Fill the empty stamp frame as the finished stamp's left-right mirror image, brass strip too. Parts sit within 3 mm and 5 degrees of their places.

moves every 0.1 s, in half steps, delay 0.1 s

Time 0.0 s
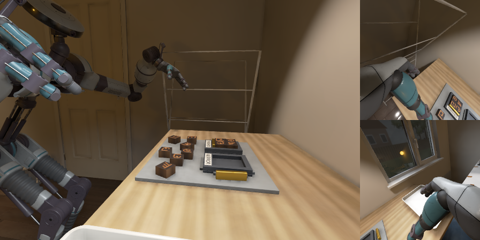C510 R453500328572565524538492408119t521486652i530630654m506630655e331555322 L497494519534564431433465435119t521513652i530370654m506370654e408514619

hold
Ri499500500m500498500
Ri497500500m500476498
Ri494500500m501446482
Ri493500499m502433454
Rm502450448
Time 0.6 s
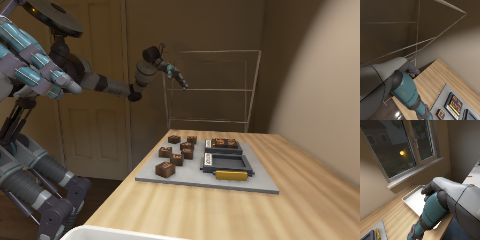C510 R453500328572565524538492408096t521486652i524628653m506577636e331555322 L497494519534564431433465435119t521513652i530370654m506370654e408514619

Rm502477462
Rm501494484
Rm501498492
Rm500500494
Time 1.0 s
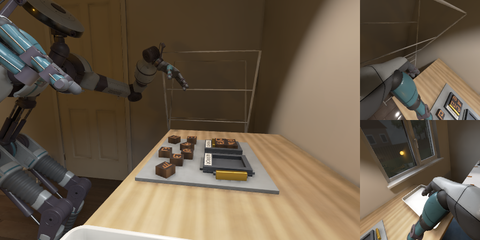C510 R453500328572565524538492408083t521486652i522625654m508554598e331555322 L497494519534564431433465435119t521513652i530370654m506370654e408514619

R500502500 L500502500
Re495498506 Le494496502
R500502500e491496511 L500502500e489490502
Re488494515 Le486484505
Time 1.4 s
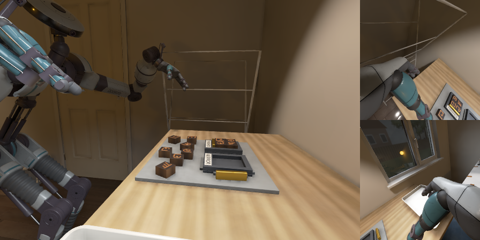C510 R453500328572565524538492408083t521486652i522625654m508554593e330554323 L498494519534564431433465435119t521513652i530370654m506370654e407513619

R500502500e486492519 L500504500e483482504
Re483490521 Le481478504
Re481488525 Le479476505
Re479488526 Le477474506
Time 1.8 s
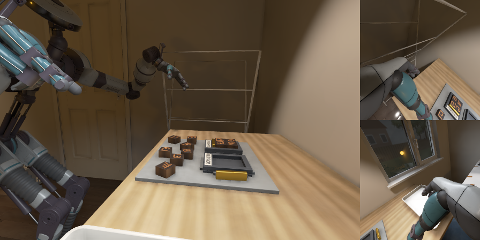C510 R453500328572565524538492408083t521486652i522625654m508554593e327552328 L498494519534564431433465435119t521513652i530370654m506370654e403508620

Re482488527 Le479474505
Re482488524 Le481476504
Re486488522 L500500500e483478504
R500500500e488490518 Le487480502
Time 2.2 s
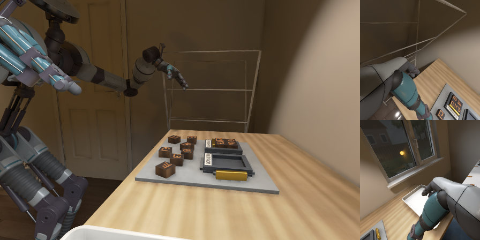C510 R453500328572565524538492408083t521486652i522625654m508554593e323550333 L497494519534564431433465435119t521513652i530370654m506370654e399503621

R499498498e492492513 L500498500
hold
R500500500
hold
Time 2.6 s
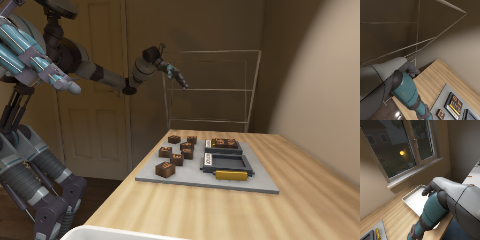C510 R453500328572565524538492408083t521486652i522625654m508554593e322549334 L497494519534564431433465435119t521513652i530370654m506370654e398501621

hold
hold
R501500502500498500500i499499500
R507506507498490501500t500503501i499496500
R515516514498480501500t500507501i500493500
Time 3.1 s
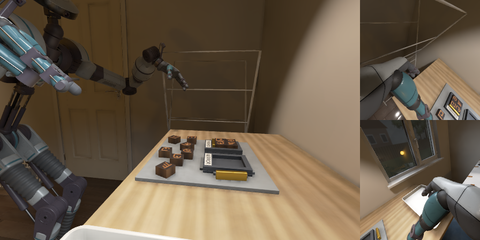C510 R453500329571566526540492409081t521487652i521621655m508554593e322549334 L497494519534564431433465435119t521513652i530370654m506370654e398501621

R525530526497462502500t500510501i500493499
R536542536495446503500t500511501i500493499
R546552546493434504500t500510500i500493499
R553556553492426503500t500511500i500492500 L500500500
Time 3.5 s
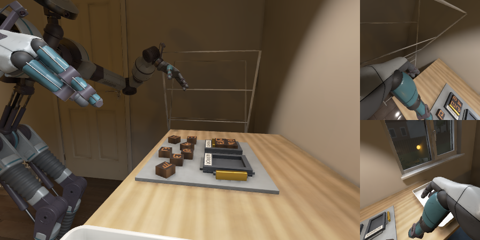C510 R460509337556569546569491429064t522499653i521612655m508554593e319545331 L497494519534564431433465435119t521513652i530370654m506370654e398501621

R558560557494422502500t500511500i500490500
R559560559495420503500t500511500i500489500e557452449
R560562560493420504500t500511500i500495500e583450448
R560560560493422504500t500510500i500495500e602450455
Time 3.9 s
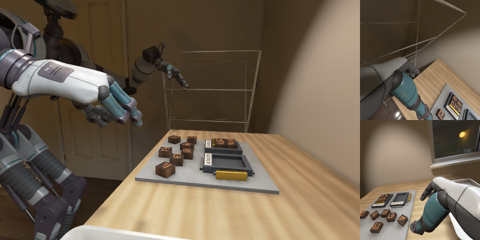C510 R470522350522573565597491478044t522513653i522600655m508554593e330535321 L497494519534564431433465435119t521513652i530370654m506370654e398501621

R552552554495432503500t500501500i500496500
R544542547495444503500t500510499i501484498m500500497e591450467
R536538543494450502500t499500500i500498500m500500499e588456476
R534534540496454501500t500503500i500498500e586454480
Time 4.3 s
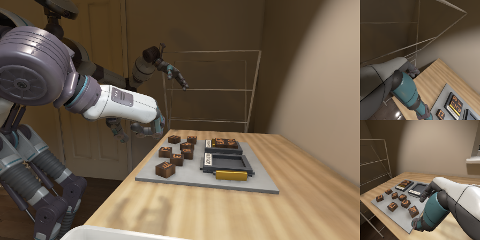C510 R478532361491576564597493522031t521521653i522590654m508554591e350525314 L497494519534564431433465435119t521513652i530370654m506370654e398501621

R533532538497456502500t500498500i499507501m500500502e585452486
R532534534495460503500m500500501e587466496
R530532533495460503500e593498519
R531536539497456502500e602522540
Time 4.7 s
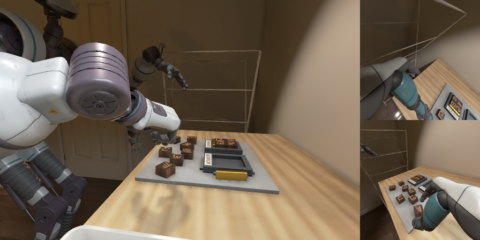C510 R484539368470577556586496551036t521519653i521597655m508554593e369520314 L497494519534564431433465435119t521513652i530370654m506370654e398501621

R534536542497454502500
R534536542495456503500
R528530537494462502500
R521522527496470501500
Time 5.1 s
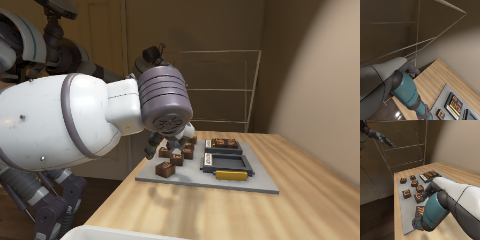C510 R490546376454578542566499575036t521519653i521597655m508554593e390524325 L498494519534564431433465435119t521513652i530370654m506370654e398501621

R511512517497482499500
R506506508498492501500
hold
hold
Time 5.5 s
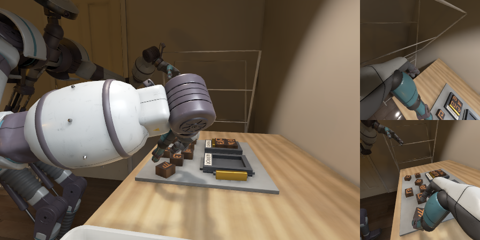C510 R491547378450578537559500581036t521519653i521597655m508554593e396525329 L497494519534564431433465435119t521513652i530370654m506370654e398501621

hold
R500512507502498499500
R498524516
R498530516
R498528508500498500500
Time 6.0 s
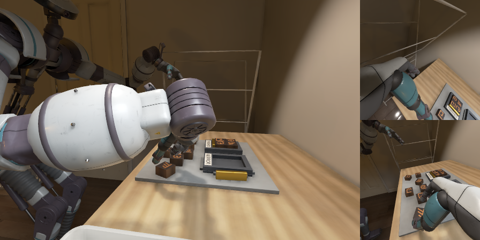C510 R491551380450578537558499581036t521519653i521597655m508554593e396527330 L497494519534564431433465435119t521513652i530370654m506370654e398501621

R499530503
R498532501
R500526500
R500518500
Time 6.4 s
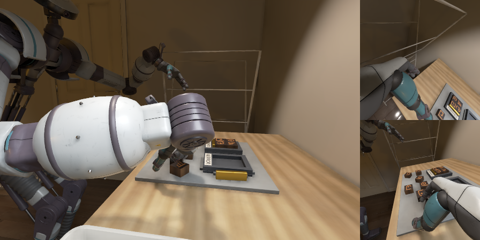C510 R491557380449578536558499582036t521519653i521597655m508554593e395529331 L497494519534564431433465435119t521513652i530370654m506370654e398501621

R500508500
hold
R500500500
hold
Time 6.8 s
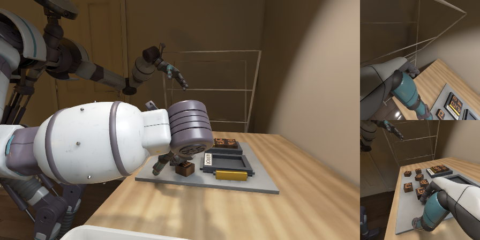C510 R491558380449578536558499582036t521519653i521597655m508554593e395529331 L497494519534564431433465435119t521513652i530370654m506370654e398501621

R500500500
R500494500
R500486500
R500474500
R503466501
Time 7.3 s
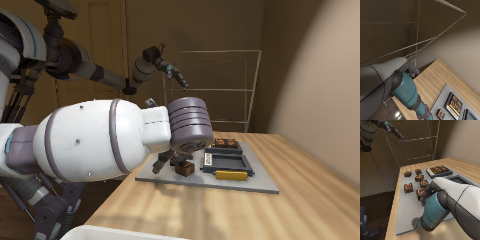C510 R491556380449578536558499582036t521519653i521597655m508554593e395528331 L497494519534564431433465435119t521513652i530370654m506370654e398501621

R517466503500502500500
R535472505501504502500
R559484508501506502500
R570494510501508502500
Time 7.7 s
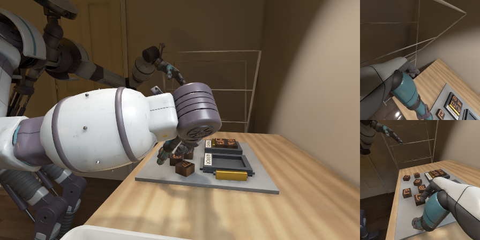C510 R498550381450578538560499580036t521519653i521597655m508554593e402526334 L497494519534564431433465435119t521513652i530370654m506370654e398501621

R557500509501506502500
R532504505
hold
R502500499
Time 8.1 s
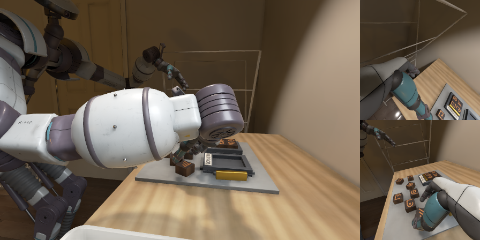C510 R506550383450577540562500579036t521519653i521597655m508554593e409525338 L498494519534564431433465435119t521513652i530370654m506370654e398501621

hold
R500500500
R500502500
R500512500500502500500
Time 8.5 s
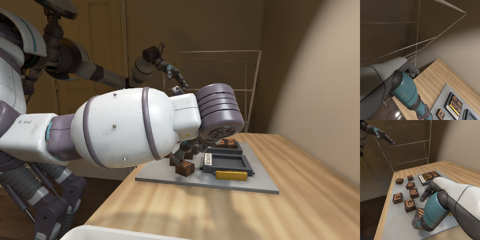C510 R506550383450577540562500579036t521519653i521597655m508554593e409525338 L497494519534564431433465435119t521513652i530370654m506370654e398501621

R500524500
R500532500
R500530500
R500526500
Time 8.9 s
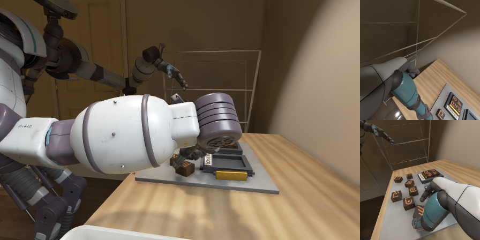C510 R506556383450577540563499578036t521519653i521597655m508554593e408527339 L497494519534564431433465435119t521513652i530370654m506370654e398501621

R500518500
hold
hold
hold
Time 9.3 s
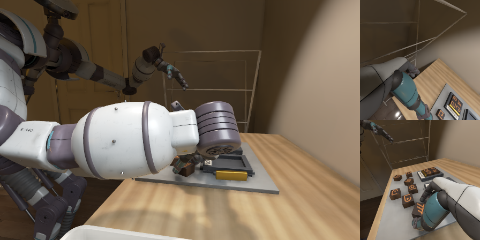C510 R506558383451577540562499578036t521519653i521597655m508554593e408528340 L497494519534564431433465435119t521513652i530370654m506370654e398501621

Rt500504500i500496500
Rt500506500i500495500
Ri501495500
Rt500504500i501494500
Rt500503500i501494500
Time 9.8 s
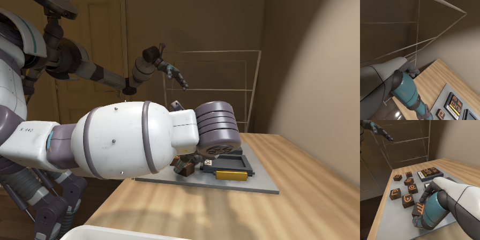C510 R506558383451577540563499578028t521524653i522592655m508554593e408528340 L497494519534564431433465435119t521513652i530370654m506370654e398501621

Rt500503500i500495500
Rt500504500i500495500
Rt500501500i500497500
Rt501507499i501491498m500500498
Rt501514497i502486496m500499496
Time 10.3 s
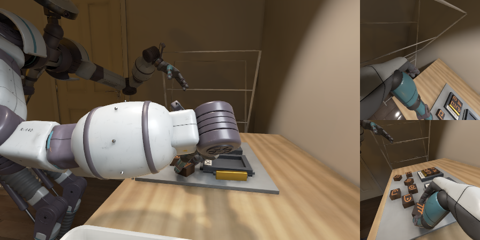C510 R506558383451577540562499578024t521526653i522587655m508554592e408528340 L497494519534564431433465435119t521513652i530370654m506370654e398501621

R500496500t501516497i502484496
R501488502t501517496i502484496m500500496e500490493
R501476502t501517497m500500496
R500462500m500500496
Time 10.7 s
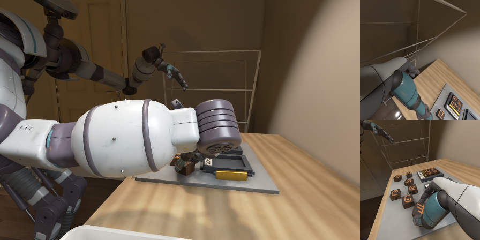C510 R506556383451577540562500578022t521527653i522586654m508554587e408526339 L497494519534564431433465435119t521513652i530370654m506370654e398501621

R502454499500504500500m500500496
R506452501500510500500
R511458502500520500500m500500496
R515468504500532500500
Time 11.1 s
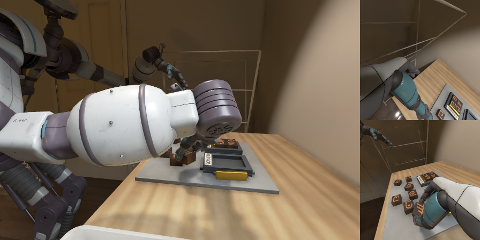C510 R508547383454577543568500573022t521527653i522586654m509554583e407525336 L497494519534564431433465435119t521513652i530370654m506370654e398501621

R519480504500544500500m500500497
R523492506500552500500m500501498
R524500508502556499500
R524502508501558497500m500502498
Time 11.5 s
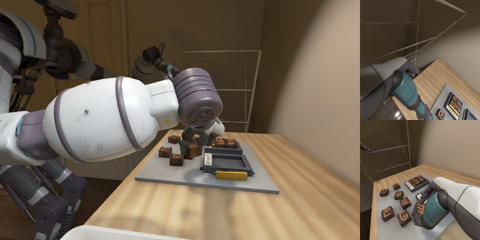C510 R513544385471577556589500546023t521527653i522586654m509555580e397527331 L497494519534564431433465435119t521513652i530370654m506370654e398501621

R524502510501558497500
R524500510499558498500
R524500510500558500500
R525500512501558497500
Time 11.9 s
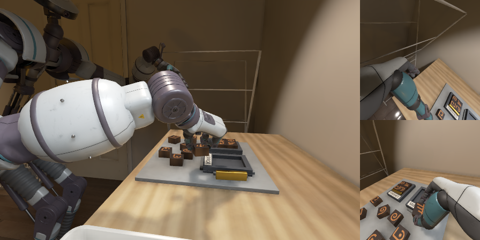C510 R519544387495578563600501507023t521527653i522586654m509556578e387529326 L497494519534564431433465435119t521513652i530370654m506370654e398501621

R523502513501558497500
R523502516501558497500
R524502518499558498500
R524502518499558498500
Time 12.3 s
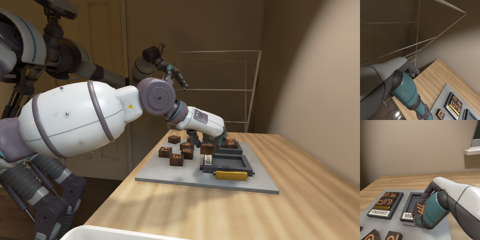C510 R525544390522577560594500466023t521527653i522586654m509556578e383533328 L497494519534564431433465435119t521513652i530370654m506370654e398501621

R526502516500558500500
R527502518500558500500
R528502517497558499500
R527502518497558499500
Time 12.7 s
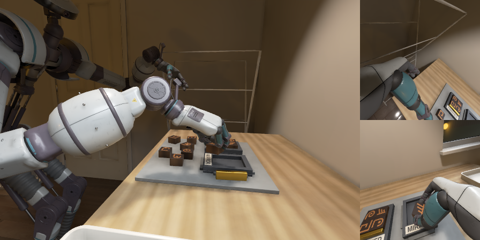C510 R532544393544577547573500432023t521527653i522586654m509556578e389545341 L497494519534564431433465435119t521513652i530370654m506370654e398501621

R528502520497558499500e556540590
R529504521498558501500e564532594
R531502520498560501500e569524598
R529504521498560501500
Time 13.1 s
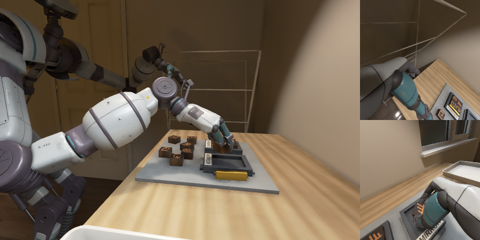C510 R538544395559577526540501408023t521527653i522586654m509556578e400552360 L497494519534564431433465435119t521513652i530370654m506370654e398501621

R529504521496558501500
R529508521497558502500
R528512520498554501500e569488594
R524514518498546501500
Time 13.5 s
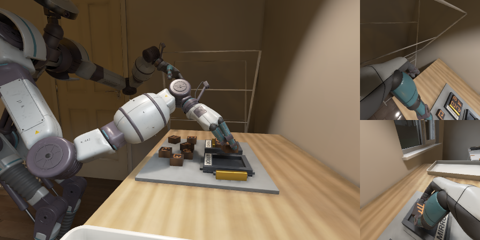C510 R544545398564577501501500400023t521527653i522586654m509556578e414553380 L497494520534564431433465435119t521513652i530370654m506370654e398501621

R518512512498532501500
R510508508498518501500
R504504502498508501500
hold
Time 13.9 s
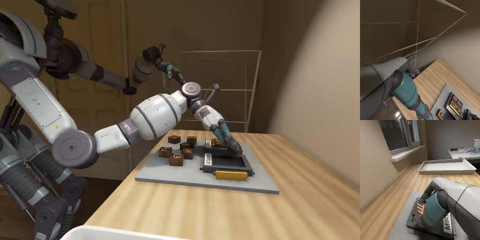C510 R547547399563577490485499401023t521527653i522586654m509556578e420551388 L497494519534564431433465435119t521513652i530370654m506370654e398501621

hold
hold
R504502499500502500500
R509504496503502501500
R508508494503502501500
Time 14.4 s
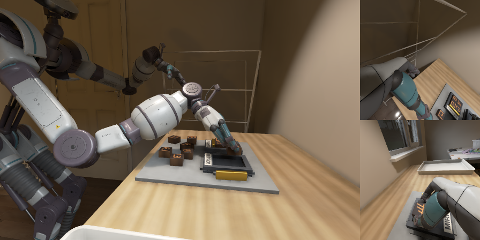C510 R547547399563577489484499401023t521527653i522586654m509556578e421550389 L497494519534564431433465435119t521513652i530370654m506370654e398501621

R503516498
R500524500
R498528501
R500526500
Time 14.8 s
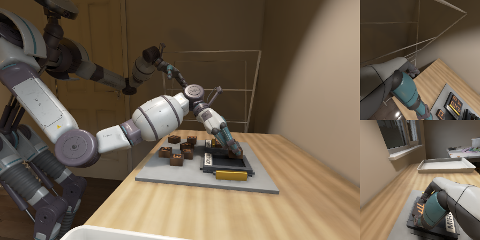C510 R548551398562578490483500401023t521527653i522586654m509556578e420552390 L497494519534564431433465435119t521513652i530370654m506370654e398501621

R501520502
R504512502
R505506504
R505506504
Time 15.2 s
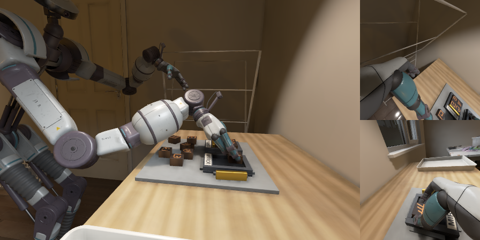C510 R549554399563577490483501401023t521527653i522586654m509556578e419552391 L497494519534564431433465435119t521513652i530370654m506370654e398501621

hold
hold
hold
Rt500508499i501492499
Rt499500500i500499500
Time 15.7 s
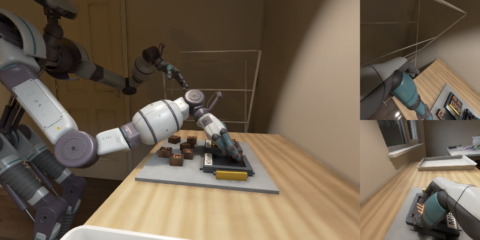C510 R549554399563577490483501401023t522527653i522586654m509556578e419552391 L497494519534564431433465435119t521513652i530370654m506370654e398501621

R502504499499500498500t500499500i500501500
hold
Rt500499500
R500502500t499498500i500500499
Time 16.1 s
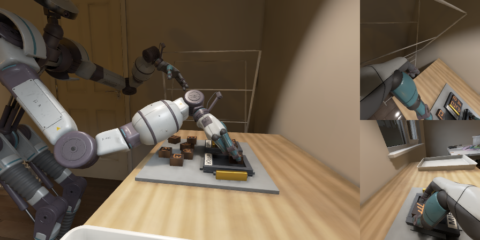C510 R549555399564577490484501401026t523526653i522588655m509556578e419552391 L497494519534564431433465435119t521513652i530370654m506370654e398501621

R500494500t499494500i499504500m500500501e503494493
R503484501t498491500i499509500m500499506
R503470501499500498500m500499507
R499466503t499497500m500500507
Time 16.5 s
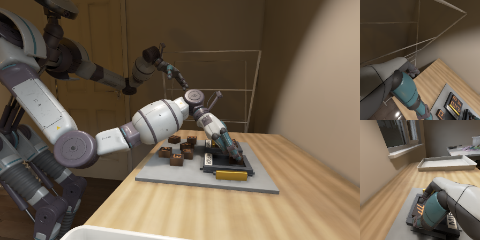C510 R549552399563577490483501401035t522520653i521594655m509555582e420551390 L497494519534564431433465435119t521513652i530370654m506370654e398501621

R488468508500492500500i500501500m500500507
R477476516500484500500t500501500m500500507
R459488528500474500500t500501500m500499506
R445494540500464500500e447526451
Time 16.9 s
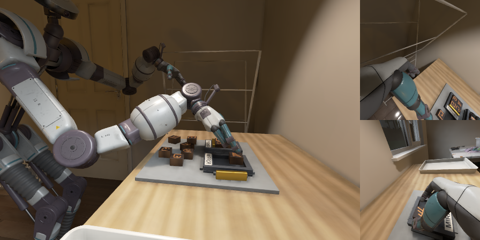C510 R546547402564576495491500400037t521518653i521597654m509555591e417553387 L498494520534564431433465435119t521513652i530370654m506370654e398501621

R430500550498452501500e433528437
R425500556498446501500e427526431
R421500561501444502500e425522432
R421500561501442502500e429514432
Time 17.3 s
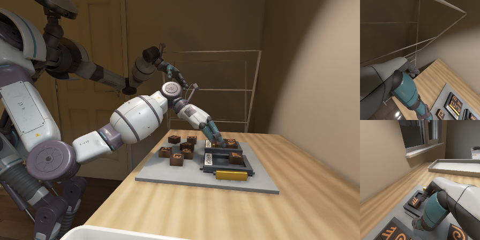C510 R531546413562577515525499403036t521519653i521597654m509554593e402558374 L497494519534564431433465435119t521513652i530370654m506370654e398501621

R421504561501442502500e431508431
R422508560501444502500e435502433
R434510552501452502500e445496443
R450512541503460501500e457494454
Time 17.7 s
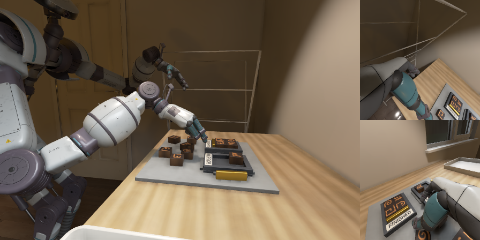C510 R515547427551577537560499420036t521519653i521597654m509554593e390559361 L497494519534564431433465435119t521513652i530370654m506370654e398501621

R469512526503474501500e471494469
R485508513500486500500
R495504506500494500500
R498502501
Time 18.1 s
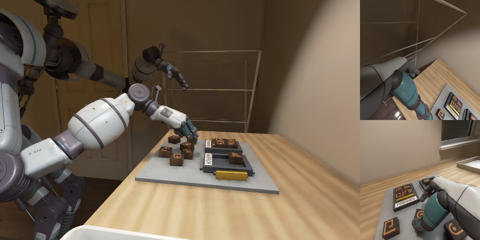C510 R508549432545577545572499430036t521519653i521597654m509554593e386558357 L497494519534564431433465435119t521513652i530370654m506370654e398501621

hold
hold
R500512500503500501500
R501524502
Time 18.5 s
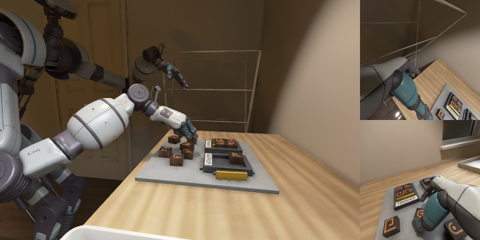C510 R508549432544577545572499431036t521519653i521597654m509554593e385558356 L497494519534564431433465435119t521513652i530370654m506370654e398501621

R501534502
R500532500
R500526500
R500518500
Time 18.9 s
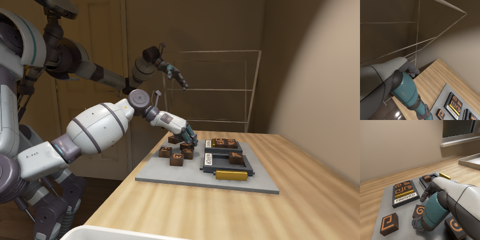C510 R508556432544577546572500431036t521519653i521597654m509554593e382560357 L497494519534564431433465435119t521513652i530370654m506370654e398501621

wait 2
R500500500
hold
Rt500502500i500498500
Rt500505500i500495500
hold
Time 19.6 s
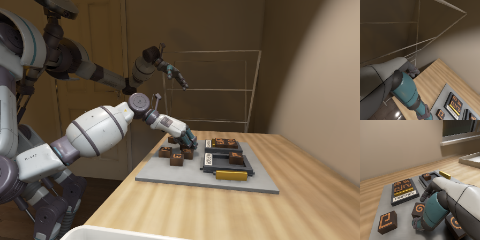C510 R508557432544577546572500431035t521519653i521596654m509554593e381561357 L497494519534564431433465435119t521513652i530370654m506370654e398501621

Rt500505500i501495500
Rt500504500i501495500
Rt500504500
Rt500504500i500496500
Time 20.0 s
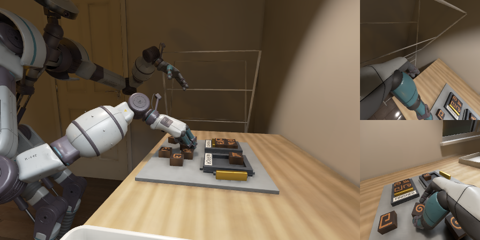C510 R508557432544577546572500431027t521525653i522590655m509554593e381561357 L497494519534564431433465435119t521513652i530370654m506370654e398501621

Rt500504500i500496500
Rt500502500i500498500
Rt501508498i501492498m500500497
Rt501514497i502486497m500499496
Rt501516496i502485496
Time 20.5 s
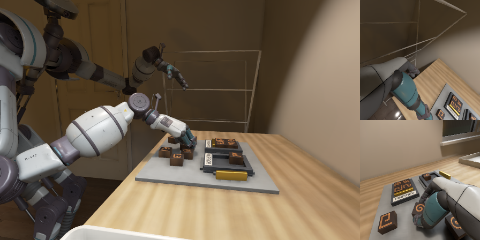C510 R508558432544577546572500431023t522528653i523587654m509554590e381561357 L497494519534564431433465435119t521513652i530370654m506370654e398501621

R500498500t501517497i502484497m500500496
R500492500m500500496
R500482500m500500496e509492496
R500468500m500500496e515490494
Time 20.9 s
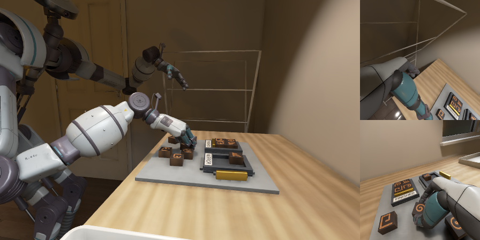C510 R508556432544577546572500431022t521528653i522587655m509554586e382560357 L497494519534564431433465435119t521513652i530370654m506370654e398501621

R502458499e521488495
R508454490500496500500m500500496e524484489
R519454478500492500500e523474477
R533462460500486500500m500501497e519464460
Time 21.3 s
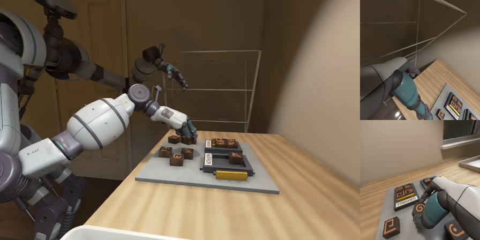C510 R510547430543577547574500433022t521528653i522587655m509554581e387556355 L497494520534564431433465435119t521513652i530370654m506370654e398501621

R546474447500480500500e514454449
R558486432500474500500
R564494423501472502500m500501499
R566498419502470499500
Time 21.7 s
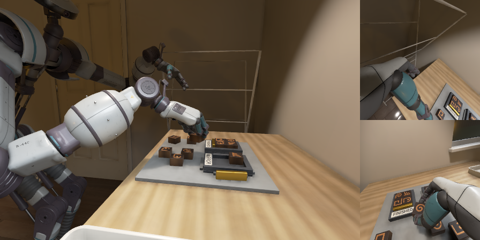C510 R521544418534578553584500446022t521528653i522587655m509555579e390546344 L497494519534564431433465435119t521513652i530370654m506370654e398501621

R566500419502470499500
R567498418502470499500
R569498417502472499500
R567502418502472499500
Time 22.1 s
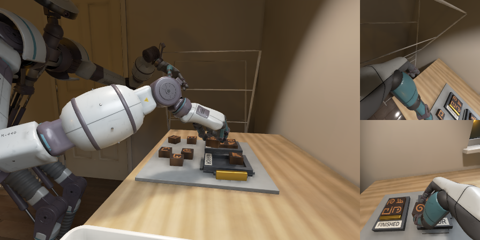C510 R534543402521577560594501466022t521528653i522587655m509556579e394535336 L497494519534564431433465435119t521513652i530370654m506370654e398501621

R565508422502472499500
R555512431499476498500
R543514446499482498500
R526512468499490498500
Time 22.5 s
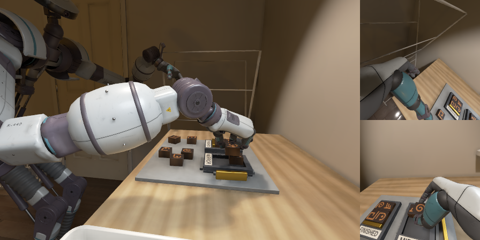C510 R545545388511577563599500483022t521528653i522587655m509556579e403529336 L498494519534564431433465435119t521513652i530370654m506370654e398501621

R515508483500496500500
R505502494500498500500
hold
hold
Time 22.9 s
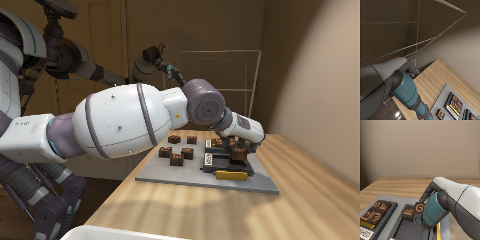C510 R547546386509577563599500486022t521528653i522587655m509556579e405528337 L497494519534564431433465435119t521513652i530370654m506370654e398501621

hold
R499506506499502498500
R500512510497502499500
R498516508
R499516503
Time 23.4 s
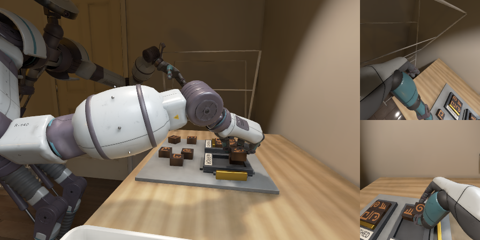C510 R547548387510578562599500485022t521528653i522587655m509556579e404529338 L497494519534564431433465435119t521513652i530370654m506370654e398501621

R501518504
R503516508
R502514506
R499516503
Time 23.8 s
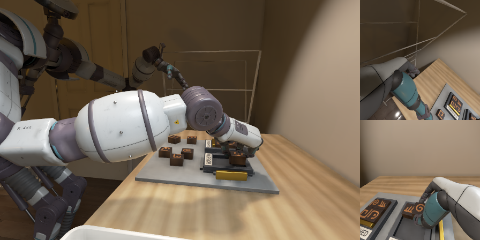C510 R547551388510578562599500485022t521528653i522587655m509556579e404531339 L497494519534564431433465435119t521513652i530370654m506370654e398501621

R500516500
R502514499
R504512499
R504512499
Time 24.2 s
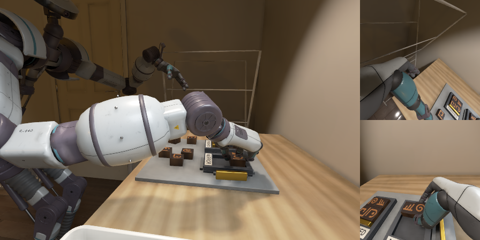C510 R548554388510578562599500485022t521528653i522587655m509556579e404532340 L497494519534564431433465435119t521513652i530370654m506370654e398501621

hold
hold
hold
R500504500501500502500t501508499i501492499
Rt500499500i500499500
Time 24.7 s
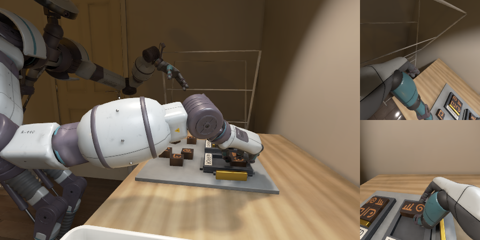C510 R548555388510578562599500485023t521528653i522587655m509556579e404532340 L497494519534564431433465435119t521513652i530370654m506370654e398501621

R500502500i500501500
R500502500503500501500
Rt500501500i499502500
R502500499t500499500
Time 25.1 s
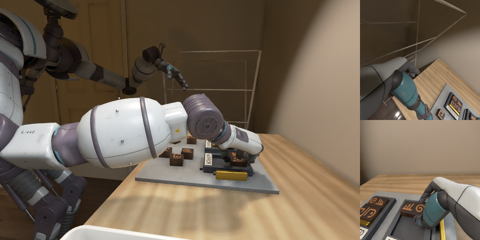C510 R548555388510577563599500485026t521526653i523588655m509556579e404532340 L497494519534564431433465435119t521513652i530370654m506370654e398501621

R502492499t500496500i499506500m500500501
R500484500t501492500i499511500m500499506
R500470500i499508500m500500507
R499464503t501496500i500504500m500500507
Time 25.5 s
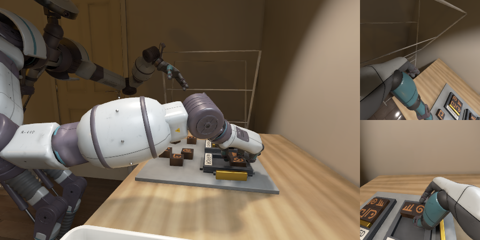C510 R548553388510577564599500485034t521521654i521596655m509555582e404531340 L498494519534564431433465435119t521513652i530370654m506370654e398501621

R492466513500494500500t500500499m500500507e503484491
R482476527500488500500t500501500i500499500m500499506
R468486549500478500500m500499505
R454496568500470500500
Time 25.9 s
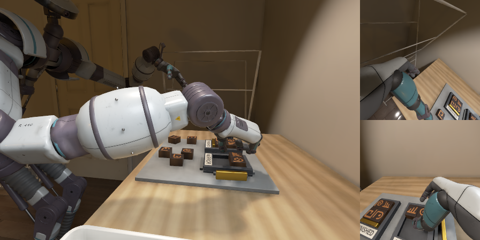C510 R545547392506577564600500490036t522519653i521597655m509554591e405529338 L497494519534564431433465435119t521513652i530370654m506370654e398501621

R442500585500462500500
R434500595500456500500
R432500602500452500500
R431500605500452500500
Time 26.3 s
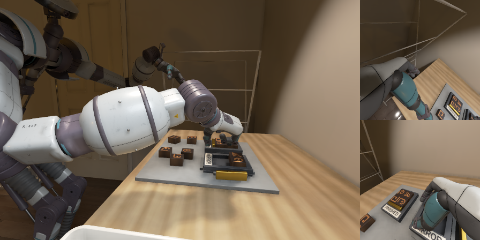C510 R532547410489577562598500518036t522519654i521597655m509554592e405532341 L497494519534564431433465435119t521513652i530370654m506370654e398501621

R429500606501452502500
R430500603501452502500
R431498605501454502500e529508531
R429500606500454500500
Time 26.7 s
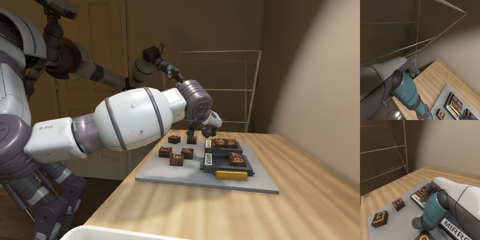C510 R517547431469578555587499549036t522519654i521597655m509554592e409534347 L497494519534564431433465435119t521513652i530370654m506370654e398501621

R428504607500452500500
R433506604500454500500
R443512590501460502500
R453514570501470502500
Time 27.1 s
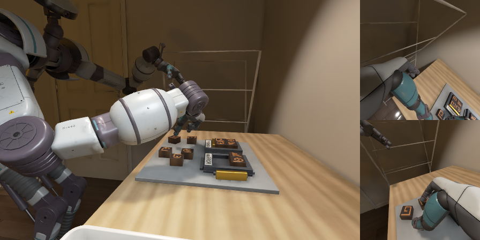C510 R501548451454578542567499574036t522519654i521597655m509554592e415537356 L497494519534564431433465435119t521513652i530370654m506370654e398501621

R470510545501480502500
R484506523500490500500
R496502508500496500500
hold
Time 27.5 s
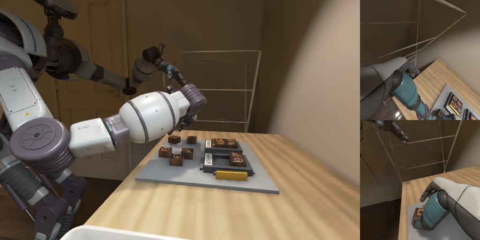C510 R496550459449578536557500582036t522519654i521597655m509554592e417538360 L497494519534564431433465435119t521513652i530370654m506370654e398501621

hold
R500500500
R500502500
R497512499
R496524501
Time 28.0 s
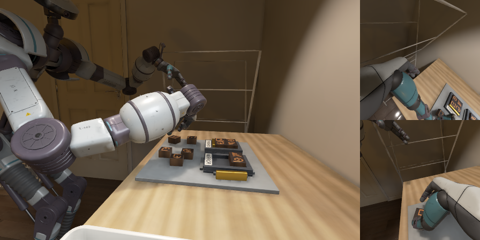C510 R496550459448578536557500582036t522519654i521597655m509554592e417538360 L497494519534564431433465435119t521513652i530370654m506370654e398501621

R496532501
R498532501
R500526500
R500518500
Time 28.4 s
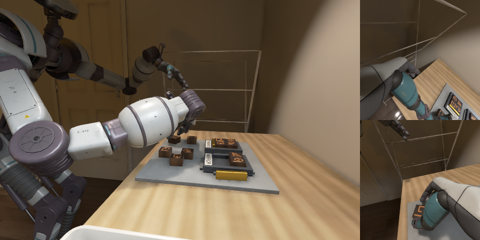C510 R495556459448578536557500582036t522519654i521597655m509554592e415541360 L497494519534564431433465435119t521513652i530370654m506370654e398501621

hold
hold
R500500500
hold
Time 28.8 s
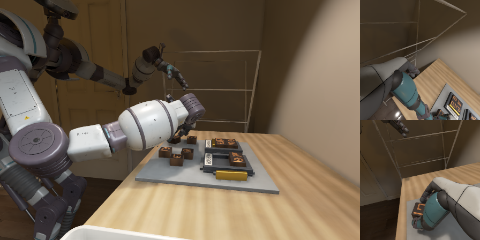C510 R495558459448578536557500582036t522519654i521597655m509554592e415541361 L497494519534564431433465435119t521513652i530370654m506370654e398501621

Rt500502500i500498500
Rt500505500i501495500
Ri501494500
Rt500505500i501495500
Rt499504500i500495500
Rt499504500i500495500
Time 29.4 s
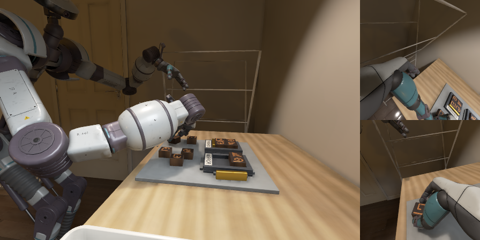C510 R495558459448578536557500582028t522524654i522591655m509554592e415541361 L497494519534564431433465435119t521513652i530370654m506370654e398501621

Rt499505500i500495500
Rt500500499i500498500
Rt501506499i501494499m500500499
Rt501512497i502488497m500500496
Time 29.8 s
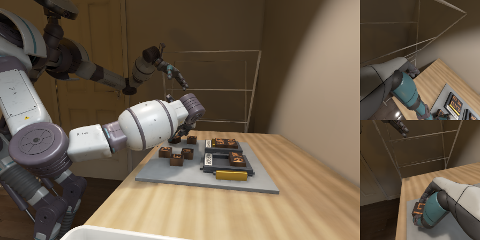C510 R495558459448578536557500582025t521526653i522588655m509554592e415541361 L497494519534564431433465435119t521513652i530370654m506370654e398501621

R500498500t501518497i502483496
R500490500m500500496
R500482500t502517497m500500496
R500468500m500500496
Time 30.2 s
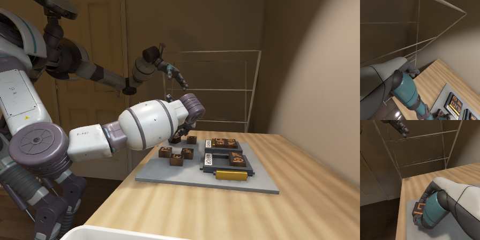C510 R495557459448578536557500582022t521528653i522586654m509554588e415541360 L497494519534564431433465435119t521513652i530370654m506370654e398501621

R500458500500502500500m500500496
R504454492500508500500
R506456484500514500500m500500496
R513462472500526500500e480486460
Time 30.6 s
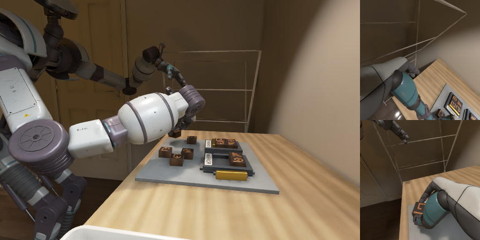C510 R495549459450578538560500580022t521528653i522586654m509554583e416538358 L497494520534564431433465435119t521513652i530370654m506370654e398501621

R519474460500540500500
R523488448500550500500m500501498
R523496445501554502500
R525500444500558500500
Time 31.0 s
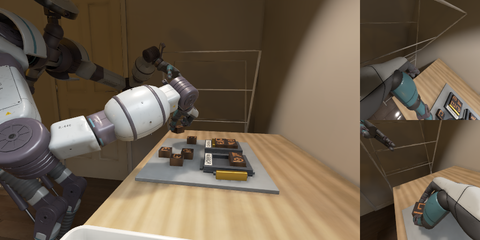C510 R500544450463578550581500559022t521528653i522586654m509555580e406537347 L497494519534564431433465435119t521513652i530370654m506370654e398501621

R525500444500558500500
R523500445501558497500
R522500447501558497500
R523502448499558498500
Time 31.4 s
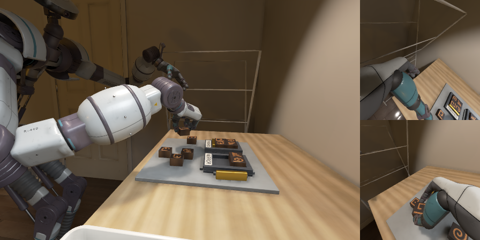C510 R506544440487578562598500521023t521528653i522586654m509555579e395538338 L497494519534564431433465435119t521513652i530370654m506370654e398501621

R524502450500558500500
R524502450500558500500
R524502450498558501500
R525500452497560499500
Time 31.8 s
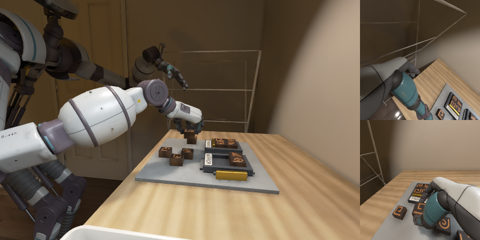C510 R512544429512577562598500480023t521528653i522586654m509555579e388542338 L497494519534564431433465435119t521513652i530370654m506370654e398501621

R525502452497560499500
R526504453497560499500
R526504453497560499500
R527502455498560501500
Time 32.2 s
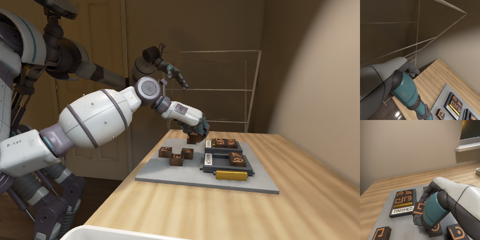C510 R519544418537577552581500442023t521528653i522586654m509555579e388550347 L497494519534564431433465435119t521513652i530370654m506370654e398501621

R527502455498558501500
R527502455497558499500
R528504456496560501500e543516563
R528504456497560502500e551510564
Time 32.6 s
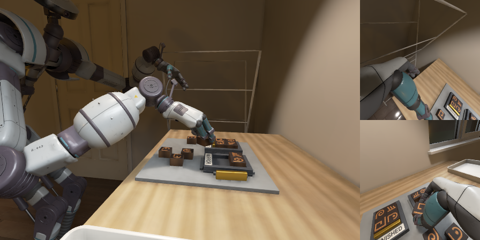C510 R525544407555577533551500414023t521528653i522586654m509555579e394556360 L497494519534564431433465435119t521513652i530370654m506370654e398501621

R530502458498560501500e555504567
R530506458498560501500e556500568
R531508460498558501500e559494566
R525512466497550502500e554492558
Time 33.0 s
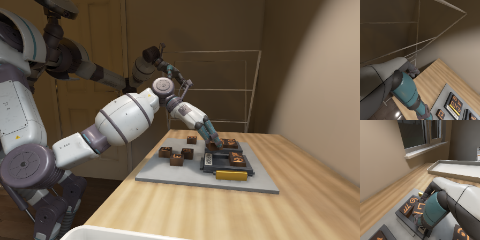C510 R532544397563577508511501401023t521528653i522586654m509555579e405556372 L497494519534564431433465435119t521513652i530370654m506370654e398501621

R521512474497540502500e543490546
R513508484498526501500
R506506491498514501500
R501504497
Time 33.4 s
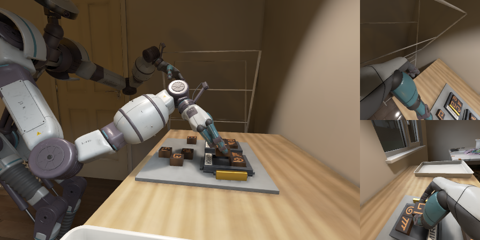C510 R536546391563577492487500401023t521528653i522586654m509555579e411554379 L498494519534564431433465435119t521513652i530370654m506370654e398501621

hold
R500500500500502500500
hold
hold
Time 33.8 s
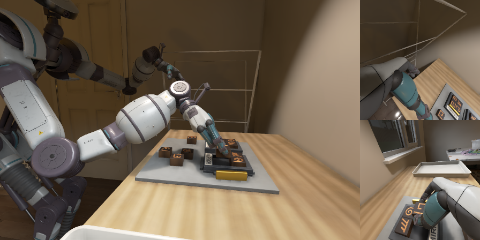C510 R536546390563577490485500401023t521528653i522586654m509555579e412554380 L497494519534564431433465435119t521513652i530370654m506370654e398501621

R503512501501498502500
R504526502502498503500
R501534502
R500532500
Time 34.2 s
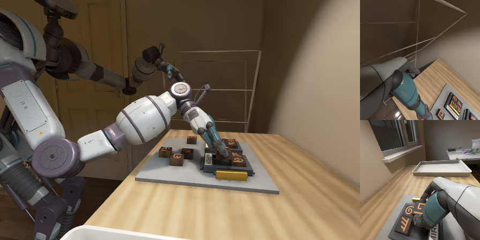C510 R536550391562578491485500401023t521528653i522586654m509555579e411555380 L497494519534564431433465435119t521513652i530370654m506370654e398501621

R500524500
R502514499
R505508497
R505506494
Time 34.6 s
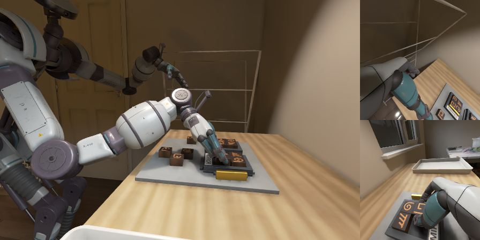C510 R536554390562578491485500401023t521528653i522586654m509555579e409557381 L497494519534564431433465435119t521513652i530370654m506370654e398501621

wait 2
R500500500
hold
Rt502513498i502488498m500501499
Rt500504499i500496499m500500499
Rt500499500i500501500m500499500
Rm500499501
R500500500501500497500t500499500i500501500
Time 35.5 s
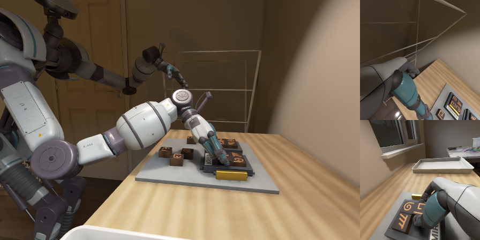C510 R537555390562578491485500401025t521526653i522588655m509555579e409557381 L497494519534564431433465435119t521513652i530370654m506370654e398501621

Ri500501500
R500498500t500497500i499503500
R500492500t500494500i499507500m500500504e504494492
R500482500t500493500i499508500m500500507
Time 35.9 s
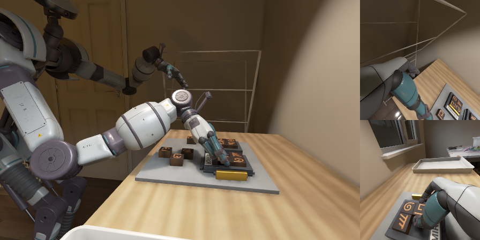C510 R537554390563578491485501401028t521524653i522590655m509555580e409556380 L497494519534564431433465435119t521513652i530370654m506370654e398501621

R500472500t500496500m500499509
R498464501i500502500m500500507
R488468503m500500506
R473476506
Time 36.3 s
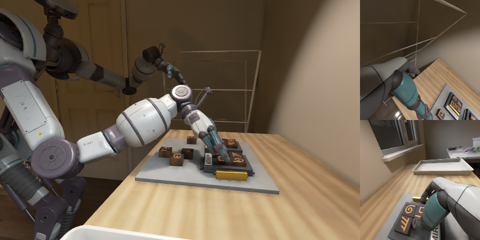C510 R537548390563577491485501401036t521519653i521597655m509554589e411555380 L497494519534564431433465435119t521513652i530370654m506370654e398501621

R452488511
R431494516500498500500m500500501e460520481
R414500520498498501500e450524476
R405502524498498501500e444530485
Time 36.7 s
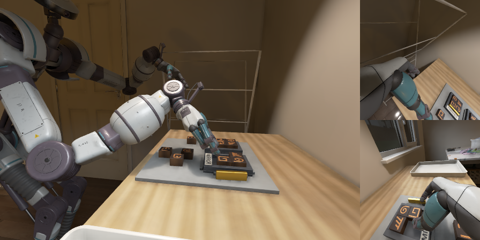C510 R525546393563577492486501401036t521519653i521597655m509554592e404559376 L498494519534564431433465435119t521513652i530370654m506370654e398501621

R400506527e431550520
R401510526498498501500e420564557
R414514522e420564574
R434514516e431552573
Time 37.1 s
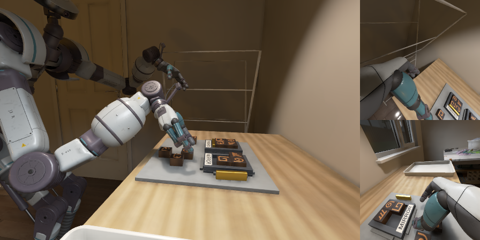C510 R505547398563577492488500401036t521519653i521597655m509554592e388570385 L497494519534564431433465435119t521513652i530370654m506370654e398501621

R459512511e453534559
R479510505e473520538
R491506501e488508518
Re496502508
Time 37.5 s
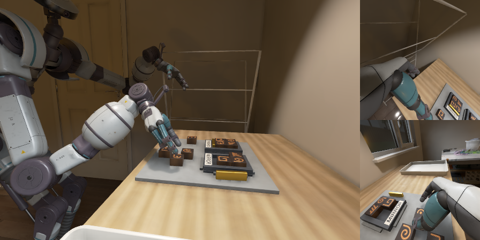C510 R497549399563578492488500401036t521519653i521597655m509554592e381575393 L497494519534564431433465435119t521513652i530370654m506370654e398501621

R500500500500500500500
hold
R500502500
R500512500
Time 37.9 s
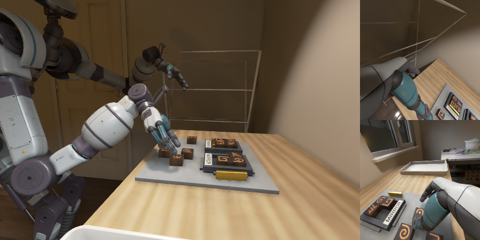C510 R497549399563578492488500401036t521519653i521597655m509554592e381575394 L497494519534564431433465435119t521513652i530370654m506370654e398501621

R500524500501500502500
R500532500
R500532500
R500526500
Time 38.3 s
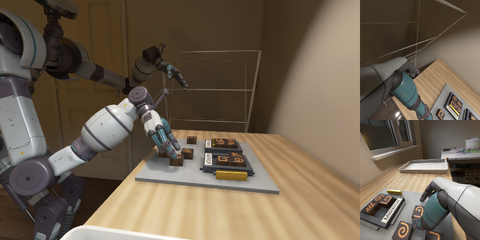C510 R497554399562578492488500401036t521519653i521597655m509554592e378576394 L497494519534564431433465435119t521513652i530370654m506370654e398501621

R500518500
hold
hold
R500500500
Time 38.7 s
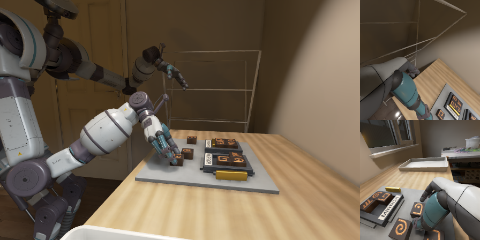C510 R497557399562578492488500401036t521519653i521597655m509554592e376577394 L497494519534564431433465435119t521513652i530370654m506370654e398501621

hold
Rt500502500i500498500
Rt500505500i500495500
hold
Rt500505500i500495500
Rt500504500i501495500
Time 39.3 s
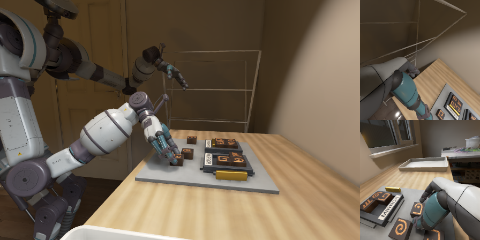C510 R497557399562578492488500401030t521523653i522592655m509554592e376577394 L497494519534564431433465435119t521513652i530370654m506370654e398501621

Rt500504500i501495500
Rt500504500i501495500
Rt500500499i500499500
Rt500505499i500494499m500500499
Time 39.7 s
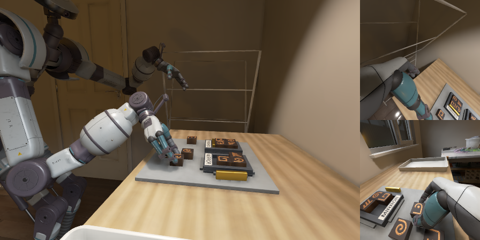C510 R497557399562578492488500401024t521526654i523588655m509554592e376577394 L497494519534564431433465435119t521513652i530370654m506370654e398501621

Rt501512498i501488498m500500496
R500498500t501517497i502484496
R500492500m500500496e504498492
R500482500t501517496i502483496m500500496e512496492
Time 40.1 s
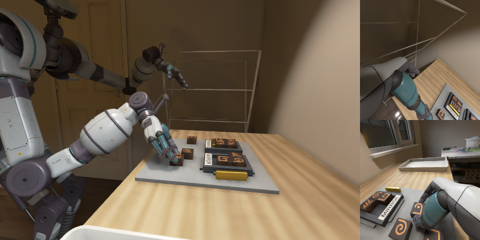C510 R497557399562578492488500401022t521528653i522586655m509554589e376577394 L497494519534564431433465435119t521513652i530370654m506370654e398501621

R500468500m500500496e518494495
R500458500500498500500m500500496
R502452499500492500500t502517497m500500496
R502456496500486500500e511498505
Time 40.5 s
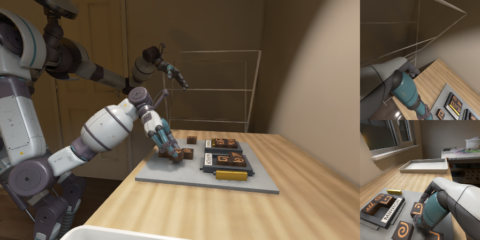C510 R497550399562578493489500401022t521528653i522586654m509554584e380575393 L497494519534564431433465435119t521513652i530370654m506370654e398501621

R504464492500474500500m500500496e492504506
R505476489500464500500
R507486486500454500500
R508496483502450499500m500501498
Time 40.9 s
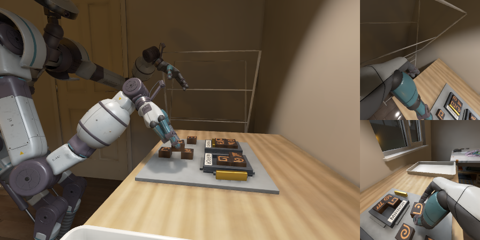C510 R498544398562578506510500400022t521528653i522586654m509554580e377575389 L497494520534564431433465435119t521513652i530370654m506370654e398501621

R508500483502446499500
R509500484502446499500e459482412
R509498484500446500500
R510498483502446499500
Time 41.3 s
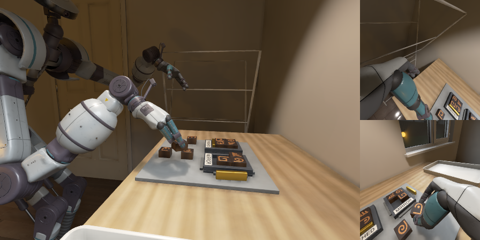C510 R500544396555578528546500411023t521528653i522586654m509555578e370572373 L497494519534564431433465435119t521513652i530370654m506370654e398501621

R510500483502444499500
R512500485502444499500
R513498484502446499500
R513498484502446499500
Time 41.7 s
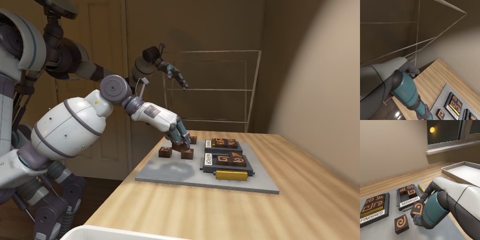C510 R501544394540579547576500435023t521528653i522586654m509555578e366565356 L497494519534564431433465435119t521513652i530370654m506370654e398501621

R514498485502446499500
R514500485503446501500
R514508485503446501500
R513514487502448499500
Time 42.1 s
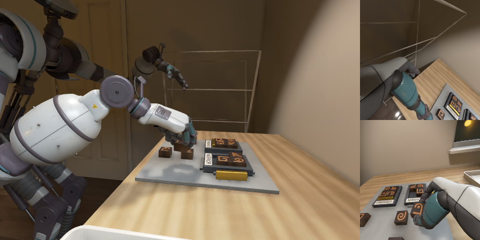C510 R503544392519579559595500469023t521528653i522586654m509555578e369554342 L497494519534564431433465435119t521513652i530370654m506370654e398501621

R511522488502456499500
R510524490502464499500
R507522496503478501500
R503512498503488501500
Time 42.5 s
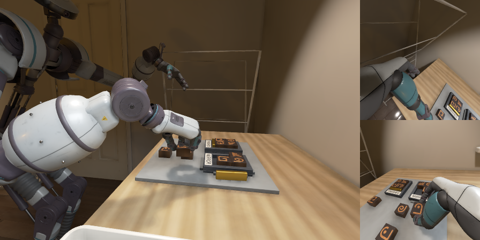C510 R505548391501578562600499499023t521528653i522586654m509555578e373549338 L497494519534564431433465435119t521513652i530370654m506370654e398501621

hold
hold
hold
R499518498498502501500
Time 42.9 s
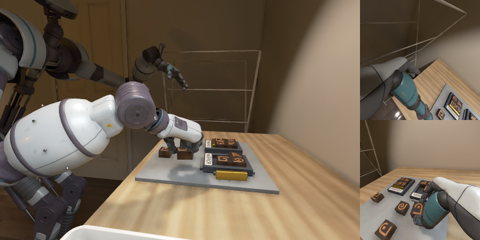C510 R505549390499578563600500502023t521528653i522586654m509555578e373549339 L497494519534564431433465435119t521513652i530370654m506370654e398501621

R499534498499502503500
R500540500
R500532500
R500524500
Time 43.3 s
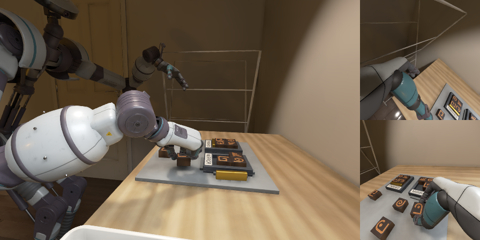C510 R504556390498578563600501501023t521528653i522586654m509555578e372551340 L497494519534564431433465435119t521513652i530370654m506370654e398501621

R500516500
R500508500
hold
hold
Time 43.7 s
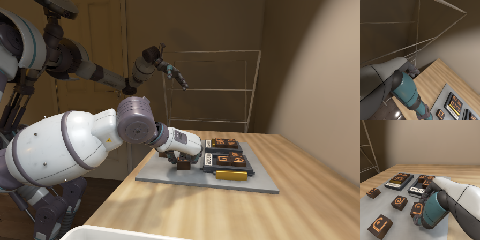C510 R504558390499578563600501501023t521528653i522587655m509555578e371552340 L497494519534564431433465435119t521513652i530370654m506370654e398501621

Rt501509499i501492499
Rt500499500i500499500
Ri500501500
R500500500503500501500
Rt500499500i500501500
Ri500501500
R500492500t500495500i499505500m500500501
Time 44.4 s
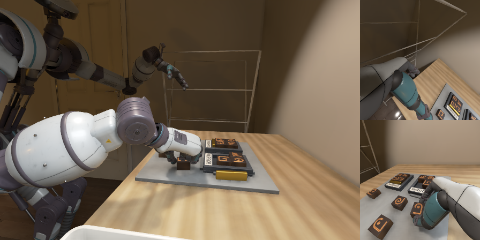C510 R504558390498577564600501501026t521525653i522589655m509555578e371552340 L497494519534564431433465435119t521513652i530370654m506370654e398501621

R500484500t500492500i499508500m500499507
R500472500t500494500m500498509
R500464500500502500500m500498509
R500460500500508500500m500500508
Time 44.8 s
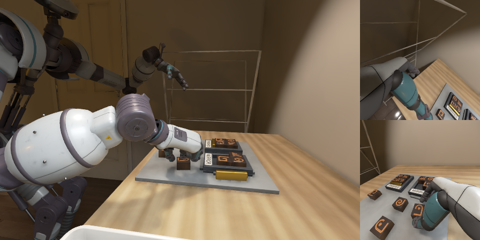C510 R504554390499577564600501501035t521519653i521596655m509554585e372550339 L497494519534564431433465435119t521513652i530370654m506370654e398501621

R498462501500514500500
R496470501500526500500m500501504
R494478502500536500500
R493490504500546500500
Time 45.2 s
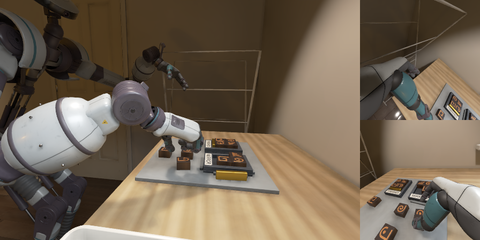C510 R504547390508577563599501487036t521518653i521597655m509554592e369551339 L498494519534564431433465435119t521513652i530370654m506370654e398501621

R493498504500552500500t500501500e472544544
R493502504499556498500
R495502506499556498500
R493502507497556499500
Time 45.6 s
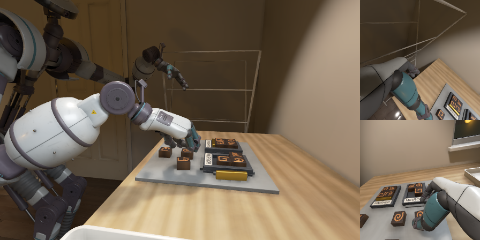C510 R504546390531577556587501451036t521519653i521597655m509554593e364561350 L497494519534564431433465435119t521513652i530370654m506370654e398501621

R496502508498556501500
R496502508498556501500
R497502509498556501500
R497504509498556501500
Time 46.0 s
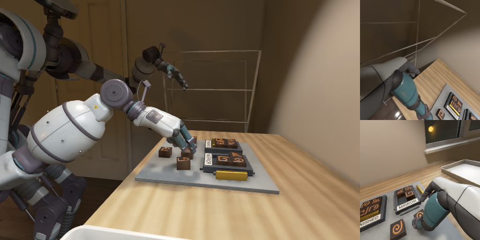C510 R504546391550577540561501421036t521519653i521597655m509554593e367570366 L497494519534564431433465435119t521513652i530370654m506370654e398501621

R498504508497556502500e539526582
R500506510497556502500
R500510510497554502500
R500514510498548501500e536510567
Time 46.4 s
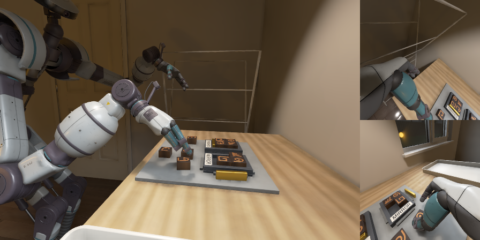C510 R504546391562577517526501403036t521519653i521597655m509554593e375575384 L497494519534564431433465435119t521513652i530370654m506370654e398501621

R500516507498538501500
R501512504498524501500
R499508503498512501500
hold
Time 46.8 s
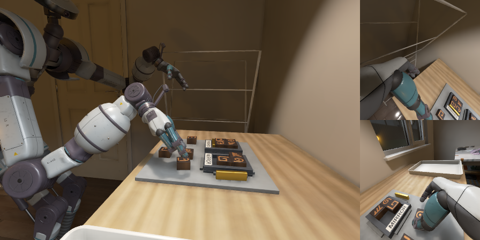C510 R504549391564577502502501400036t521519653i521597655m509554593e379575391 L497494519534564431433465435119t521513652i530370654m506370654e398501621

R501502502
hold
hold
R502512499
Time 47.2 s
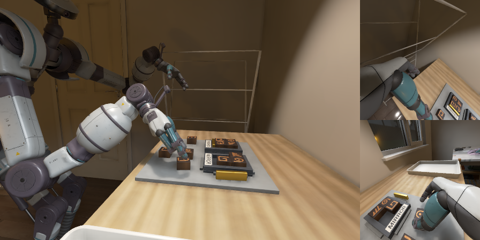C510 R504549392564577501502500400036t521519653i521597655m509554593e379575391 L497494519534564431433465435119t521513652i530370654m506370654e398501621

R502526499
R499534498
R497532499
R498526501
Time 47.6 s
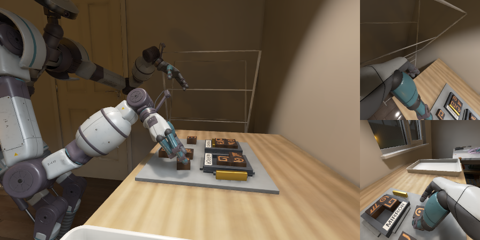C510 R504555391564577501502500400036t521519653i521597655m509554593e375577392 L497494519534564431433465435119t521513652i530370654m506370654e398501621

R500518500e494502495
Re498500494
hold
R500500500
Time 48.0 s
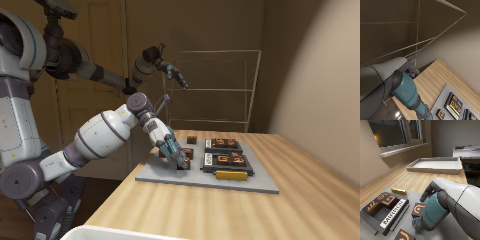C510 R504557391564577501502500400036t521519653i521597655m509554593e374577391 L497494519534564431433465435119t521513652i530370654m506370654e398501621

hold
Rt500502500i500498500
Rt500505500i500495500
Ri501495500
Rt501505500i501495500
Rt500504500i500495500
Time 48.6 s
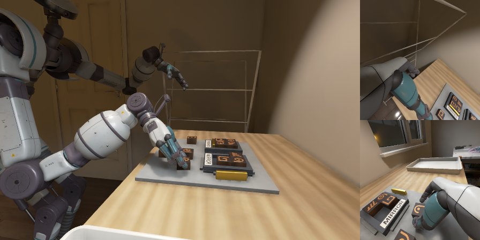C510 R504557391564577501502500400029t521523653i522592655m509554593e374577391 L497494519534564431433465435119t521513652i530370654m506370654e398501621

Rt500504500i500495500
Rt500504500i500495500
Rt500500499i500498500
Rt501505499i501494499m500500499
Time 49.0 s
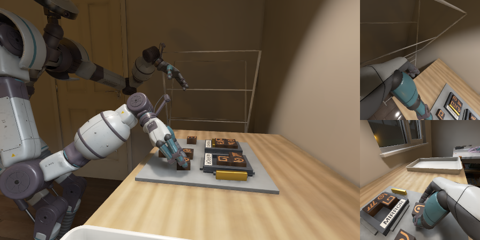C510 R504557391564577501502500400024t521526654i522588655m509554593e374577391 L497494519534564431433465435119t521513652i530370654m506370654e398501621

Rt501512498i502488498m500500496
R500498500t501517497i502484496
R500492500m500500496
R500482500t501517496i502483496m500500496
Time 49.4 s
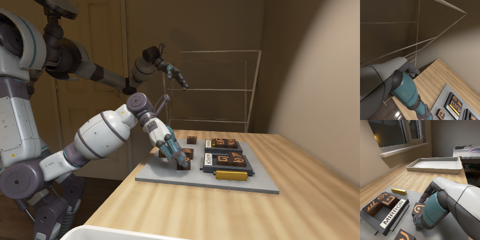C510 R504557391564577501502500400022t521527653i522586655m509554589e374577391 L497494519534564431433465435119t521513652i530370654m506370654e398501621

R500468500m500500496
R501458502m500500496
R507452503498494501500t502517497m500500496e530488487
R514456503498484501500
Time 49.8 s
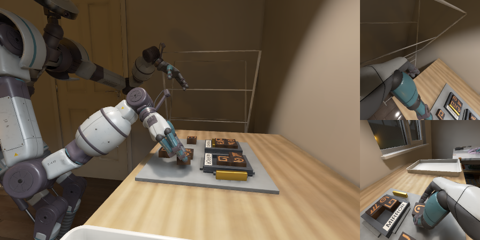C510 R504550392564577501502500400022t521528653i522586655m509554584e379575391 L497494519534564431433465435119t521513652i530370654m506370654e398501621

R523464501496472501500m500500496
R532474505494462499500
R539486507493452497500e495482436
R544494508493444497500m500501498e488478426
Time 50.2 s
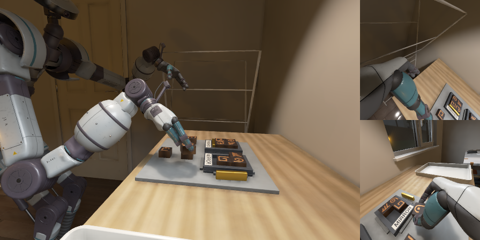C510 R509543393562578512524496403022t521528653i522586655m509554580e381572382 L497494519534564431433465435119t521513652i530370654m506370654e398501621

R546500507493442497500e488472421
R549500508494442495500e492468421
R549500508496440493500e495464418
R549500508497440492500e501458420
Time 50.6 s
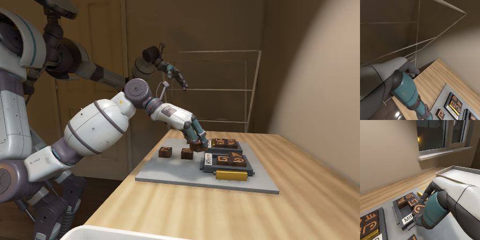C510 R519543396554578531560490421023t521528653i522586655m509555579e380566366 L497494519534564431433465435119t521513652i530370654m506370654e398501621

R549498508497442492500e508450419
R550500510497442492500
R550502510499442491500
R549504508500442490500
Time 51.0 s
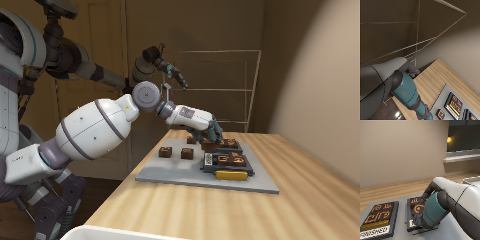C510 R529544399540578548587485452023t521528653i522586655m509555578e385554350 L497494519534564431433465435119t521513652i530370654m506370654e398501621

R542508505500452490500
R533508502500462493500
R521508503502476496500
R513502501502488496500
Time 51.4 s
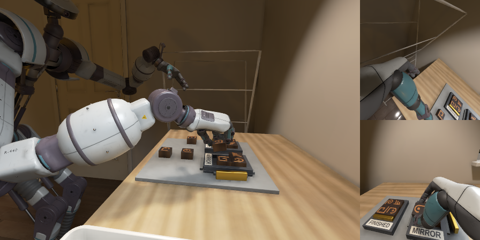C510 R536545401527577558596480482023t521528653i522586655m509555578e391545343 L497494519534564431433465435119t521513652i530370654m506370654e398501621

R504504502
hold
hold
hold
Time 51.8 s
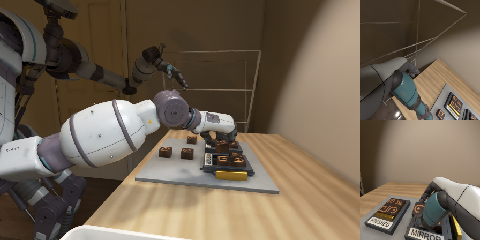C510 R537546401526576560597479485023t521528653i522586655m509555578e391545344 L497494519534564431433465435119t521513652i530370654m506370654e398501621

R500512500
R498524501503500501500
R498526497
R498518494502500499500
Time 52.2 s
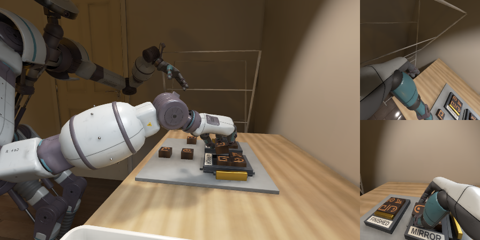C510 R537549401526575561597479485023t521528653i522586655m509555578e390546344 L497494519534564431433465435119t521513652i530370654m506370654e398501621

R498514494
R499516498
R502514499
R503512501
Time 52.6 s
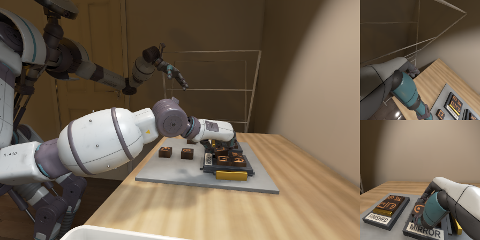C510 R536552401526575561596479485023t522528653i522586655m509555578e389547344 L497494519534564431433465435119t521513652i530370654m506370654e398501621

R506508501
R506508501
hold
hold
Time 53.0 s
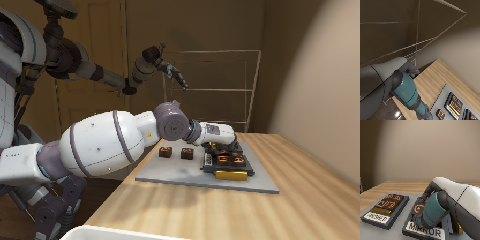C510 R537553401526575561596478485023t522528653i522586655m509555578e389548345 L497494519534564431433465435119t521513652i530370654m506370654e398501621

hold
Rt501509499i501492499
Rt500499500i500499500
Ri500501500
R500502500501498502500t500499500
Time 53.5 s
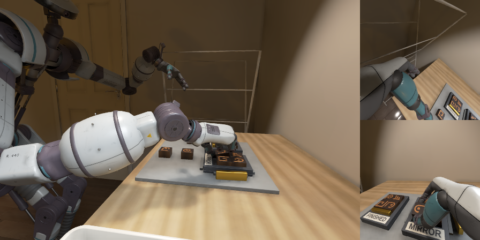C510 R537553401526575561596478485024t522527653i522588655m509555578e389548345 L497494519534564431433465435119t521513652i530370654m506370654e398501621

R500502500503498501500t500498500i500500499
R500500500
R500496500t499494500i499504500m500500501
R500488500t499489500i499509500m500499507
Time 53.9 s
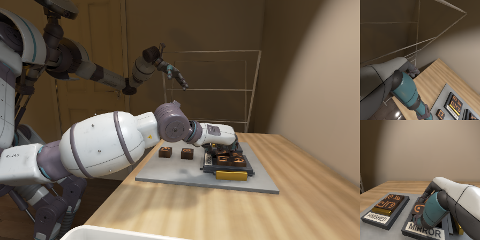C510 R537553401526574562597479485025t522527653i522589654m509555578e389547345 L497494519534564431433465435119t521513652i530370654m506370654e398501621

R500478500t499486500i499513500
R501474497t500488500i500512500m500500507
R501476487501500502500t500490500i500510500m499500507
R502482474502498506500t500491500i500510500m499500507
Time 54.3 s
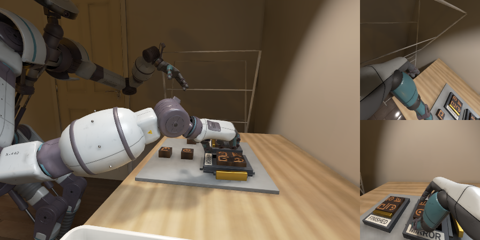C510 R537549400526574562597479485046t521512653i521603655m509555586e390546344 L497494519534564431433465435119t521513652i530370654m506370654e398501621

R503490452502496511500t500490500i500510500
R504496432503496515500t500489500i500511500
R506502413502494518500i500508500
R506506409504494519500
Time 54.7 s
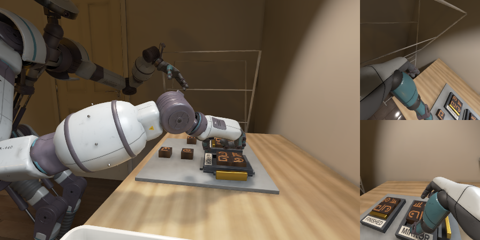C510 R538548389518575564598487487065t521500653i521616655m508554592e393539339 L497494519534564431433465435119t521513652i530370654m506370654e398501621

R506510416504494517500
R503512437502496513500
R502510460501498509500
R501504477499498506500
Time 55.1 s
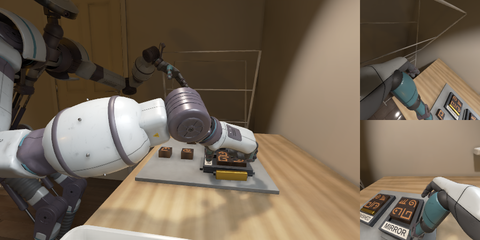C510 R538550374507575566600498491069t521497653i521619655m508554592e397534336 L497494519534564431433465435119t521513652i530370654m506370654e398501621

R502504492
hold
hold
hold
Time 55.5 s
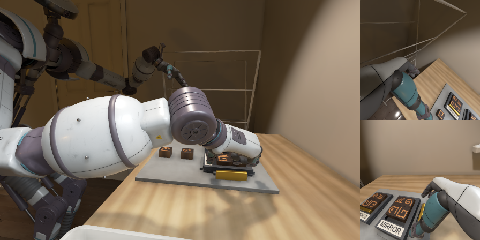C510 R539550372505575566600500492069t521497653i521619655m508554592e397533336 L497494519534564431433465435119t521513652i530370654m506370654e398501621

R503512501
R504526502
R504536502
R502534499
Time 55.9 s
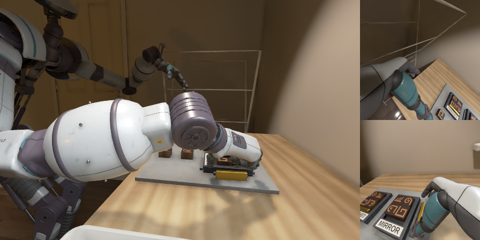C510 R539555372505575566600500492069t521497653i521619655m508554592e398535338 L497494519534564431433465435119t521513652i530370654m506370654e398501621

R500526500
R500518500
hold
hold
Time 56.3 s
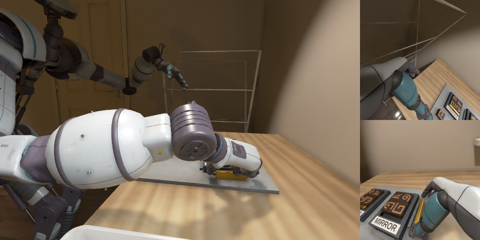C510 R539559372505575566600500492069t521497653i521619655m508554592e397536339 L497494519534564431433465435119t521513652i530370654m506370654e398501621

hold
Rt500502500i500498500
Rt500505500i500495500
hold
Rt500505500i500495500
Rt500505500i500495500
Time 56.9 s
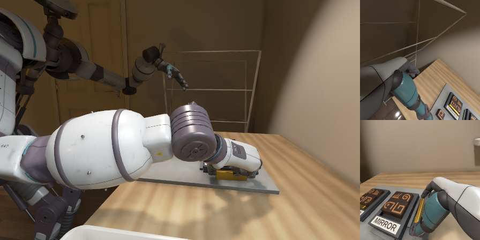C510 R539559372505575566600500492062t521502653i521614655m508554592e397536339 L497494519534564431433465435119t521513652i530370654m506370654e398501621

Ri500495500
Rt500499500i500495500
R500500500t500502500i500497500
Rt500510501i501491501m501500498
Rt500517500i501486500m501500496
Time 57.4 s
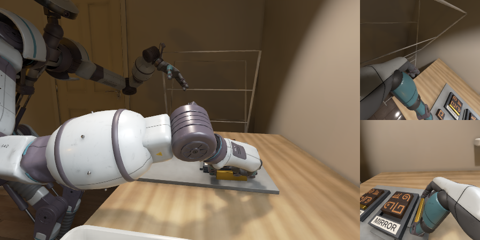C510 R539559372505575566600500492057t521504653i521609655m508554592e397536339 L497494519534564431433465435119t521513652i530370654m506370654e398501621

Rt501518500i502484500
R500492500t501518500i502483500m500500496
R500482500m500500496
R500466500i501483500m500500496
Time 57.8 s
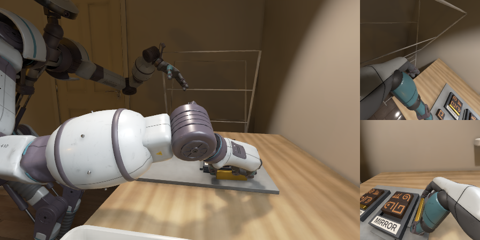C510 R539557372505575566600500492055t521506653i522609655m509555587e397536338 L498494519534564431433465435119t521513652i530370654m506370654e398501621

R500456500m500500496
R498448504502506499500
R496450508500516500500m500500496
R492462513499528503500
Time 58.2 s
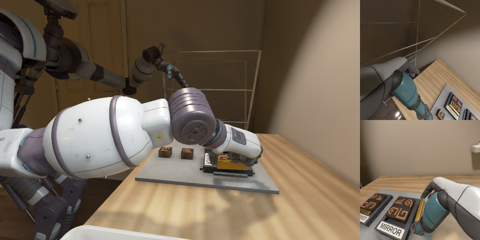C510 R539548373509575566599500487055t521506653i521609655m509555582e396534336 L498494519534564431433465435119t521513652i530370654m506370654e398501621

R487474521499538503500
R483488528502548503500m500501498
R483494531502554503500
R482498534502558503500
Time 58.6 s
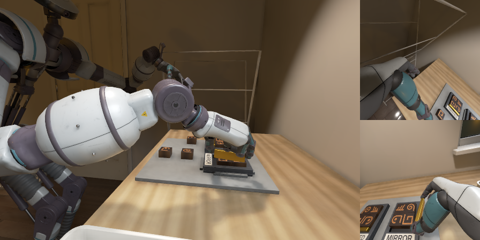C510 R537545378527575560590503456056t521506653i521609655m509555579e389537335 L497494519534564431433465435119t521513652i530370654m506370654e398501621

R483500536501558502500
R484502537501558502500
R486502536502558503500
R486502536502560503500
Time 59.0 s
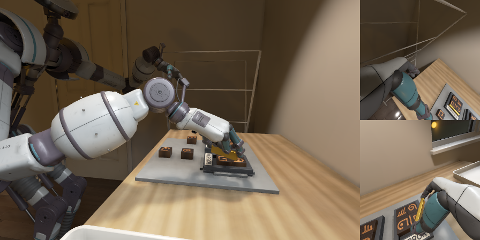C510 R534545384549574546564505423056t521506653i521609655m509556579e388549346 L497494519534564431433465435119t521513652i530370654m506370654e398501621

R486502536502560503500
R487502538502560503500e544536589
R487500538502558503500
R488504539501558504500
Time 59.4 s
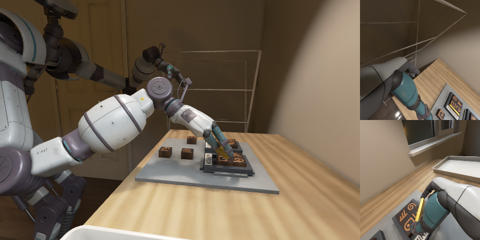C510 R532544390563574523526508404056t521506653i521609655m509556579e396557364 L497494519534564431433465435119t521513652i530370654m506370654e398501621

R488504539502558503500
R491506533502550503500e549508583
R494506526502538503500e540500562
R497504517499524503500e527498540
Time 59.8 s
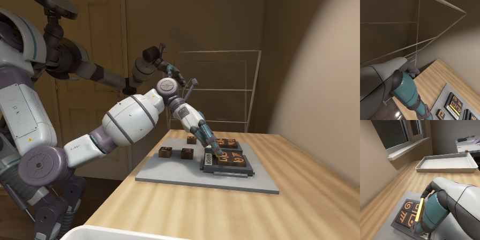C510 R530545395567574502491511401056t521506653i521609655m509556579e404560381 L498494520534564431433465435119t521513652i530370654m506370654e398501621

R498502511499514503500e517498525
hold
hold
hold
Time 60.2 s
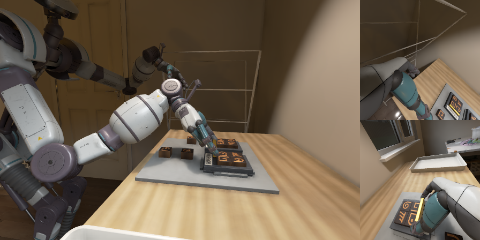C510 R530546396566575498485510402056t521506653i521609655m509556579e407560384 L498494519534564431433465435119t521513652i530370654m506370654e398501621

R498514501501502502500
R499526503
R504526502501502502500
R507516500
R506514498
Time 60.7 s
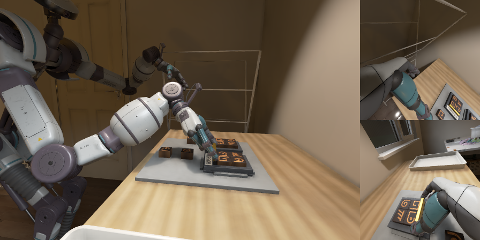C510 R530550396566575497483511402056t521506653i521609655m509556579e406561385 L497494519534564431433465435119t521513652i530370654m506370654e398501621

R502514499t502517500
R498510497
R498504494497500499500
R499504498488500501500
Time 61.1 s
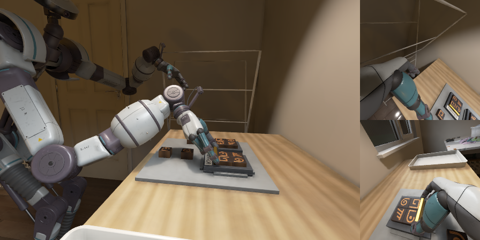C510 R530553396566575497483511402056t521506653i521608655m509556579e405561385 L497494519534564431433465435119t521513652i530370654m506370654e398501621

R501508504482500502500e505492489
R501510504484500501500
R499508503491500501500
R498506501
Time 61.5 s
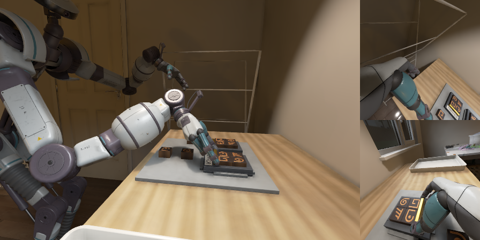C510 R531554396565575490484501401056t521506653i521608655m509556579e405561384 L497494519534564431433465435119t521513652i530370654m506370654e398501621

hold
hold
R500502500t501509500i501492500
Rt499500500i500499500
R501500502499500498500t500499500i500501500
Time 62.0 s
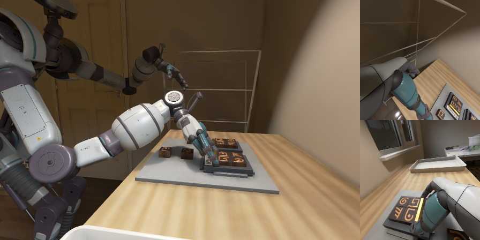C510 R530555396565575489483500401056t522505653i521609655m509556579e405561384 L497494519534564431433465435119t521513652i530370654m506370654e398501621

R501500502
R500500500499500498500t500499500i500501500
R500498500i500501500
R500484500t499495500i500505500m500500501
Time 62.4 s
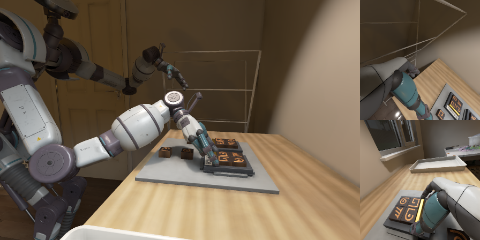C510 R530555396566575489483500401059t522503653i521610655m509556579e405561384 L497494519534564431433465435119t521513652i530370654m506370654e398501621

R500464500t499491500i500509500m500499506
R500438500t500493500m500500507e525482498
R497422499m500500507e533476495
R488410493m500500507e530478494
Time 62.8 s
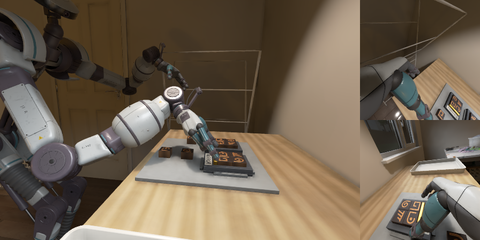C510 R530546396566575489484500401071t521495653i521619655m509555585e409558383 L497494519534564431433465435119t521513652i530370654m506370654e398501621

R474414486i500501500m500499506e513496520
R453430474m500499505e488524542
R435452465e465542555
R431478462e452548554
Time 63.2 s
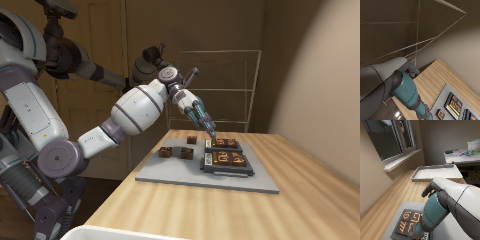C510 R523529392566575490484500401072t522495653i521621655m509554592e408561390 L497494519534564431433465435119t521513652i530370654m506370654e398501621

R440492466e453536534
R460504477
R478502486
hold
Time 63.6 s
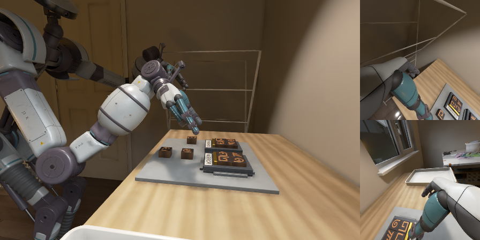C510 R512527386566575490484500401072t522495653i521621655m509554593e401566393 L497494519534564431433465435119t521513652i530370654m506370654e398501621

R497502499
hold
hold
hold
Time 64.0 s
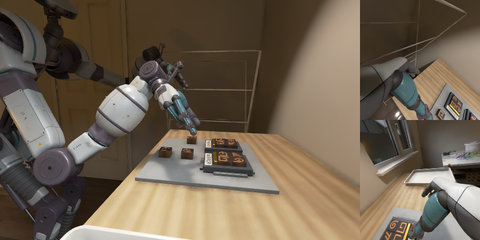C510 R512527386566575489483500401072t522495653i521621655m509554593e400566393 L497494520534564431433465435119t521513652i530370654m506370654e398501621

hold
hold
hold
hold
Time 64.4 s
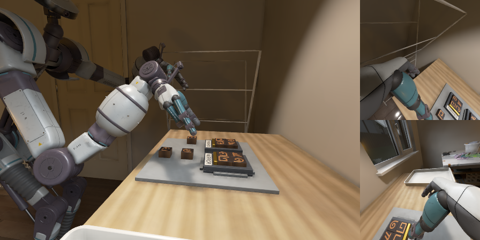C510 R512528386566575489483500401072t522495653i521621655m509554593e400566393 L497494519534564431433465435119t521513652i530370654m506370654e398501621

hold
hold
hold
hold
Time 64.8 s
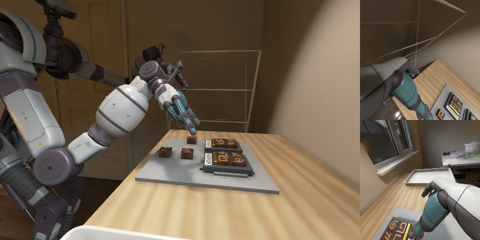C510 R512528386566575489483500401072t522495653i521621655m509554593e400566393 L497494519534564431433465435119t521513652i530370654m506370654e398501621

done
